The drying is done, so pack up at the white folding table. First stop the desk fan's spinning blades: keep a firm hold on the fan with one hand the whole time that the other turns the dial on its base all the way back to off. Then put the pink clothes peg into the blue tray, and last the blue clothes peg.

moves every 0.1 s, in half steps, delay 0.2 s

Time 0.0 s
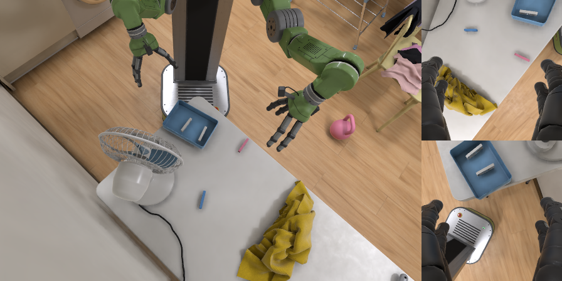C570 R472712386532588463415509447126t518426647i518574647m482574647r482426647e473703467 L570684326461589476516532594126t518574647i518426647m482426647r482574647e577663407

R499500503 L499498503
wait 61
R488500486t500504500i500496500m500496500r500504500 L501498502489526494500t500495500i500505500m500505500r500495500
R472502468t500510500i500490500m500490500r500510500e489498463 L501498502477554486500t500490500i500510500m500510500r500490500e500498500
R459504452498498501500t500508502i500495502m500495502r500505502 L499500503466580479500t500488500i500512500m500512500r500488500
R452504446t500515503i500477504m500477504r500523504 L498500501460594475500t500490500i500511500m500511500r500489500
R449506443t500500499i500498499m500498499r500502499 L498500501456600472500t500493500i500511500m500511500r500489500
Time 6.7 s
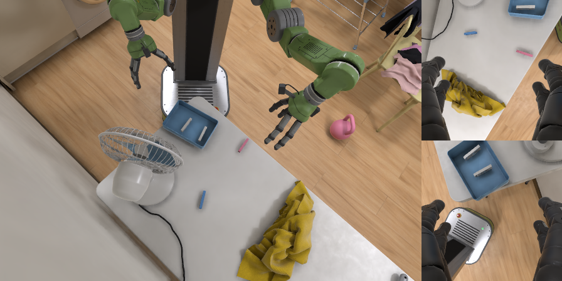C570 R468712382532587464416509447118t518433647i518567647m482567647r482433647e472703460 L571683326461589476540539583117t518567647i518434647m482434647r482566647e577662407

R448504441500500500500t500498498i500502498m500502498r500498498 L499496503455602473500t500495500i500511500m500511500r500489500
R448504441498498501500t500496498i500506497m500506497r500494497 L500498504455602473500t500495500i500511500m500511500r500489500
R448502441t500503500i500496500m500496500r500504500 L499498503456602472500t500494500i500511500m500511500r500489500
R448500441498498501500t500519502i500471501m500471501r500529501 L501498502456602472500t500493500i500511500m500511500r500489500
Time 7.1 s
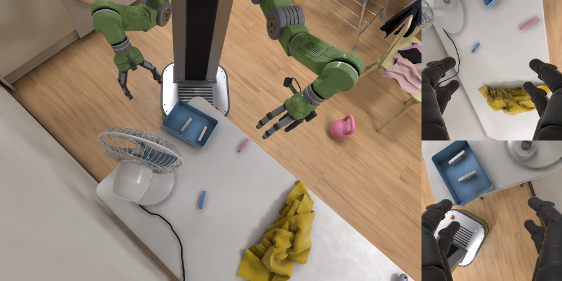C570 R458714369533587464416509446110t518436647i518562648m482562648r482438648e465703446 L570684326461589476588544521094t518557647i518447647m482447647r482553647e577660409

R448496441498498501500t500504500i500498500m500498500r500502500 L501498502455602473500t500492500i500511500m500511500r500489500
R453484443498496501500t500496499i500508498m500508498r500492498 L501498502455602473500t500491500i500512500m500512500r500488500
R457470446496494501500 L499500503456602472500t500491500i500510500m500510500r500490500
R461454451496494501500 L500498504456602472500t500491500i500505500m500505500r500495500
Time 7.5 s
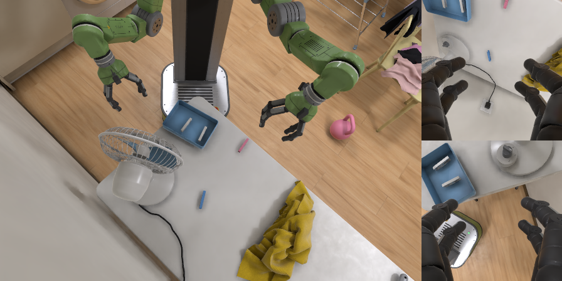C570 R447714357534587464418509444088t518446648i518550649m482550649r482450649e457701433 L570684326461589476581520445072t518548647i518460647m482460647r482540647e577658410

R468442457496492501500 L500498504455602473500t500491500i500504500m500504500r500496500
R475434465496490501500r500499500 L501498504455602473500t500497499i500506499m500506499r500494499
R477430469494490502500e487462479 L501498504456602472500t500487497i500522494m500522494r500478494e501508493
R477430469494490502500 L501498502456602472500t500496500i500500499m500500499r500500499
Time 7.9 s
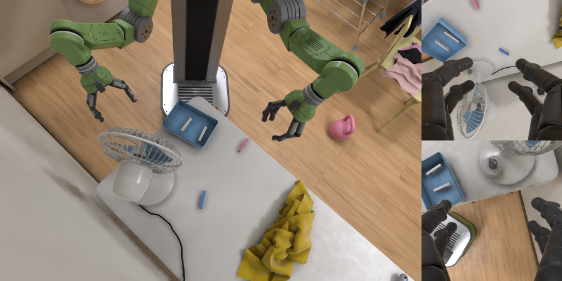C570 R440706347535587465420508440107t518438647i518562646m482562646r482438646e452694424 L570684326461589476532489406055t518538647i518467647m482467647r482533647e577656411

R476430467496490501500e485458478 L501500502457600474500t500490499i500508498m500508498r500492498e501510493
R478428466496490501500 L501498502461590477500t500502502i500489503m500489503r500511503
R477428469498490501500 L494500502466576479500t500502501
R477428469498490501500 L467504503468552480500e480528510
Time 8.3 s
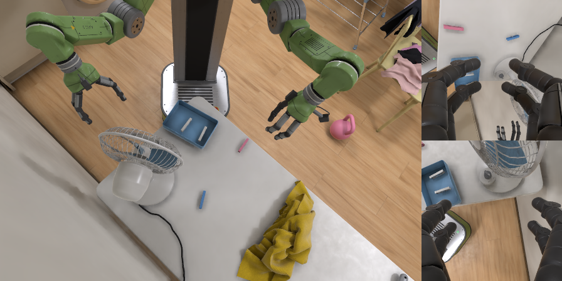C570 R435690339537586464425504434108t518438647i518562646m482562646r482438647e445677415 L570684326461589477451459423035t518528646i518477645m482477645r482523645e577657410

R477430469496490501500 L434510507470530484500
R477430469494490502500 L412514507470518484500
R477428469494490502500 L403512507470516484500e457556537
R479432470496492501500 L402514507470518484500e459554536
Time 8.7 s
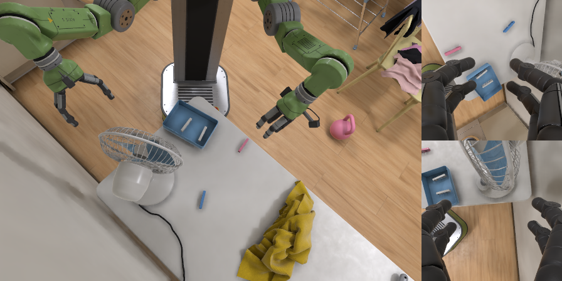C570 R430676332539586466431503428108t518438647i518562646m482562646r482438647e440661408 L561685326465588469424454454046t518531647i518469647m482469647r482531647e571665415

R482436471496492501500 L403516507470518484500e462548539
R486446476496492501500 L405516506468518485500e465540542
R489458483496494501500 L406516508468518485500
R494474491 L406516508468518485500
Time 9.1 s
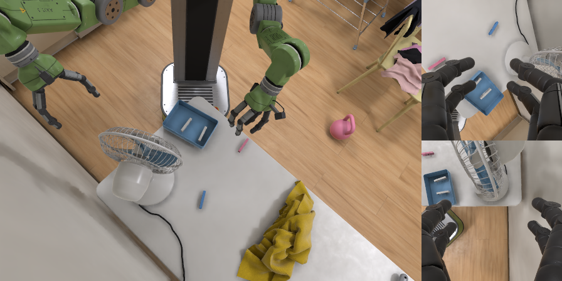C570 R426664326541585467435501424108t518438647i518562646m482562646r482438647e437650402 L543688326470585456415456472047t518532647i518469647m482469647r482531647e564673421

L405516506467518483500
L405516506467518483500
L405516506468518485500
L406518508468518485500
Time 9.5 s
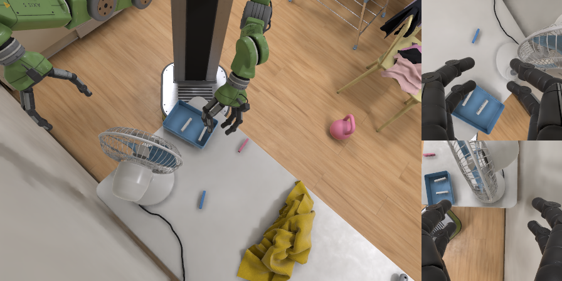C570 R424659323541585467438500422108t518438647i518562646m482562646r482438647e435644400 L521691327474576440407464495047t518532647i518469647m482469647r482531647e557681430

L405516506468518485500
L405516506468518485500
L407516505467518483500
L407518505467520483500
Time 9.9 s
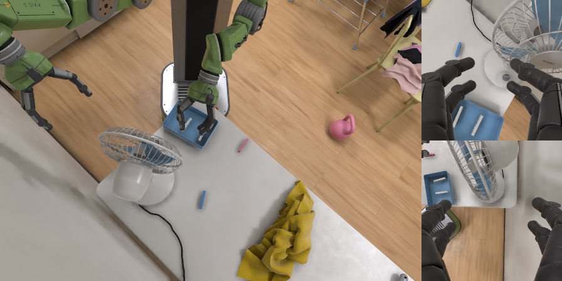C570 R424659323541585467437500422108t518438647i518562646m482562646r482438647e435644400 L501694327474564428404476514047t518532647i518469647m482469647r482531647e553686434

L407518505468520485500
L415516504471516486500
L431512504476514488500
L460506503484508493500
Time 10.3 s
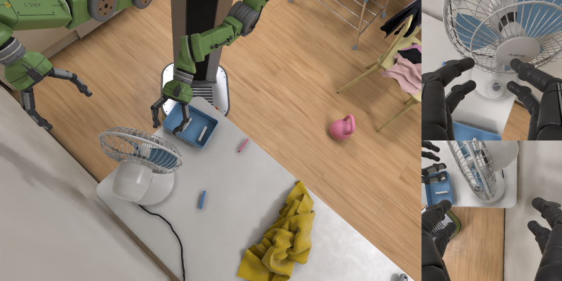C570 R424659323541585467437500422108t518438647i518562646m482562646r482438647e435644400 L481698328470550419405493530047t518532647i518469647m482469647r482531647e547689435

hold
L503500501
hold
hold
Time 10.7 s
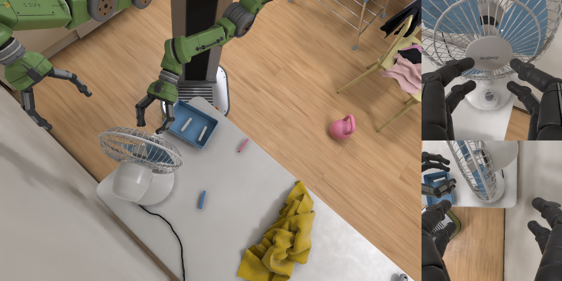C570 R424659323541585467437500422108t518438647i518562646m482562646r482438647e435644400 L473699328469544416406500535047t518532647i518469647m482469647r482531647e546690435

hold
R501496504 L503498501
L505496502
R504496505
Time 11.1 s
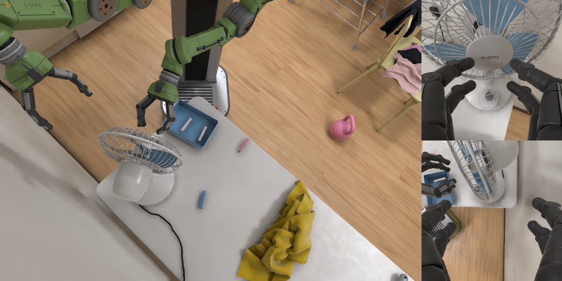C570 R424659323541585467437500422108t518438647i518562646m482562646r482438647e435644400 L474699328469544416406500535047t518532647i518469647m482469647r482531647e546690435

hold
hold
hold
R501500502 L501500502
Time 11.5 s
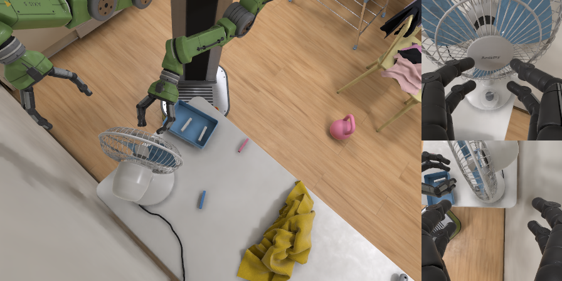C570 R424658323541585467437500422108t518438647i518562646m482562646r482438647e435644400 L474699328469544416406500535047t518532647i518469647m482469647r482531647e546690435

R501508504 L501508502
R501520504e500520500 L501520502e499518498
R503532503e499532498 L503532501e499534498
R503544501e499544498 L503544503e499544498
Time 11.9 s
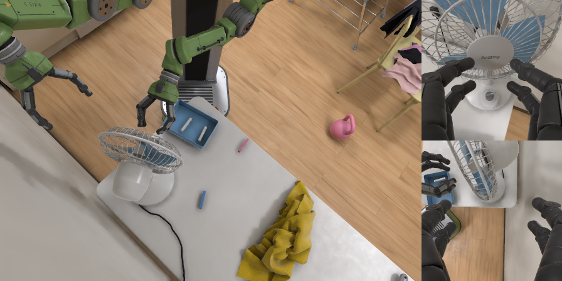C570 R424660323541585467437500422108t518438647i518562646m482562646r482438647e435646400 L474700328469544416406500535047t518532647i518469647m482469647r482531647e546691435

R503548501e499550498 L503550501e500544500
R503548503e497550499 L501550502e500546500
R501546504e497548499 L501546502e499546498
R501544504e497546499 L501544504e499546498
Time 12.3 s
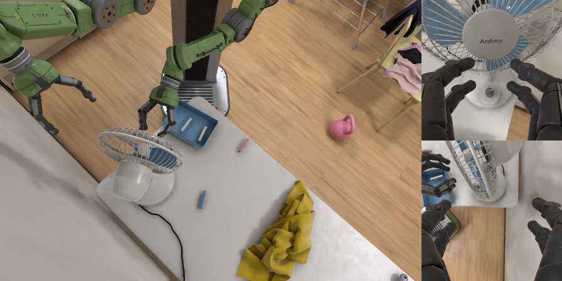C570 R424669323541585467437500422108t518438647i518562646m482562646r482438647e435656400 L474710328469544416406500535047t518532647i518469647m482469647r482531647e546700435

R501542504e497544499 L503542503e499546498
R503540503e499544498 L503542503e499546498
R503544503e499546498 L501546502e499546498
R503544501e499546496 L501544502e499544498
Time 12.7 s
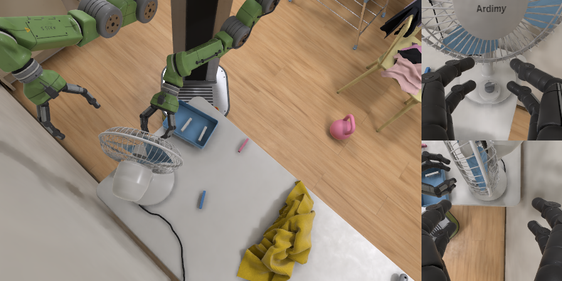C570 R424678323541585467437500422108t518438647i518562646m482562646r482438647e435663400 L474718328469544416406500535047t518532647i518469647m482469647r482531647e546708435

R501542502e497544497 L501542502e499544498
R501540504e497544499 L503540501e499544498
R501542504e499546498 L503542501e499544498
R503540503e499544498 L503542503e499544498
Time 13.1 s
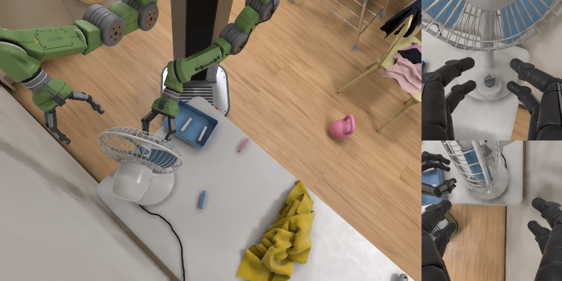C570 R424688323541585467437500422108t518438647i518562646m482562646r482438647e435675400 L474729328469544416406500535047t518532647i518469647m482469647r482531647e546719435

R503540503e499542498 L501542504e499544498
R503534503e499538498 L501534502e499542496
R503524501e497528497 L501522502e497534497
R501510502 L503510501
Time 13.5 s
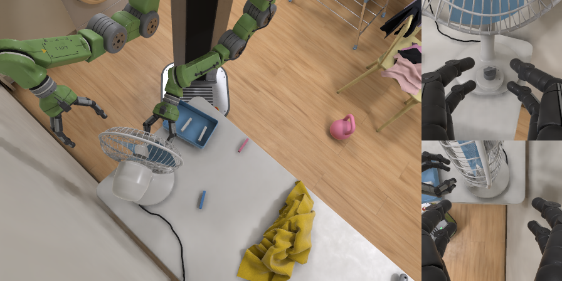C570 R424696323541585467437500422108t518438647i518562646m482562646r482438647e435681400 L474737328469544416406500535047t518532647i518469647m482469647r482531647e546726435

hold
R501498504
hold
hold
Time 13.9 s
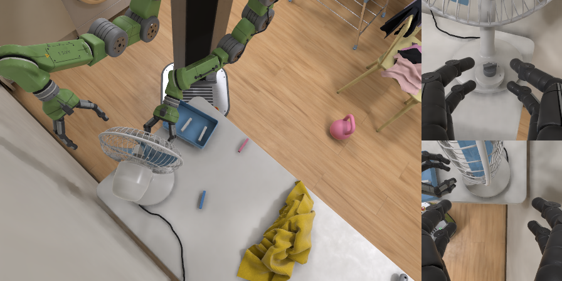C570 R424699323541585467437500422108t518438647i518562646m482562646r482438647e435685400 L474740328469544416406500535047t518532647i518469647m482469647r482531647e546731435

L501500502
hold
hold
hold
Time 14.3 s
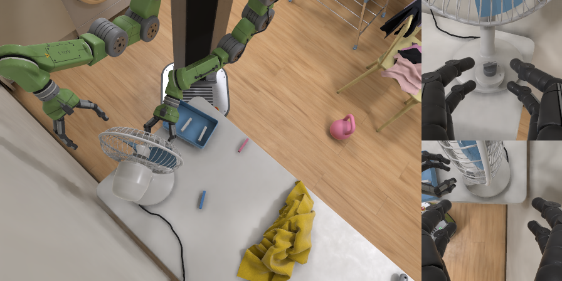C570 R424700323541585467437500422108t518438647i518562646m482562646r482438647e435685400 L474740328469544416406500535047t518532647i518469647m482469647r482531647e546731435

hold
hold
hold
hold
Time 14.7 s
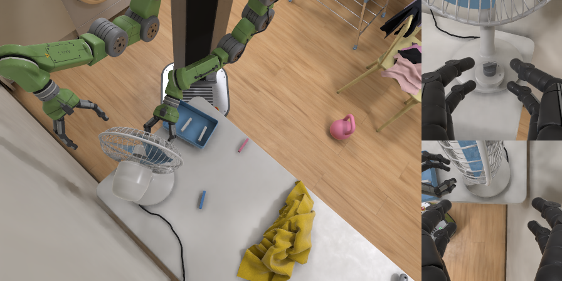C570 R424700323541585467437500422108t518438647i518562646m482562646r482438647e435685400 L474740328469544416406500535047t518532647i518469647m482469647r482531647e546731435

hold
hold
hold
hold
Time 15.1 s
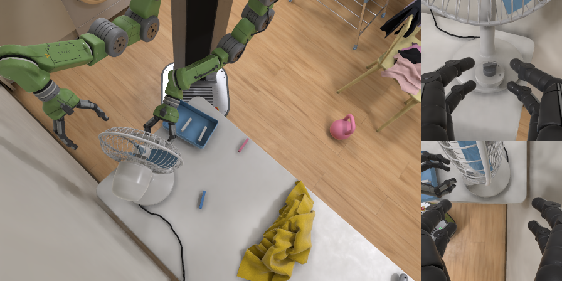C570 R424700323541585467437500422108t518438647i518562646m482562646r482438647e435685400 L474740328469544416406500535047t518532647i518469647m482469647r482531647e546731435

hold
hold
hold
hold
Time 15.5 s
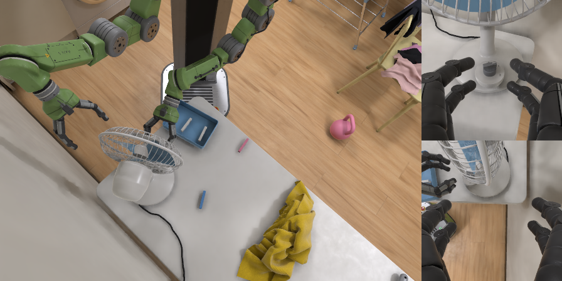C570 R424700323541585467437500422108t518438647i518562646m482562646r482438647e435685400 L474740328469544416406500535047t518532647i518469647m482469647r482531647e546731435

hold
hold
hold
hold
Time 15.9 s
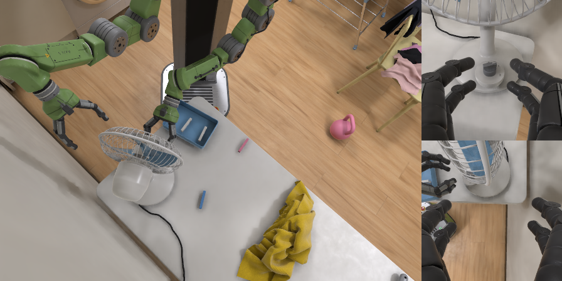C570 R424700323541585467437500422108t518438647i518562646m482562646r482438647e435685400 L474740328469544416406500535047t518532647i518469647m482469647r482531647e546731435

hold
R504496500500498500500 L502500499500502500500
R518480491500492500500 L501506491500504500500
R534464478500486500500 L500512483500506500500
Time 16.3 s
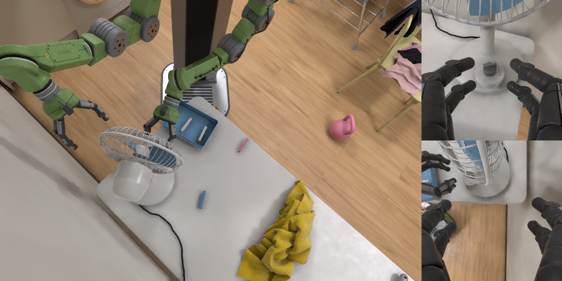C570 R424700323541585467437500422108t518438647i518562646m482562646r482438647e435685400 L474740328469544416406500535047t518532647i518469647m482469647r482531647e546731435

R551452466500482500500 L499514477500508500500
R563452464500480500500 L498514475500510500500
R568462470 L499514477501508502500
R565478478497494499500 L499512481501508502500
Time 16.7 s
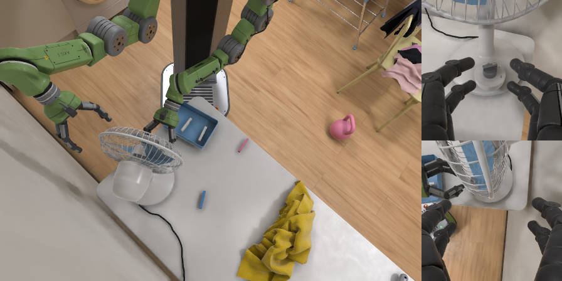C570 R430694319544585471445500417108t518438647i518562646m482562646r482438647e436678396 L473742325466544417408501538047t518532647i518469647m482469647r482531647e546731433

R550488486 L500508485500506500500
R537492491 L500506489500506500500
R521494498 L500504494
R509498501
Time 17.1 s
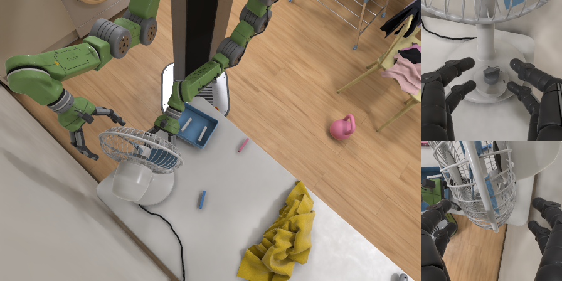C570 R444689313546585474450500413108t518438647i518562646m482562646r482438647e441675390 L473746320461544419410500544047t518532647i518469647m482469647r482531647e545730430

hold
Rt500503500i500497500m500497500r500503500
Rt500509500i500491500m500491500r500508500
Rt500512500i500487500m500487500r500512500
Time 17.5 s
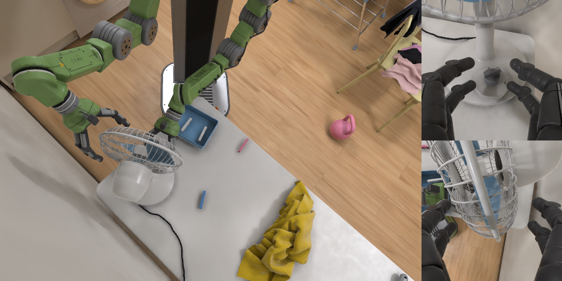C570 R445688312546584473450500413108t518438647i518562646m482562646r482438647e442675390 L473746319460544420411500545047t518532647i518469647m482469647r482531647e545730429

Ri500487500m500487500r500512500
Rt500497500i500487500m500487500r500512500
Rt500493500i500487500m500487500r500512500
Rt500497500i500499500m500499500r500501500
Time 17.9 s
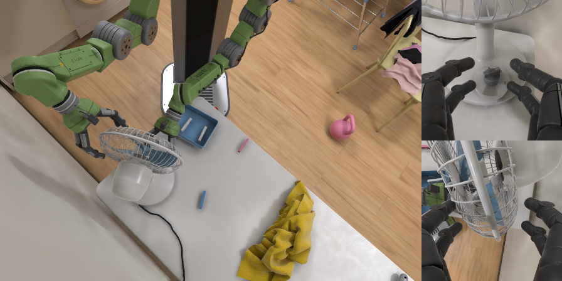C570 R445688312546584473450500413088t518446647i518550646m482550646r482449647e442676390 L473746319460544420411500545047t518532647i518469647m482469647r482531647e545730429

Rt500511500i500485499m500487499r500513499
Rt500525500i500470495m500473495r500528495
Rt500531497i500459489m500462489r500540490
Ri500459489m500466490
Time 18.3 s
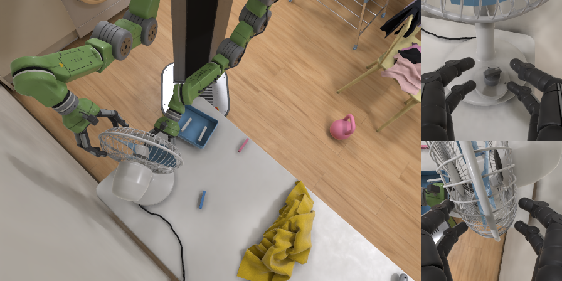C570 R445688312546584473450500413083t518444647i518543646m482541646r482456647e442675390 L473746319460544420411500545047t518532647i518469647m482469647r482531647e545730429

hold
Ri500459488
R501496504501504502500t500527498
hold
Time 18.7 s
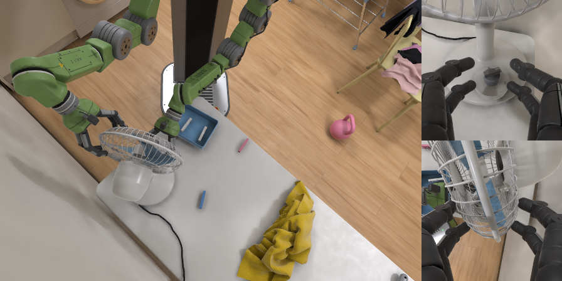C570 R445688312547584474451500413078t518448647i518542646m482536646r482460646e442675390 L473746319460544420411500545047t518532647i518469647m482469647r482531647e545730429

hold
hold
hold
L501498504
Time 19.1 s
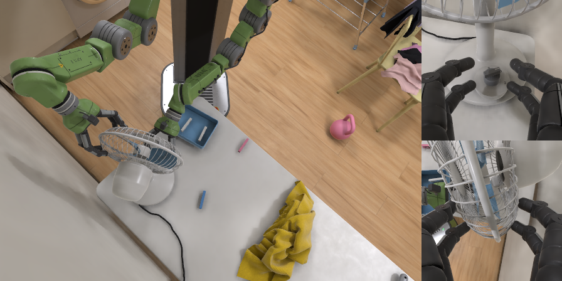C570 R445688312547584474451501413078t518448647i518542646m482536646r482460646e442675390 L473746319460544420411500545047t518532647i518469647m482469647r482531647e545730429

R500494504
hold
hold
L500498500t500499500i500501500m500501500r500499500
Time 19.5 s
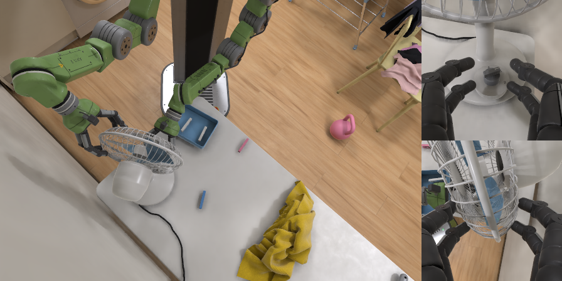C570 R445688312547584475451501413078t518448647i518542646m482536646r482460646e442675390 L473746319460544420411500545047t518532647i518469647m482469647r482531647e545730429

L493506488t500498500
L487516473
L488518470497500499500
L491514478
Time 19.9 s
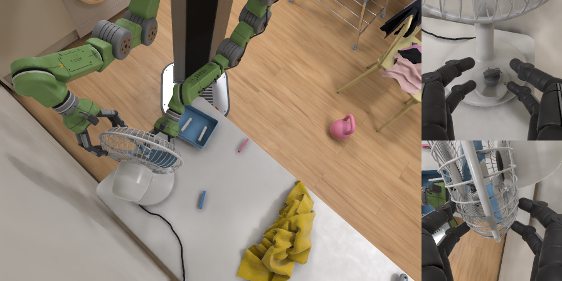C570 R445688312547585474451501413078t518448647i518542646m482536646r482460646e442675390 L471747317460544420411500545045t518530647i518470647m482470647r482530647e544730427

L496506489
hold
hold
Lt500497500i500503500m500503500r500497500
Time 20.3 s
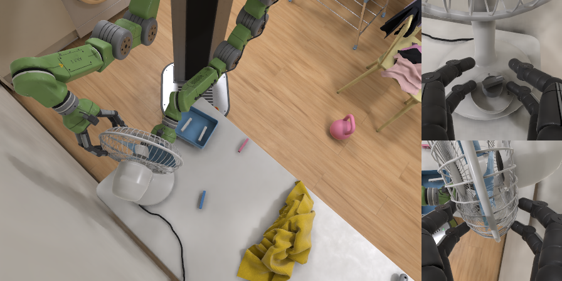C570 R445688312547584474451501413078t518448647i518542646m482536646r482459646e442675390 L470750313460544419411501545044t518530647i518470647m482470647r482530647e542729424

Lt500491500i500509500m500509500r500491500
Lt500496500i500503500m500503500r500497500
Lt500491498i500512497m500512497r500488497
Lt500497500i500503500m500503500r500497500
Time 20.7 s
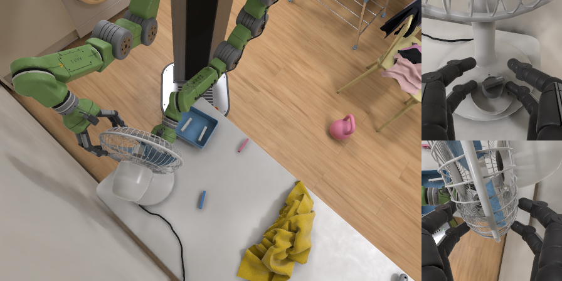C570 R445688312547584474451501413078t518448647i518542646m482536646r482460646e442675390 L470750313460544419411501545034t518524647i518474647m482474647r482526647e542729424

Lt500495500i500505500m500505500r500500501
Lt500499500i500502500m500502500r500496499
Lt500489496i500517494m500517494r500481493
Lt500481491i500528486m500529486r500468485
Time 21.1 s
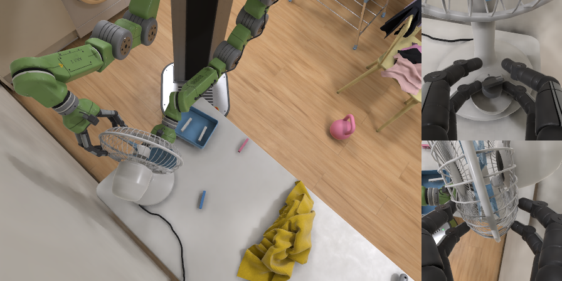C570 R445688312547584474451501413078t518448647i518542646m482536646r482460646e442675390 L470750313460544419411501545023t518519647i518480646m482479647r482524647e542729424

Lt500481491i500527486m500531485r500467484
L501498504500498500500t500492496i500512494m500527488r500472488
L501500504500486500500t500510505i500485507m500501501r500496501
L500500504500472500500t500511505i500484507
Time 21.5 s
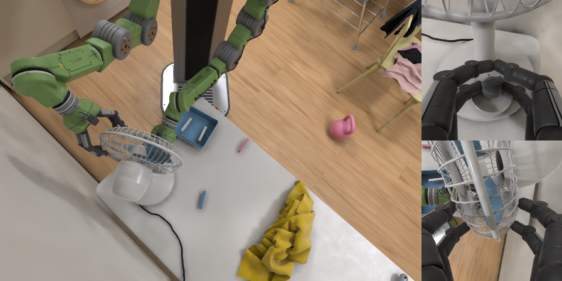C570 R445688312547584474451501413078t518448647i518542646m482536646r482459646e442675390 L469750313460544419411501545000t518508642i518497639m482481646r482521646e542729424

L500500504500464500500m500502501r500494501
L499500503500464500500
L500498500500464500500t500501500i500498501m500504500r500492499
L500498500500462500500m500505499r500492498
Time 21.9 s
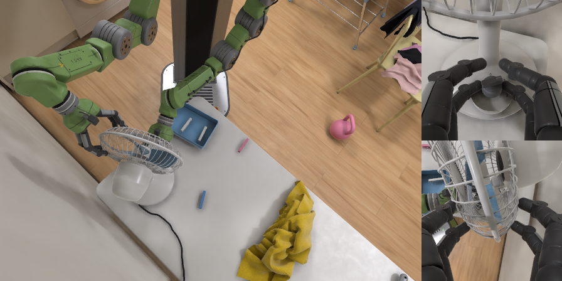C570 R445688312547584474451501413078t518448647i518542646m482536646r482460646e442675390 L470750313476544413404500527020t518518647i518483646m482479647r482522648e536728424

L500498500500462500500r500491497
L499498503500464500500i500501500m500506499r500490497
L499498503500464500500m500506498r500489497
L499498503500464500500m500507498r500489497
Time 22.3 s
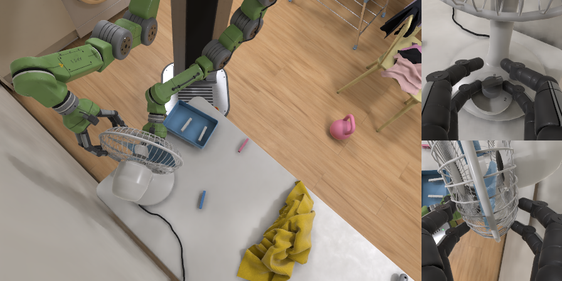C570 R445688312547584474451501413078t518448647i518542646m482536646r482459646e442675390 L470750313499544410400500501021t518518646i518481647m482479648r482522648e527724420

L501498502500464500500r500489496
L501498502500466500500t500503500i500497500m500505497r500491496
L501496502500478500500t500508500i500491500m500498498r500498497
Lt500508500m500497498r500499497
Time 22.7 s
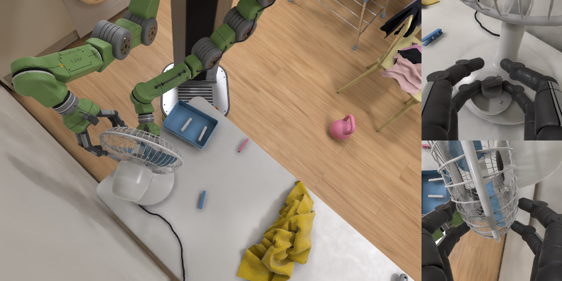C570 R445688312547584474451501413078t518448647i518542646m482536646r482459646e442675390 L470750313522544413403500476020t518518646i518482647m482479648r482521648e515715415

L503496503500498500500m500496498r500500497
Lm500496499r500500498
Lm500497501r500500499
L501498504500504500500t500503500i500497500m500495501r500503500
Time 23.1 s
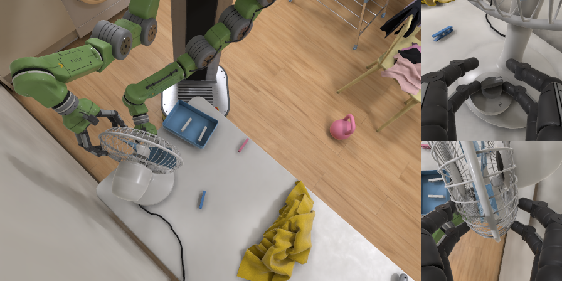C570 R445688312547585474451501413078t518448647i518542646m482535646r482459646e442675390 L470750312528544414405500469036t518526646i518474647m482477645r482523645e513712414

L501498504500516500500i500497500m500496501r500505501
Rt501527498i499459489m499468490r499537490 L503498503500528500500r500506502
L505498502500534500500
L505498502500536500500
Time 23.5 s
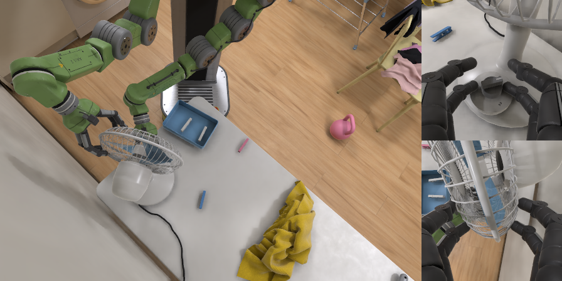C570 R445688312547584474451501413078t518448647i518542646m482535646r482459646e442675390 L470750313522544413403500476042t518529646i518471647m482471646r482526645e518717416

L503498503500536500500
L505498502498536501500
L505498502498536501500
L505498502498536501500
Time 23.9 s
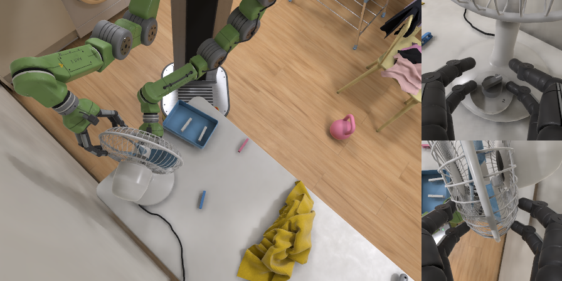C570 R445688312547584474451501413078t518448647i518542646m482535646r482459646e442675390 L470750313499544410400500501043t518530646i518470647m482471646r482530647e529725421

L503498501500538500500
L504498500500538500500
L504498500500536500500
L505498502498534501500
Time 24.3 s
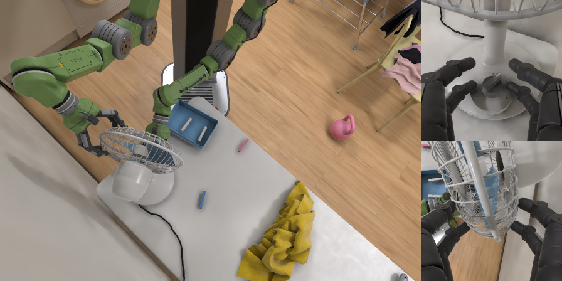C570 R445688312547584474451501413078t518448647i518542646m482535646r482459646e442675390 L470750313476544414404501527043t518530646i518470647m482470646r482530647e538728424

L503496501498522501500
hold
L501498502
Lt500498500i500503500m500502500r500497500
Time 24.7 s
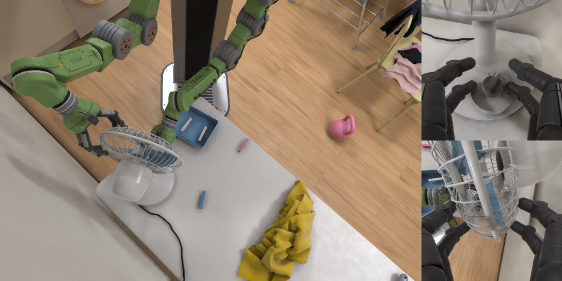C570 R445688312547585474451501413078t518448647i518542646m482535646r482459646e442675390 L470750313460543419410501545043t518530646i518470647m482470646r482530647e542728424

Lt500492500i500509500m500508500r500492500
Lt500494500i500505500m500505500r500495500
Lt500493498i500511497m500511497r500489497
Lt500499500i500502500m500501500r500498500
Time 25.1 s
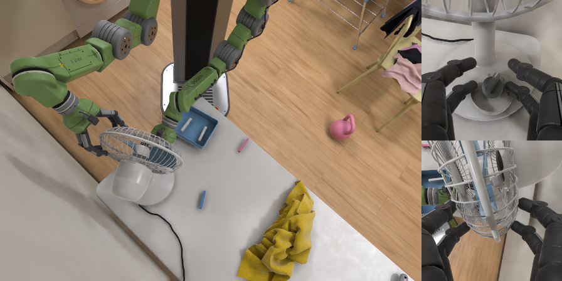C570 R445688312547585474451501413078t518448647i518542646m482535646r482459646e442675390 L470750313460544419411501545034t518525646i518475647m482474646r482525647e542728424

Lt500496501i500504501m500503501r500501501
Lt500498501i500502501m500497501
Li500501500m500500501r500498500
Lt500489496i500516494m500516495r500481494
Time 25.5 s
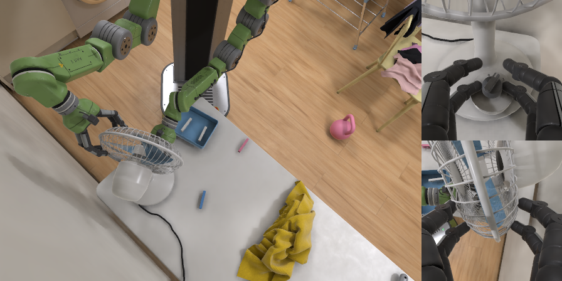C570 R445688312547584474451501413078t518448647i518542646m482535646r482459646e442675390 L469750313460544419411501545026t518522646i518479646m482478646r482524647e542728424

Lt500480492i500528487m500530488r500468487
Lt500479490i500531484m500533484r500464483
Lt500508504i500488505m500501501r500496500
L501498504500498500500t500510504m500501501
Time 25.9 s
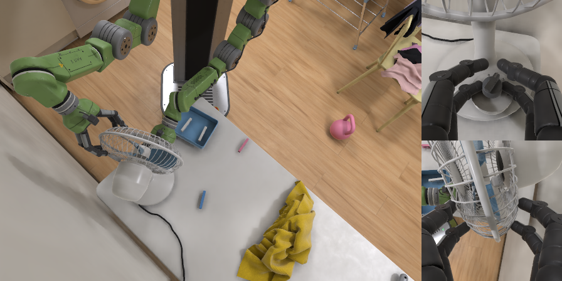C570 R445688312547584474451501413078t518448647i518542646m482535646r482459646e442675390 L469750313460544419410501545000t518510643i518494642m482481646r482521647e542728424

L501498504500486500500t500510504r500495500
L501500502500474500500t500504501m500503500
L499500503500466500500m500504499r500493498
L499500503500462500500r500492498
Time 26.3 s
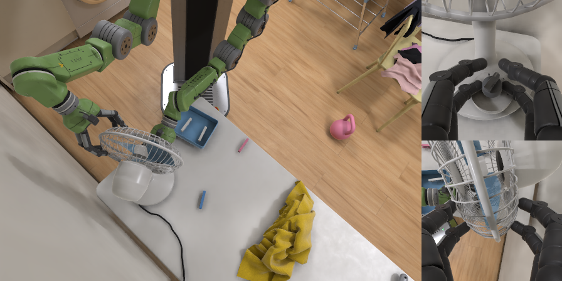C570 R445688312547585474451501413078t518448647i518542646m482535646r482459646e442675390 L470750313465544417408500539018t518518647i518483646m482479647r482522648e540728424

L498498501500462500500m500505499r500491498
L500498500500464500500r500491498
L501498502500464500500m500506499r500490498
L501498502500462500500m500507498
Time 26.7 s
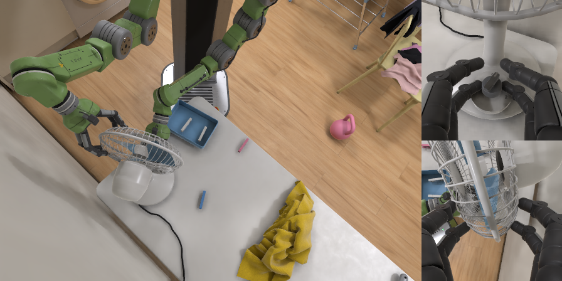C570 R445688312547584474451501413078t518448647i518542646m482535646r482459646e442675390 L470750313487544411401500514020t518518646i518482647m482479647r482521647e532726422

L498498501500462500500r500489497
L498498501499464498500m500507498
L500498500499464498500r500488496
L501498502500466500500t500503500i500497500m500505498r500491497
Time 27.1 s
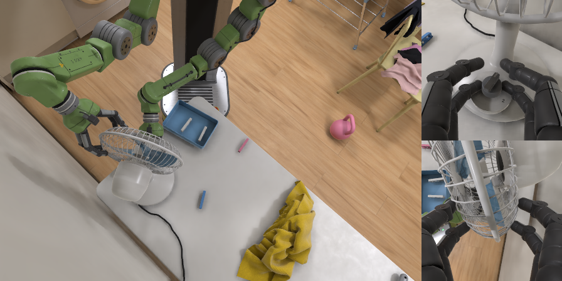C570 R446688312547584474451501413078t519448647i518542646m482535646r482459646e442675390 L470750313511544411401500488020t518518646i518482647m482479647r482521648e521719418

L501496502500478500500t500509500i500491500m500499498r500497497
Lt500513500i500487500m500493498r500504497
L503494503m500491498r500506498
Lm500491499r500507499
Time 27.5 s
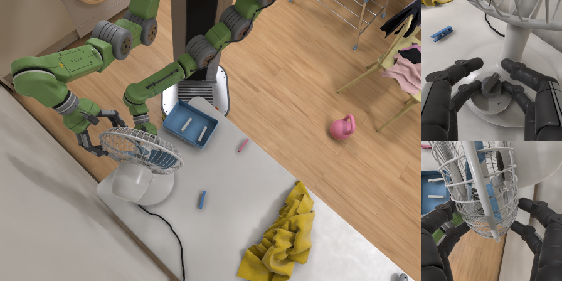C570 R446688312547584474451501413078t519448647i518542646m482535646r482459646e442675390 L470750312528543414405500469031t518524647i518477647m482478647r482521647e513712414

L501496504m500494501r500507501
hold
Lm500499501r500503501
Lr500502501
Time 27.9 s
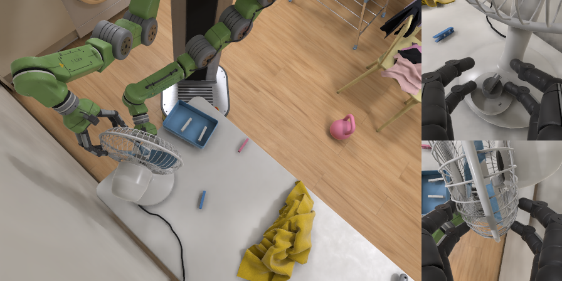C570 R446688312547585474451501413078t519448647i518542646m482535646r482459646e442675390 L470750312528544414405500469047t518531646i518469647m482469645r482528645e513712414

hold
hold
hold
hold
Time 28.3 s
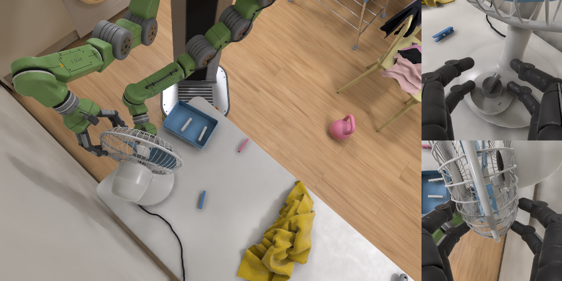C570 R446688312547584474451501413078t519448647i518542646m482535646r482459646e442675390 L470750313528544414405500469047t518531646i518469647m482468646r482532647e513712414

hold
hold
hold
hold
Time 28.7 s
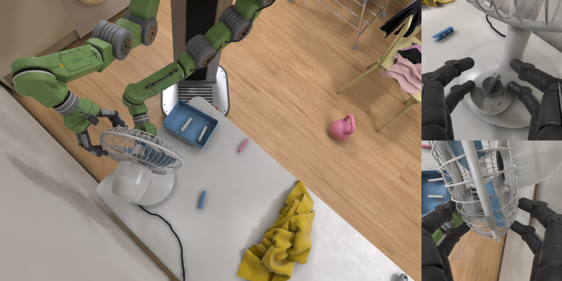C570 R446688312547584474451501413078t519448647i518542646m482535646r482459646e442675390 L470750313528544414405500469047t518531646i518469647m482468646r482532647e513712414

hold
hold
hold
hold
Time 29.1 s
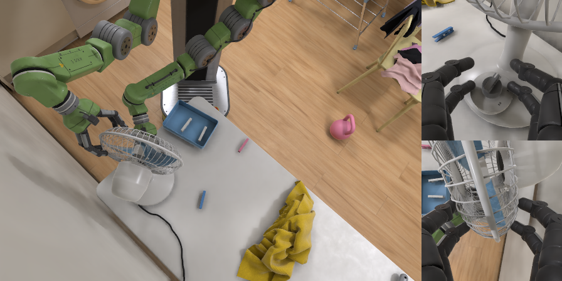C570 R446688312547584474451501413078t519448647i518542646m482535646r482459646e442675390 L470750313528544414405500469047t518531646i518469647m482468646r482532647e513712414

hold
hold
hold
hold
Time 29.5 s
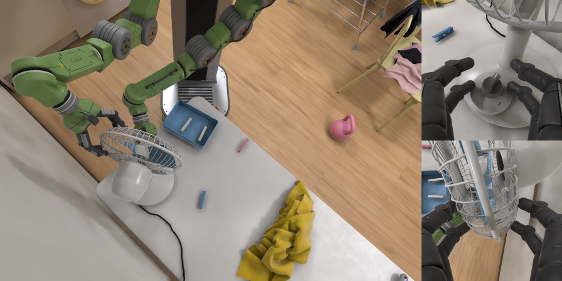C570 R446688312547584474451501413078t519448647i518542646m482535646r482459646e442675390 L470750313528544414405500469047t518531646i518469647m482468646r482532647e513712414

hold
hold
hold
hold
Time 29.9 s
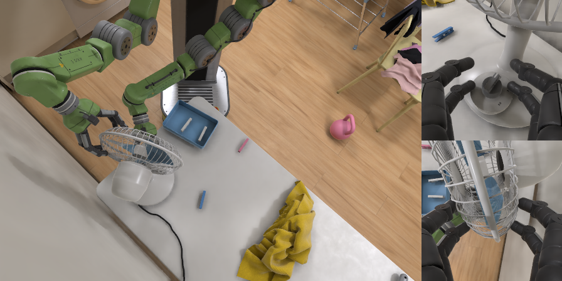C570 R446688312547584474451501413078t519448647i518542646m482535646r482459646e442675390 L470750313528544414405500469047t518531646i518469647m482468646r482532647e513712414

hold
hold
hold
hold
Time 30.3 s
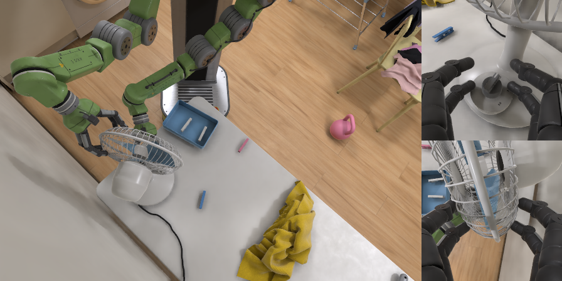C570 R446688312547584474451501413078t519448647i518542646m482535646r482459646e442675390 L470750313528544414405500469047t518531646i518469647m482468646r482532647e513712414

hold
hold
hold
hold
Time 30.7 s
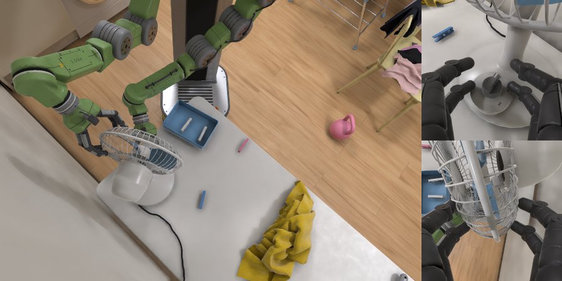C570 R446688312547584474451501413078t519448647i518542646m482535646r482459646e442675390 L470750313528544414405500469047t518531646i518469647m482468646r482532647e513712414

hold
hold
hold
hold
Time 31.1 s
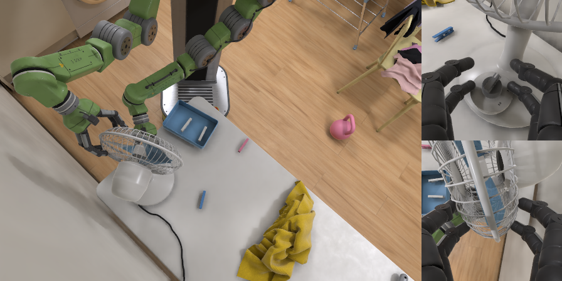C570 R446688312547584474451501413078t519448647i518542646m482535646r482459646e442675390 L470750313528544414405500469047t518531646i518469647m482468646r482532647e513712414

hold
hold
hold
hold
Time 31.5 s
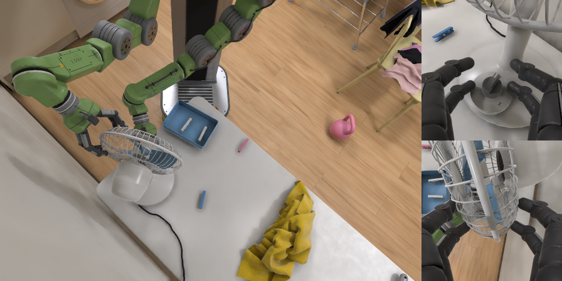C570 R446688312547584474451501413078t519448647i518542646m482535646r482459646e442675390 L470750313528544414405500469047t518531646i518469647m482468646r482532647e513712414

hold
hold
hold
hold
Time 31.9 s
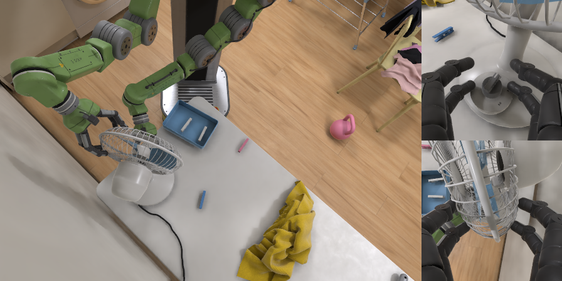C570 R446688312547584474451501413078t519448647i518542646m482535646r482459646e442675390 L470750313528544414405500469047t518531646i518469647m482468646r482532647e513712414

hold
hold
hold
hold
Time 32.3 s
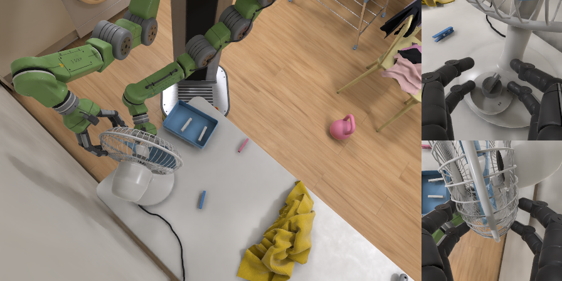C570 R446688312547584474451501413078t519448647i518542646m482535646r482459646e442675390 L470750313528544414405500469047t518531646i518469647m482468646r482532647e513712414

hold
hold
hold
R501498504500500500500
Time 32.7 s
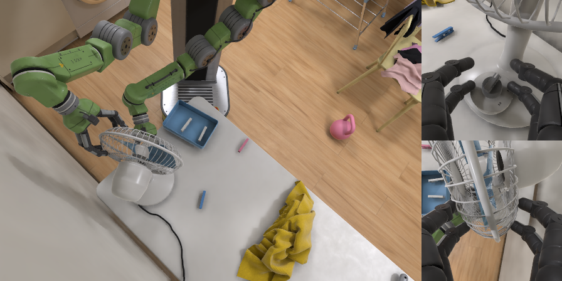C570 R446688312547584474451501413078t519448647i518542646m482535646r482459646e442675390 L470750313528544414405500469047t518531646i518469647m482468646r482532647e513712414

hold
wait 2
R501498504500500500500
hold
hold
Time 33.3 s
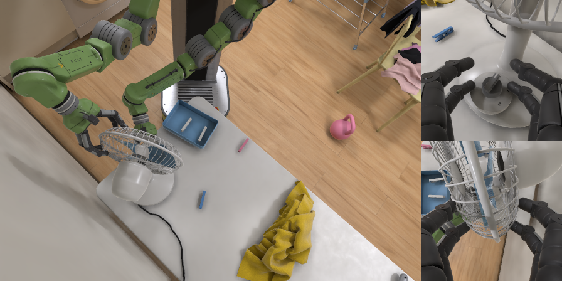C570 R446689312547584475452501413078t519449647i518542646m482534646r482459646e442675390 L470750313528544414405500469047t518531646i518469647m482468646r482532647e513712414

hold
Rt500523499i500464492m500475493r500532493 L496488523
Rt500510501i500484499m500489498r500514499 L493476546t500497500i500503500m500502500r500497500
Rt500499500i500500501m500501500r500500501 L494464569500502500500t500495500i500505500m500505500r500495500
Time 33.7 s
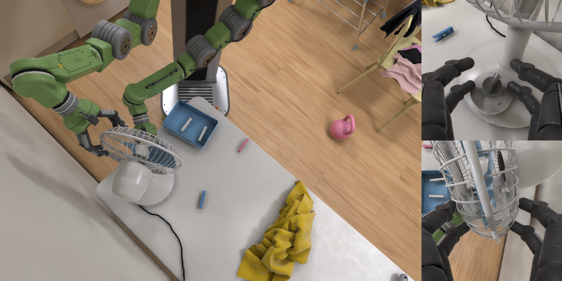C570 R446689312548584475452501412078t519449647i518542646m482533646r482459646e442675390 L470750313528544414405500469047t518531646i518469647m482468646r482532647e513712414

Rt500499500i500501500m500501500r500499500 L505458578504502499500i500505500r500495500
Rt500499500i500501500m500502500r500499500 L543462563512508497500t500495500i500505500m500505500r500495500
Rt500498500i500501500m500502500r500498500 L582468538519514494500t500496500i500505500m500505500r500495500
Rt500496500i500504500m500505500r500495500 L606474518523518493500t500498499i500504499r500496499
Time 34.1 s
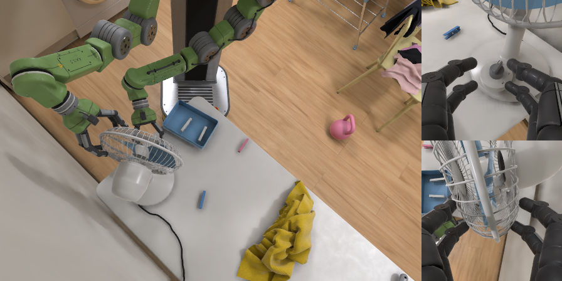C570 R446688312548584475452501412082t519447647i518545647m482535646r482457647e442674390 L470743326526545415404501472038t518527646i518473647m482472646r482527647e517716422

R499498503t500492500i500512500m500519500r500487500 L612476511523518493500t500490497i500516495m500515496r500485495
R477500512499506503500t500488500i500516500m500533499r500483500 L611478509524518495500t500498499i500504499m500503499r500497499
R451504522t500488500i500515500m500541497r500484500 L611480507526518494500t500492498i500511497m500511497r500489497
R427516538499508503500t500494499m500527497 L611480507525518492500t500504502i500492503m500494502r500507503
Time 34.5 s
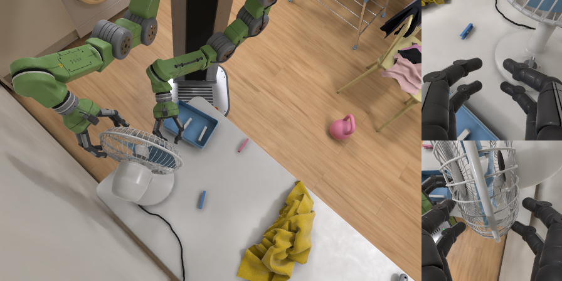C570 R444689313547585474451501413101t519438647i518555647m482547647r482446647e441675391 L493738331515559421401509488018t518519645i518485644m482483644r482516644e538723430

R420528554501512502500t500501500m500504500 L611484507525518492500t500504502i500493502
R430540572501520504500t500504500m500493502 L611492509525518492500
R445546583504526505500m500492502 L613502508525518492500
R458542577504526505500 L611512509524518495500r500501500
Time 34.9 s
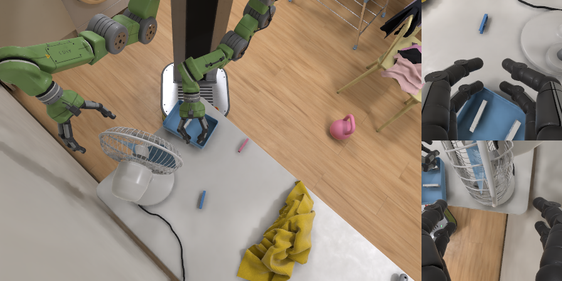C570 R428694323543585470443500418114t519434647i518564647m482569646r482437647e437678400 L515735332508572431401514503028t518522646i518478646m482478646r482522647e550723433

R466534561503520503500 L611516507524518495500
R482520535503512501500 L608518506526518494500
R494508513503504501500 L608520506525518492500
L606520507523518493500
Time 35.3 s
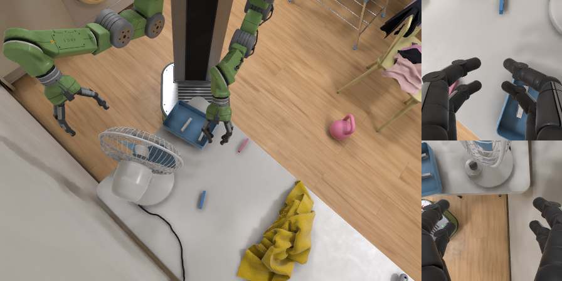C570 R421701335536586465431499427112t519435647i518564647m482565647r482436647e438686411 L537738334502582443403516520029t518523647i518477646m482477646r482523647e558721434

L604518507523518493500
L592514508521516494500
L572512508516512496500
R501498502 L541506505510506498500
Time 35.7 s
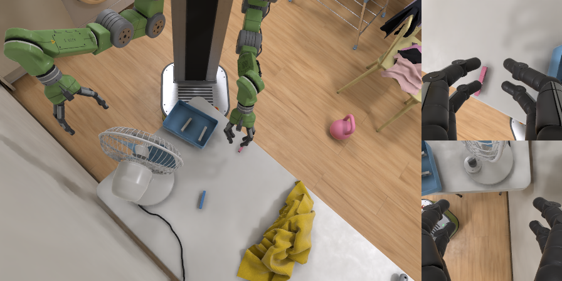C570 R421702335536587466431500427112t519435647i518564647m482565647r482436647e438686411 L558743336499590457408516535029t518523647i518477646m482477646r482523647e563718432

L516500502504502499500
hold
hold
hold
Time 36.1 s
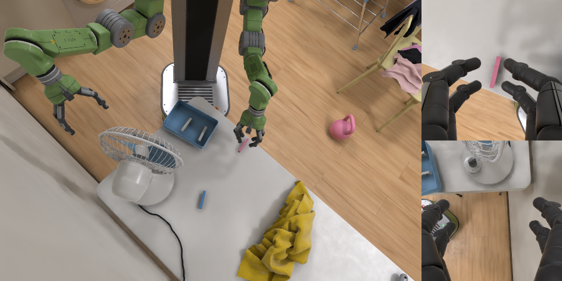C570 R421702335536587466431500427112t519435647i518564647m482565647r482436647e438686411 L563744336499592461409515538029t518523647i518477646m482477646r482523647e565717431

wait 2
R503500501 L502500499
hold
L501500502
hold
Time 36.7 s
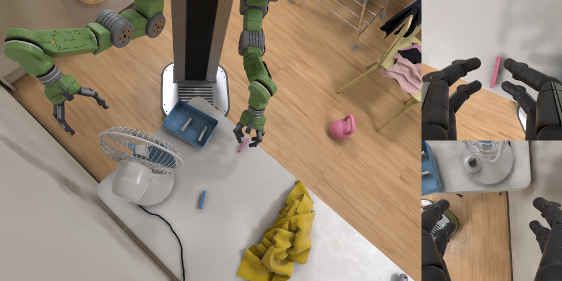C570 R421702335536587466431500427112t519435647i518564647m482564647r482436647e438686410 L563744336499592461409515538029t518523647i518477646m482477646r482523647e565717431

hold
L501532497500502500500t500498499i500503499m500502499r500497499
L500562494t500494498i500508498m500508498r500492498
L501572491500502500500t500498500i500502500m500502500r500498500
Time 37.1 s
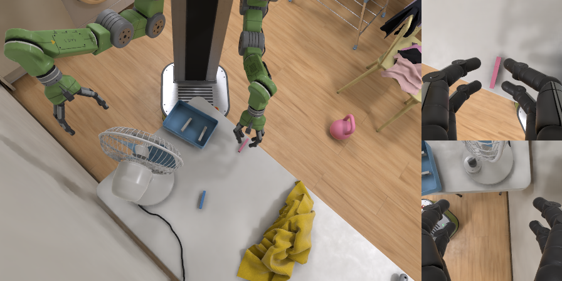C570 R421702335536587466431500427112t519435647i518564647m482565647r482436647e438686410 L563746336499592461409515538029t518522646i518478646m482478646r482522646e565718431

L499558492t500496499i500505499m500505499r500494499
L500544494497502499500t500503501i500496501m500497501r500503501
L501530497m500497501r500503501
L502516499
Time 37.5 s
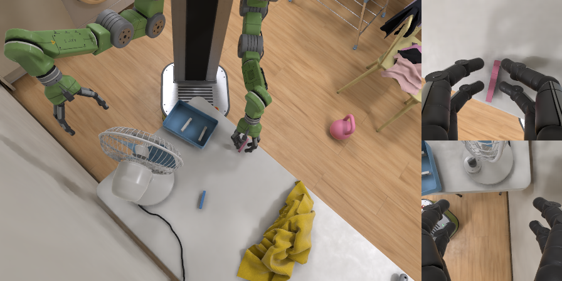C570 R421702335536587466431500427112t519435647i518564647m482565647r482436647e438686410 L562759333499592462410516540020t518518645i518482645m482482645r482517646e565722432

Li500498501
hold
Lt500498500i500502500m500502500r500499500
Lt500496500i500505500m500504500r500497501
Lt500496500i500505500m500504500
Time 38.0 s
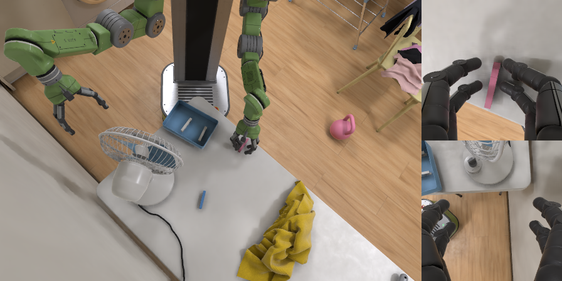C570 R421702335536587466431500427112t519435647i518564647m482564647r482436647e438686410 L562760333499592461410516540027t518521646i518478647m482479646r482519646e565723432

Lt500496500i500505500m500504500r500497501
Lt500496500i500505500m500504500r500496500
Lt500496500i500505500m500504500r500496500
Lt500496500i500505500m500504500r500496500
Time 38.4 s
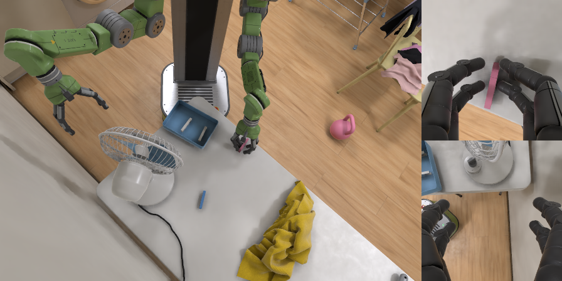C570 R421702335536587466431500427112t519435647i518564647m482565647r482436647e438686410 L562760333499592461410516540017t518517646i518484647m482483646r482516646e565723432

Lt500496500i500505500m500505500r500496501
Lt500496500i500505500m500505500r500497501
Lt500496500i500505500m500499500r500502500
Lt500496501i500505500m500499500r500502500
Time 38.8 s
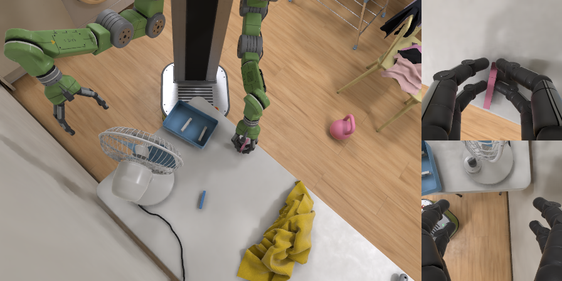C570 R421702335536587466431500427112t519435647i518564647m482565647r482436647e438686410 L562761333499592461410516540005t518511646i518490647m482487647r482511647e565723432

Lt500496500i500505500
Lt500496500i500503500
Lt500497498i500505497m500507498r500496499
Lt500494497i500510495m500512496r500491497
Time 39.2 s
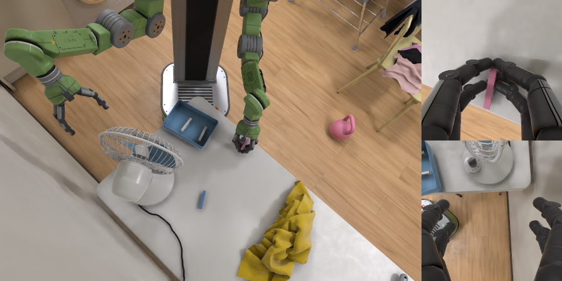C570 R421702335536587466431500427112t519435647i518564647m482565647r482436647e438686410 L562761333499592461410516540000t518507647i518494647m482486647r482512646e565723432

Lt500492495i500514493m500515494r500487495
hold
Lt500495497i500508496m500509496r500492497
Lt500496498i500507497m500507497r500494498
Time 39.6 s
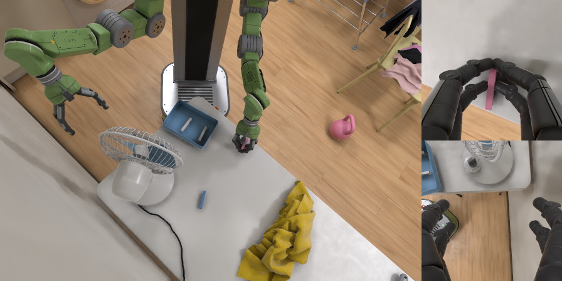C570 R421702335536587466431500427112t519435647i518564647m482565647r482436647e438686410 L562761333499592461410516540000t518507646i518495646m482489646r482510646e565723432

Lt500495498i500508496m500508496r500493497
Lt500494497i500509495m500510495r500491496
L501496502t500492497i500511495m500512495r500489496
L501480502t500492496i500512494m500512495r500488495
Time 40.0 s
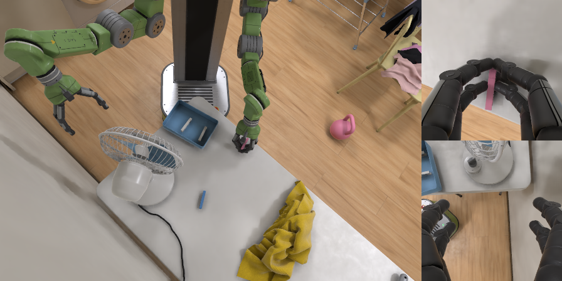C570 R421702335536587466431500427112t519435647i518564647m482564647r482436647e438686410 L562761333499592461410516540000t518507646i518495646m482489646r482511646e565723432

L501458502m500512495
L499434503t500498499i500503498m500504499r500497499
L490420506501500502500t500499499
L463432519501498504500m500504499
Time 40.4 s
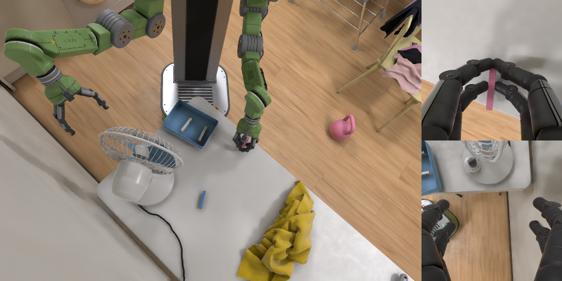C570 R421702335536587466431500427112t519435647i518564647m482564647r482436647e438686410 L562753333499592461410516540000t518507646i518495646m482489646r482511646e565721431

L434458533502496506500
L414482543504494505500
L408494544505494507500i500503499
L408502544503494507500
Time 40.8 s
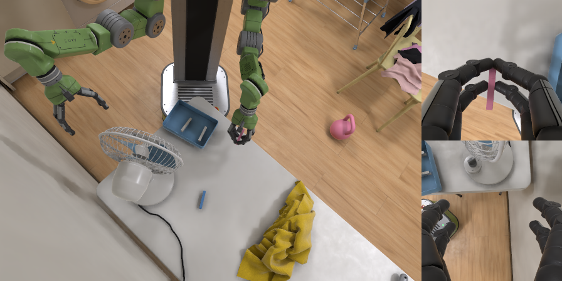C570 R421702335536587466431500427112t519435647i518564647m482565647r482436647e438686410 L550743339498592462408513538000t518508646i518495646m482489646r482511646e562717433

L408504546503494507500
L408504546503494507500
L408502546503494507500
L408502546503494507500
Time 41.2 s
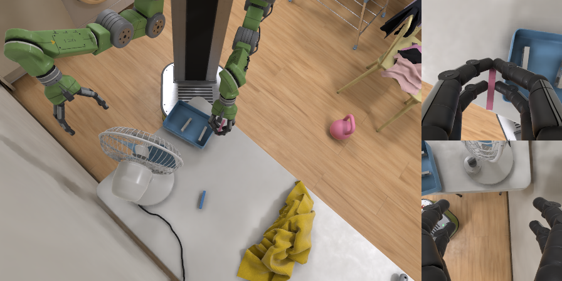C570 R421702335536587466431500427112t519435647i518564647m482564647r482436647e438686410 L531744348495593463406508534000t518508646i518495646m482489646r482511646e558718436

L408502546503496507500
L410504545503496507500
L414504543503494507500
L427500538503496507500
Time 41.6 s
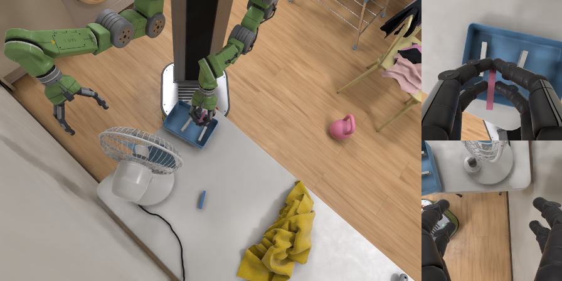C570 R421702335536587466431500427112t519435647i518564647m482565647r482436647e438686410 L514745356493593465405504530000t518508646i518495646m482489646r482511646e555719437

L445500529502498506500
L470500516
hold
hold
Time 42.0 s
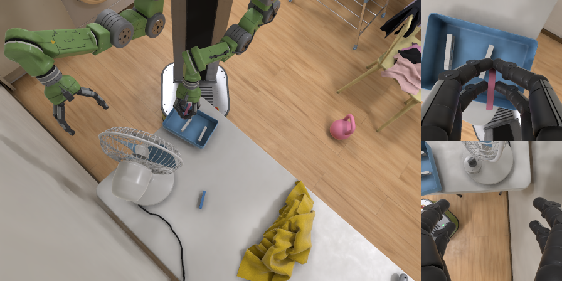C570 R421702335536587466431500427112t519435647i518564647m482564647r482436647e438686410 L499745363491594466404501528000t518508646i518495646m482489646r482512646e550719437

L503498501499500503500
hold
hold
L500498504500514500500
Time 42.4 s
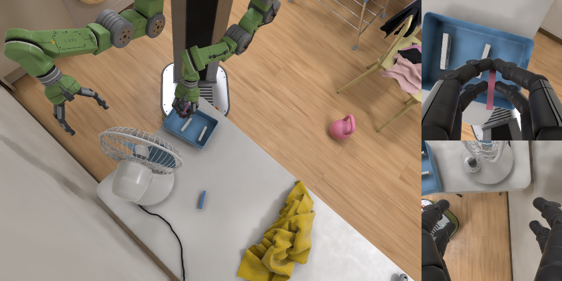C570 R421702335536587466431500427112t519435647i518564647m482565647r482436647e438686410 L499745363490593466404500527000t518508646i518495646m482489646r482512646e551720438

L497498508500526500500
L493500509500534500500t500497499i500504498
L493500509500534500500
L493502509500534500500
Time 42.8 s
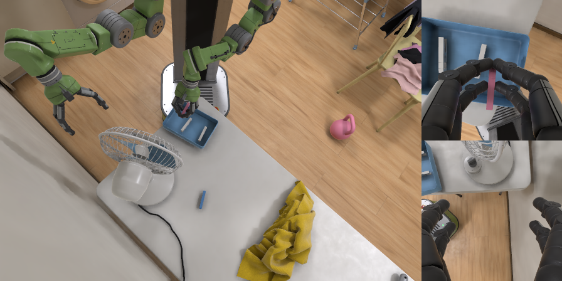C570 R421702335536587466431500427112t519435647i518564647m482565647r482436647e438686410 L498745364486593467408500539000t518508646i518495646m482489646r482512646e551720438

L493508509500534500500
L494532507500526500500t500498499
L498552505500516500500
L501556504500508500500
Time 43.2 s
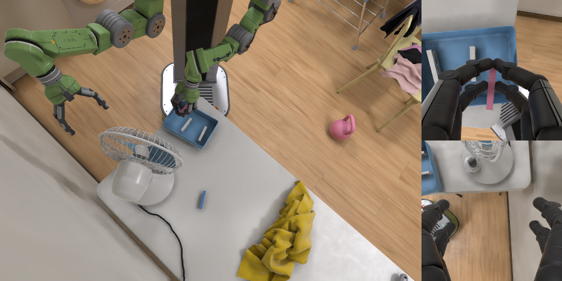C570 R421702335536587466431500427112t519435647i518564647m482564647r482436647e438686410 L496747365479593471420500560000t518507646i518495646m482489646r482512646e552720438

L501544504i500503499
L501532502
L501522502
L503512501t500501500i500500499m500502499r500498499
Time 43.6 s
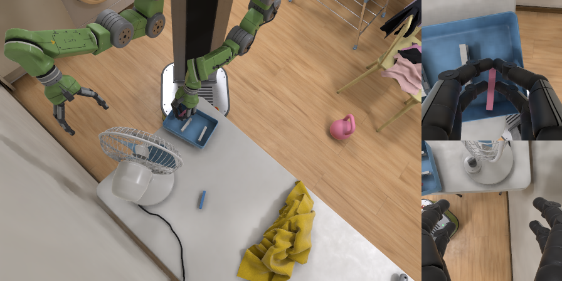C570 R421702335536587466431500427112t519435647i518564647m482565647r482436647e438686410 L496757366478594473423500564000t518508646i518495646m482489646r482512646e554724440

Lt500506501i500493501m500498500r500502500
Lt500509501i500489501m500495500r500505500
Lm500494501
Lm500496500r500504500
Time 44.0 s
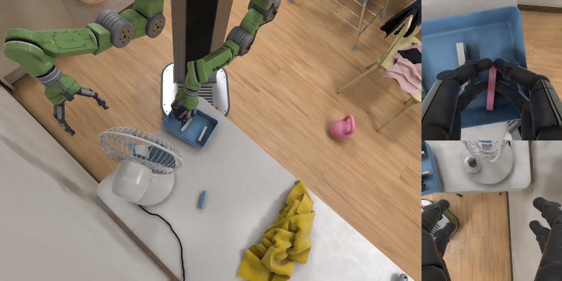C570 R421702335536587466431500427112t519435647i518564647m482565647r482436647e438686410 L496760366477594473423500564008t518513647i518489646m482487646r482513646e555725441

Li500497500
hold
hold
hold
L501476502
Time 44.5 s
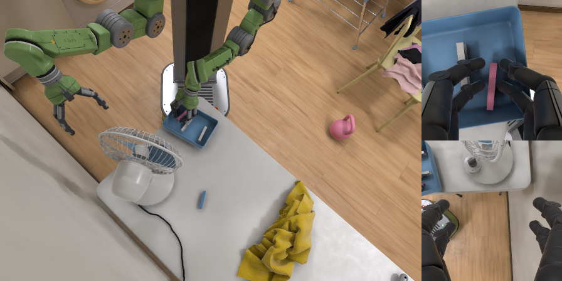C570 R421702335536587466431500427112t519435647i518564647m482564647r482436647e438686410 L496760366477594473423500564018t518517647i518483647m482483646r482517646e555725441

L501450502498500501500t500503500i500497500m500497500r500502500
L503422497t500506500i500494500m500494500r500506500
L507412486498498501500
L516432455494494502500
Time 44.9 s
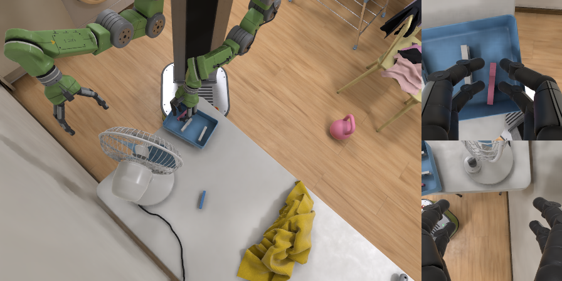C570 R421702335536587466431500427112t519435647i518564647m482564647r482436647e438686410 L496751365477593472423500564023t518520647i518481647m482481646r482519646e554722439

L525466423492488501500
L532490403490486502500e488490453
L533498396488484503500e492492454
L534504398486484503500
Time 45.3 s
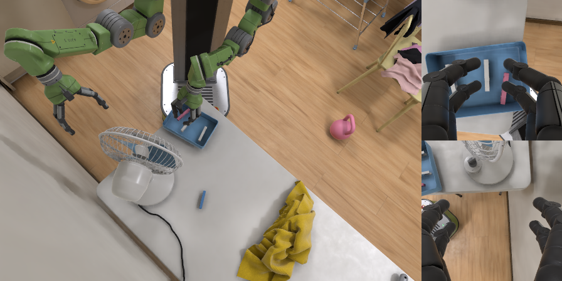C570 R421702335536587465431499427112t519435647i518564647m482564647r482436647e438686410 L499742354478592467420502559030t518523647i518477647m482477646r482523646e551718434

L534504398486484503500
L534502398486484503500
L534502398486484502500
L532504399486484502500
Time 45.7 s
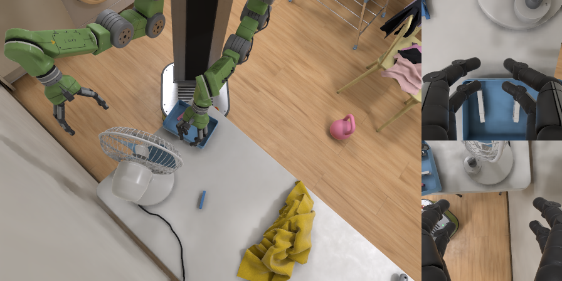C570 R421702335536587466431499427112t519435647i518564647m482564647r482436647e438686410 L507743329481588457413505549030t518523647i518477647m482477646r482523646e549717421

L532504399486484503500
L532504399486484503500
L532504399486484503500
L532504399486484503500
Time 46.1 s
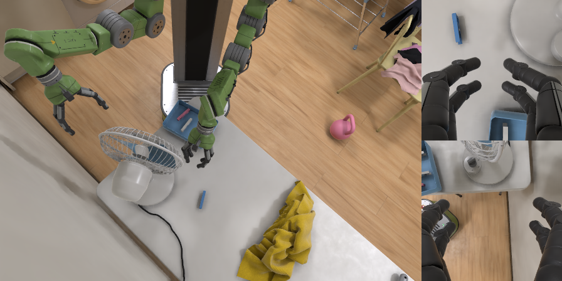C570 R421702335536587466431499427112t519435647i518564647m482564647r482436647e438686411 L513744308485584448408507538030t518523647i518477647m482477646r482523646e548714409

L531502401486486503500
L528502415488488503500
L522502433490490502500
L513500462
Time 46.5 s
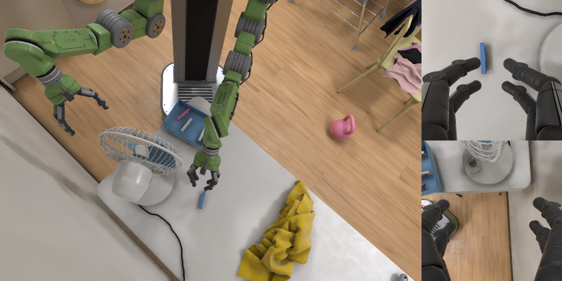C570 R421702335536587466431499427112t519435647i518564647m482564647r482436647e438686411 L519744289489581442405508529030t518523647i518477647m482477646r482523646e548711400

L506498489
hold
hold
L497528488498496501500t500499500i500501500m500501500r500498500
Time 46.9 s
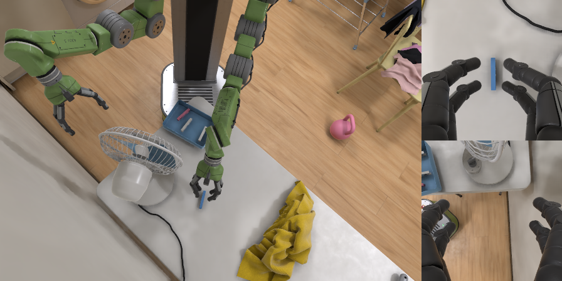C570 R421702335536587466431500427112t519435647i518564647m482564647r482436647e438686411 L521745282490579439404508526030t518523647i518477647m482477646r482523646e548708394

L494556474497494499500t500496499i500506499m500505499r500495499
L495564472t500499500i500501500m500501500r500499500
L495550478498498501500
L498538486
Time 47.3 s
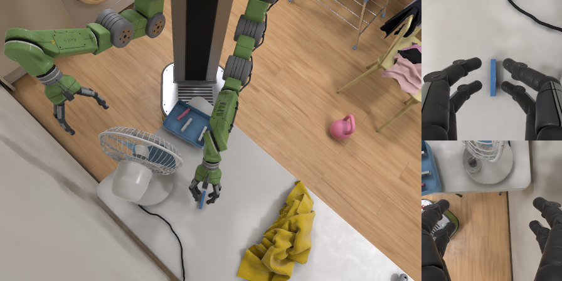C570 R421702335536587466431500427112t519435647i518564647m482564647r482436647e438686411 L520754278493578438403509523024t518520646i518480646m482480646r482520646e547708391

L499526492
L501514497
hold
Lr500500501
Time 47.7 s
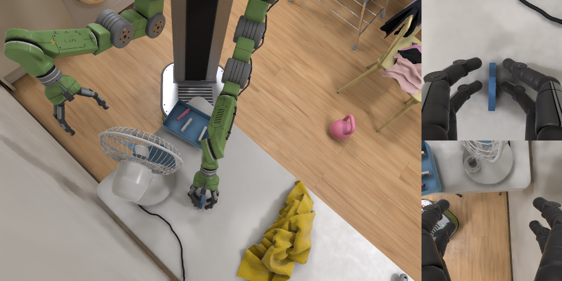C570 R421702335536587466431499427112t519435647i518564647m482564647r482436647e438686411 L520760275493578438403509523027t518521647i518479647m482479646r482522646e546707389

Lt500497500i500503500m500502500r500499501
Lt500495500i500505500m500504500r500496501
Lt500495500i500505500m500504500r500496500
Lt500495500i500505500m500504500r500495500
Lt500495500i500505500m500504500r500495500
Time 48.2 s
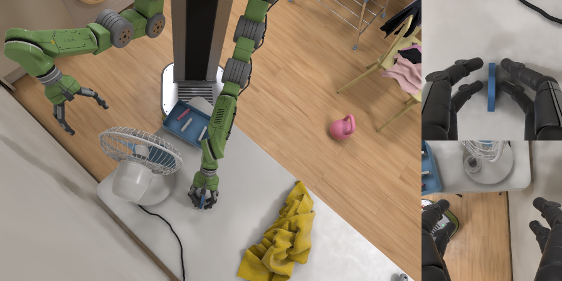C570 R421702335536587466431500427112t519435647i518564647m482564647r482436647e438686411 L520760275492578438403508523021t518518647i518482647m482481646r482520647e546707389

Lt500495500i500505500m500504500r500495500
Lt500495500i500505500m500504500r500495500
Lt500495500i500505500m500504500r500495500
Lt500495500i500505500m500504500r500495500
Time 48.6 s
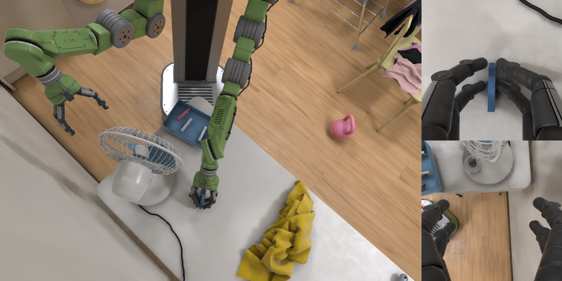C570 R421702335536587466431500427112t519435647i518564647m482564647r482436647e438686411 L520760275492578438403508523009t518512647i518487647m482485646r482514646e546707389

Lt500495500i500506500m500505500r500495500
Lt500498500i500503500m500501500r500499500
Lt500497498i500505497m500506497r500495497
Lt500494496i500509494m500511495r500490495
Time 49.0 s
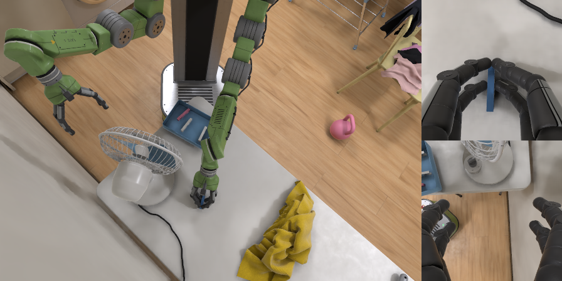C570 R421702335536587466431500427112t519435647i518564647m482564647r482436647e438686411 L520760275492578438403509523000t518506647i518492647m482488647r482511647e546707389

Lt500492495i500512493m500514494r500487494
Lt500498499i500503499m500504499r500496499
Lr500496499
L501496502
L501480502
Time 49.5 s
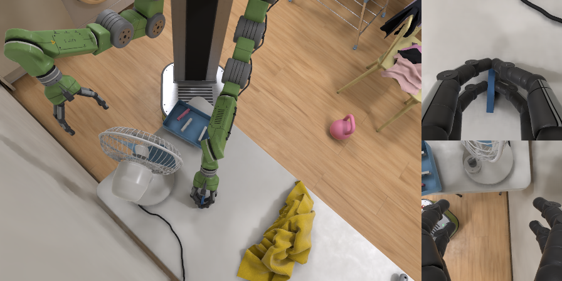C570 R421702335536587466431500427112t519435647i518564647m482564647r482436647e438686411 L520760275492578438403509523000t518506646i518493646m482488646r482511646e546707389

L501458502t500498499
L501428508500498500500
L500418522500496500500
L496436553501492502500
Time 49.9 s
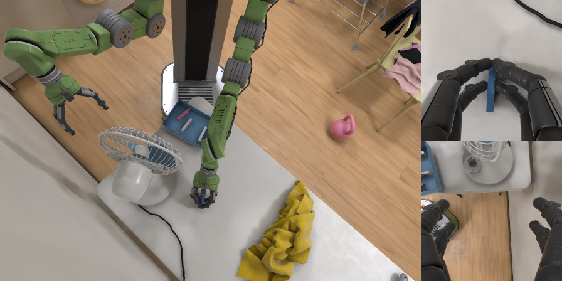C570 R421702335536587466431500427112t519435647i518564647m482564647r482436647e438686411 L520755275492578438403509523000t518506646i518493646m482488647r482511646e546706389

L493466585501486502500
L492488603501482502500
L490498608501482504500
L490504608501482504500
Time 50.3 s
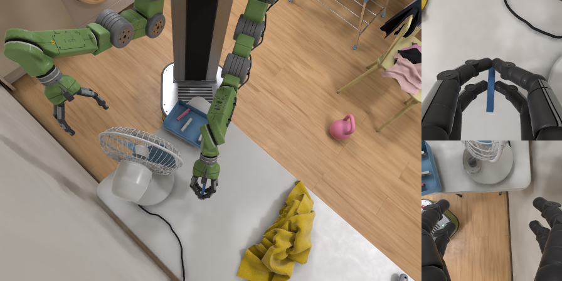C570 R421702335536587466431500427112t519435647i518564647m482564647r482436647e438686411 L519744285495578437402508517000t518506646i518493646m482488647r482511646e546709397

L490506608501482504500
L490506608501482504500
L490504608501482504500
L490504608503482501500
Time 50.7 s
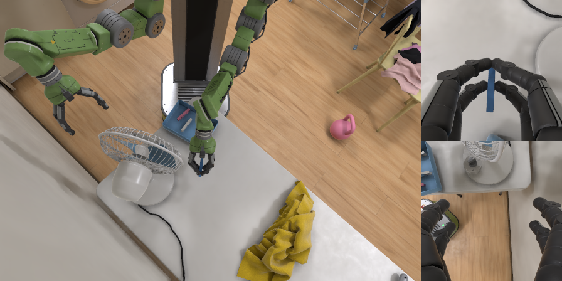C570 R421702335536587466431500427112t519435647i518564647m482564647r482436647e438686411 L516744310501578437400504504000t518506646i518493646m482488647r482511646e547721417

L490504608503482501500
L491504605501482504500
L491504601501482504500
L492504587503484503500
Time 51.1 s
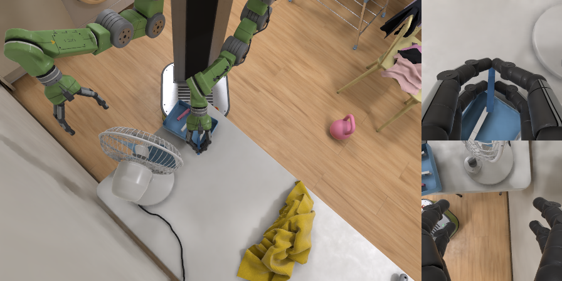C570 R421702335536587466431500427112t519435647i518564647m482564647r482436647e438686410 L514745329506578438400503493000t518506646i518493646m482488647r482511646e549724428

L495504567503488501500
L498502538502492499500
hold
hold
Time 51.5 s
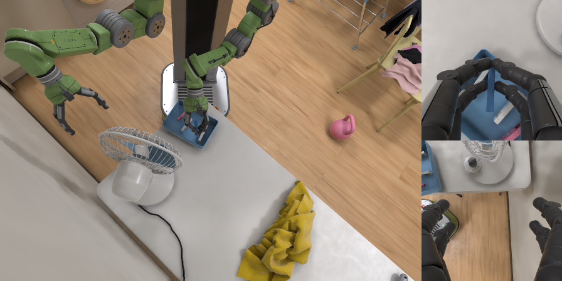C570 R421702335536587466431500427112t519435647i518564647m482564647r482436647e438686410 L512745347511578439402500482000t518506646i518493646m482488647r482511646e552726439

hold
hold
L501522504501500502500
L501546504
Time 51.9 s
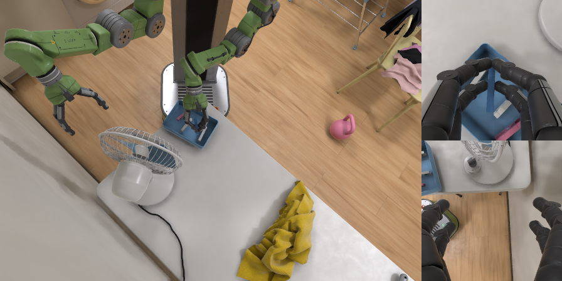C570 R421702335536587466431500427112t519435647i518564647m482564647r482436647e438686410 L512746348512579439402501481000t518506646i518493646m482488647r482511646e552726439

L503554503
L503548501
L501536502
L501526504
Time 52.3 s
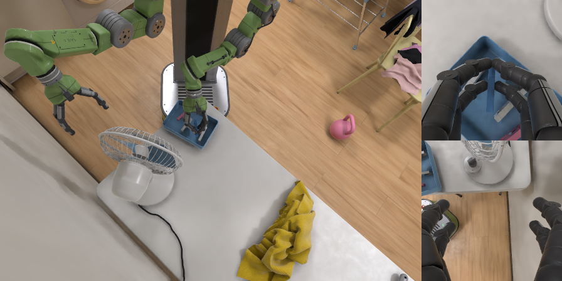C570 R421702335536587466431500427112t519435647i518564647m482564647r482436647e438686410 L512754348512579440402500481000t518506646i518493646m482488647r482511646e553730441

L501512504t500501500i500500499m500502499r500498499
Lt500507500i500494500m500498499r500502500
Lt500510501i500490501m500495500r500505500
Li500491501m500495500r500506500
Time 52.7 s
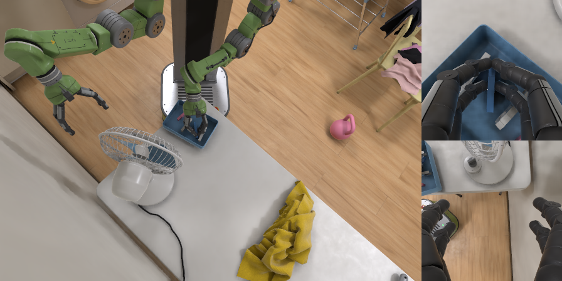C570 R421702335536587466431500427112t519435647i518564647m482564647r482436647e438686410 L512759348512579440402500481000t518507646i518493646m482488647r482511646e554731442

hold
Lt500502500r500502500
hold
hold
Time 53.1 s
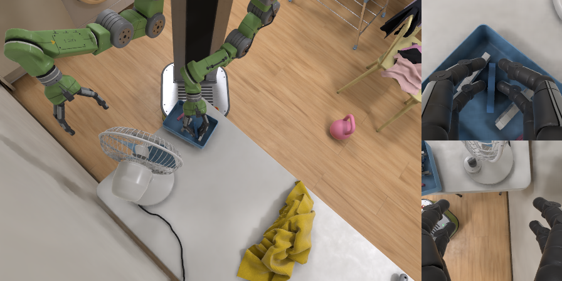C570 R421702335536587466431500427112t519435647i518564647m482564647r482436647e438686410 L512759348512579440402500481018t518517647i518483647m482483646r482517646e554731442

hold
L501478502
L501454502t500503500i500497500m500497500r500503500
L503428503498500501500t500508500i500491500m500492500r500508500
L505414507t500513500i500486500m500487500r500513500
L511408522t500516500i500483500m500483500r500517500
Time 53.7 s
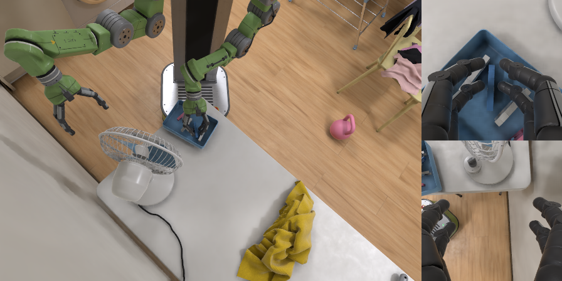C570 R421702335536587466431500427112t519435647i518564647m482564647r482436647e438686410 L512753348511579440402500481021t518519647i518482647m482482646r482518646e553728441

L520410539t500513500i500486500m500486500r500514500
L528418553t500508500
L532426558
L529440555r500502500
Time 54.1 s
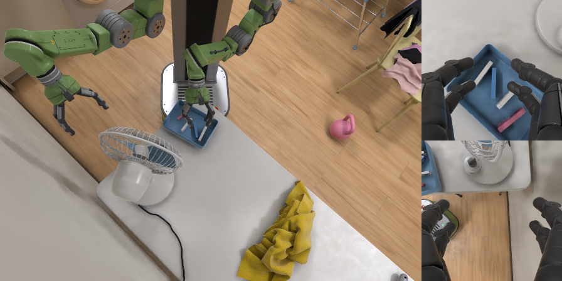C570 R421702335536587466431500427112t519435647i518564647m482564647r482436647e438686410 L515735354511578439402499482055t518536647i518465647m482465647r482535646e554722442

L522454545e511484517
L514474524e502494506
Le498498501
L503498501
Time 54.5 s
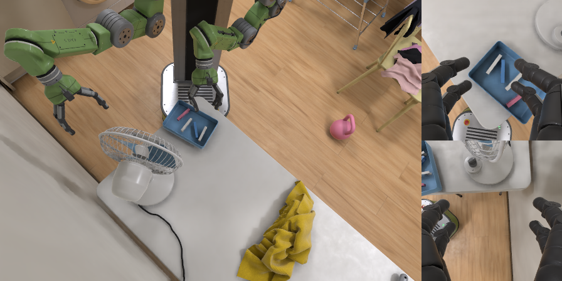C570 R421702335536587466431500427112t519435647i518564647m482564647r482436647e438686410 L520723364511578439402499482059t518538647i518462647m482463646r482538646e557719446

hold
L501500504
hold
hold
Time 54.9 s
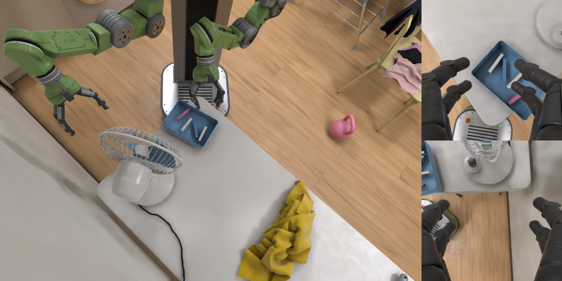C570 R421702335536587466431500427112t519435647i518564647m482564647r482436647e438686410 L520723364511579439402500481059t518538647i518462647m482463646r482538646e557719446

hold
hold
hold
hold
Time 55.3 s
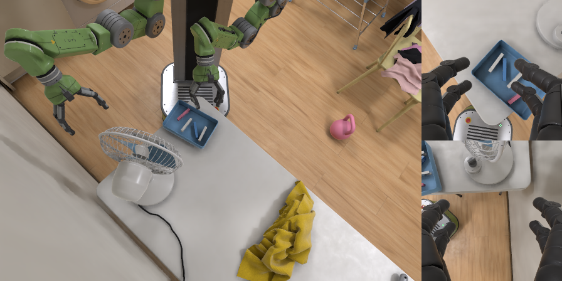C570 R421702335536587466431500427112t519435647i518564647m482564647r482436647e438686410 L520723364511579439402500481059t518538647i518462647m482463646r482538646e557719446

hold
hold
hold
hold
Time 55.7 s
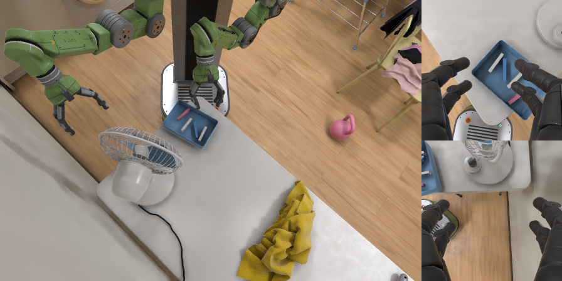C570 R421702335536587466431500427112t519435647i518564647m482564647r482436647e438686410 L520723364511579439402500481059t518538647i518462647m482463646r482538646e557719446

done
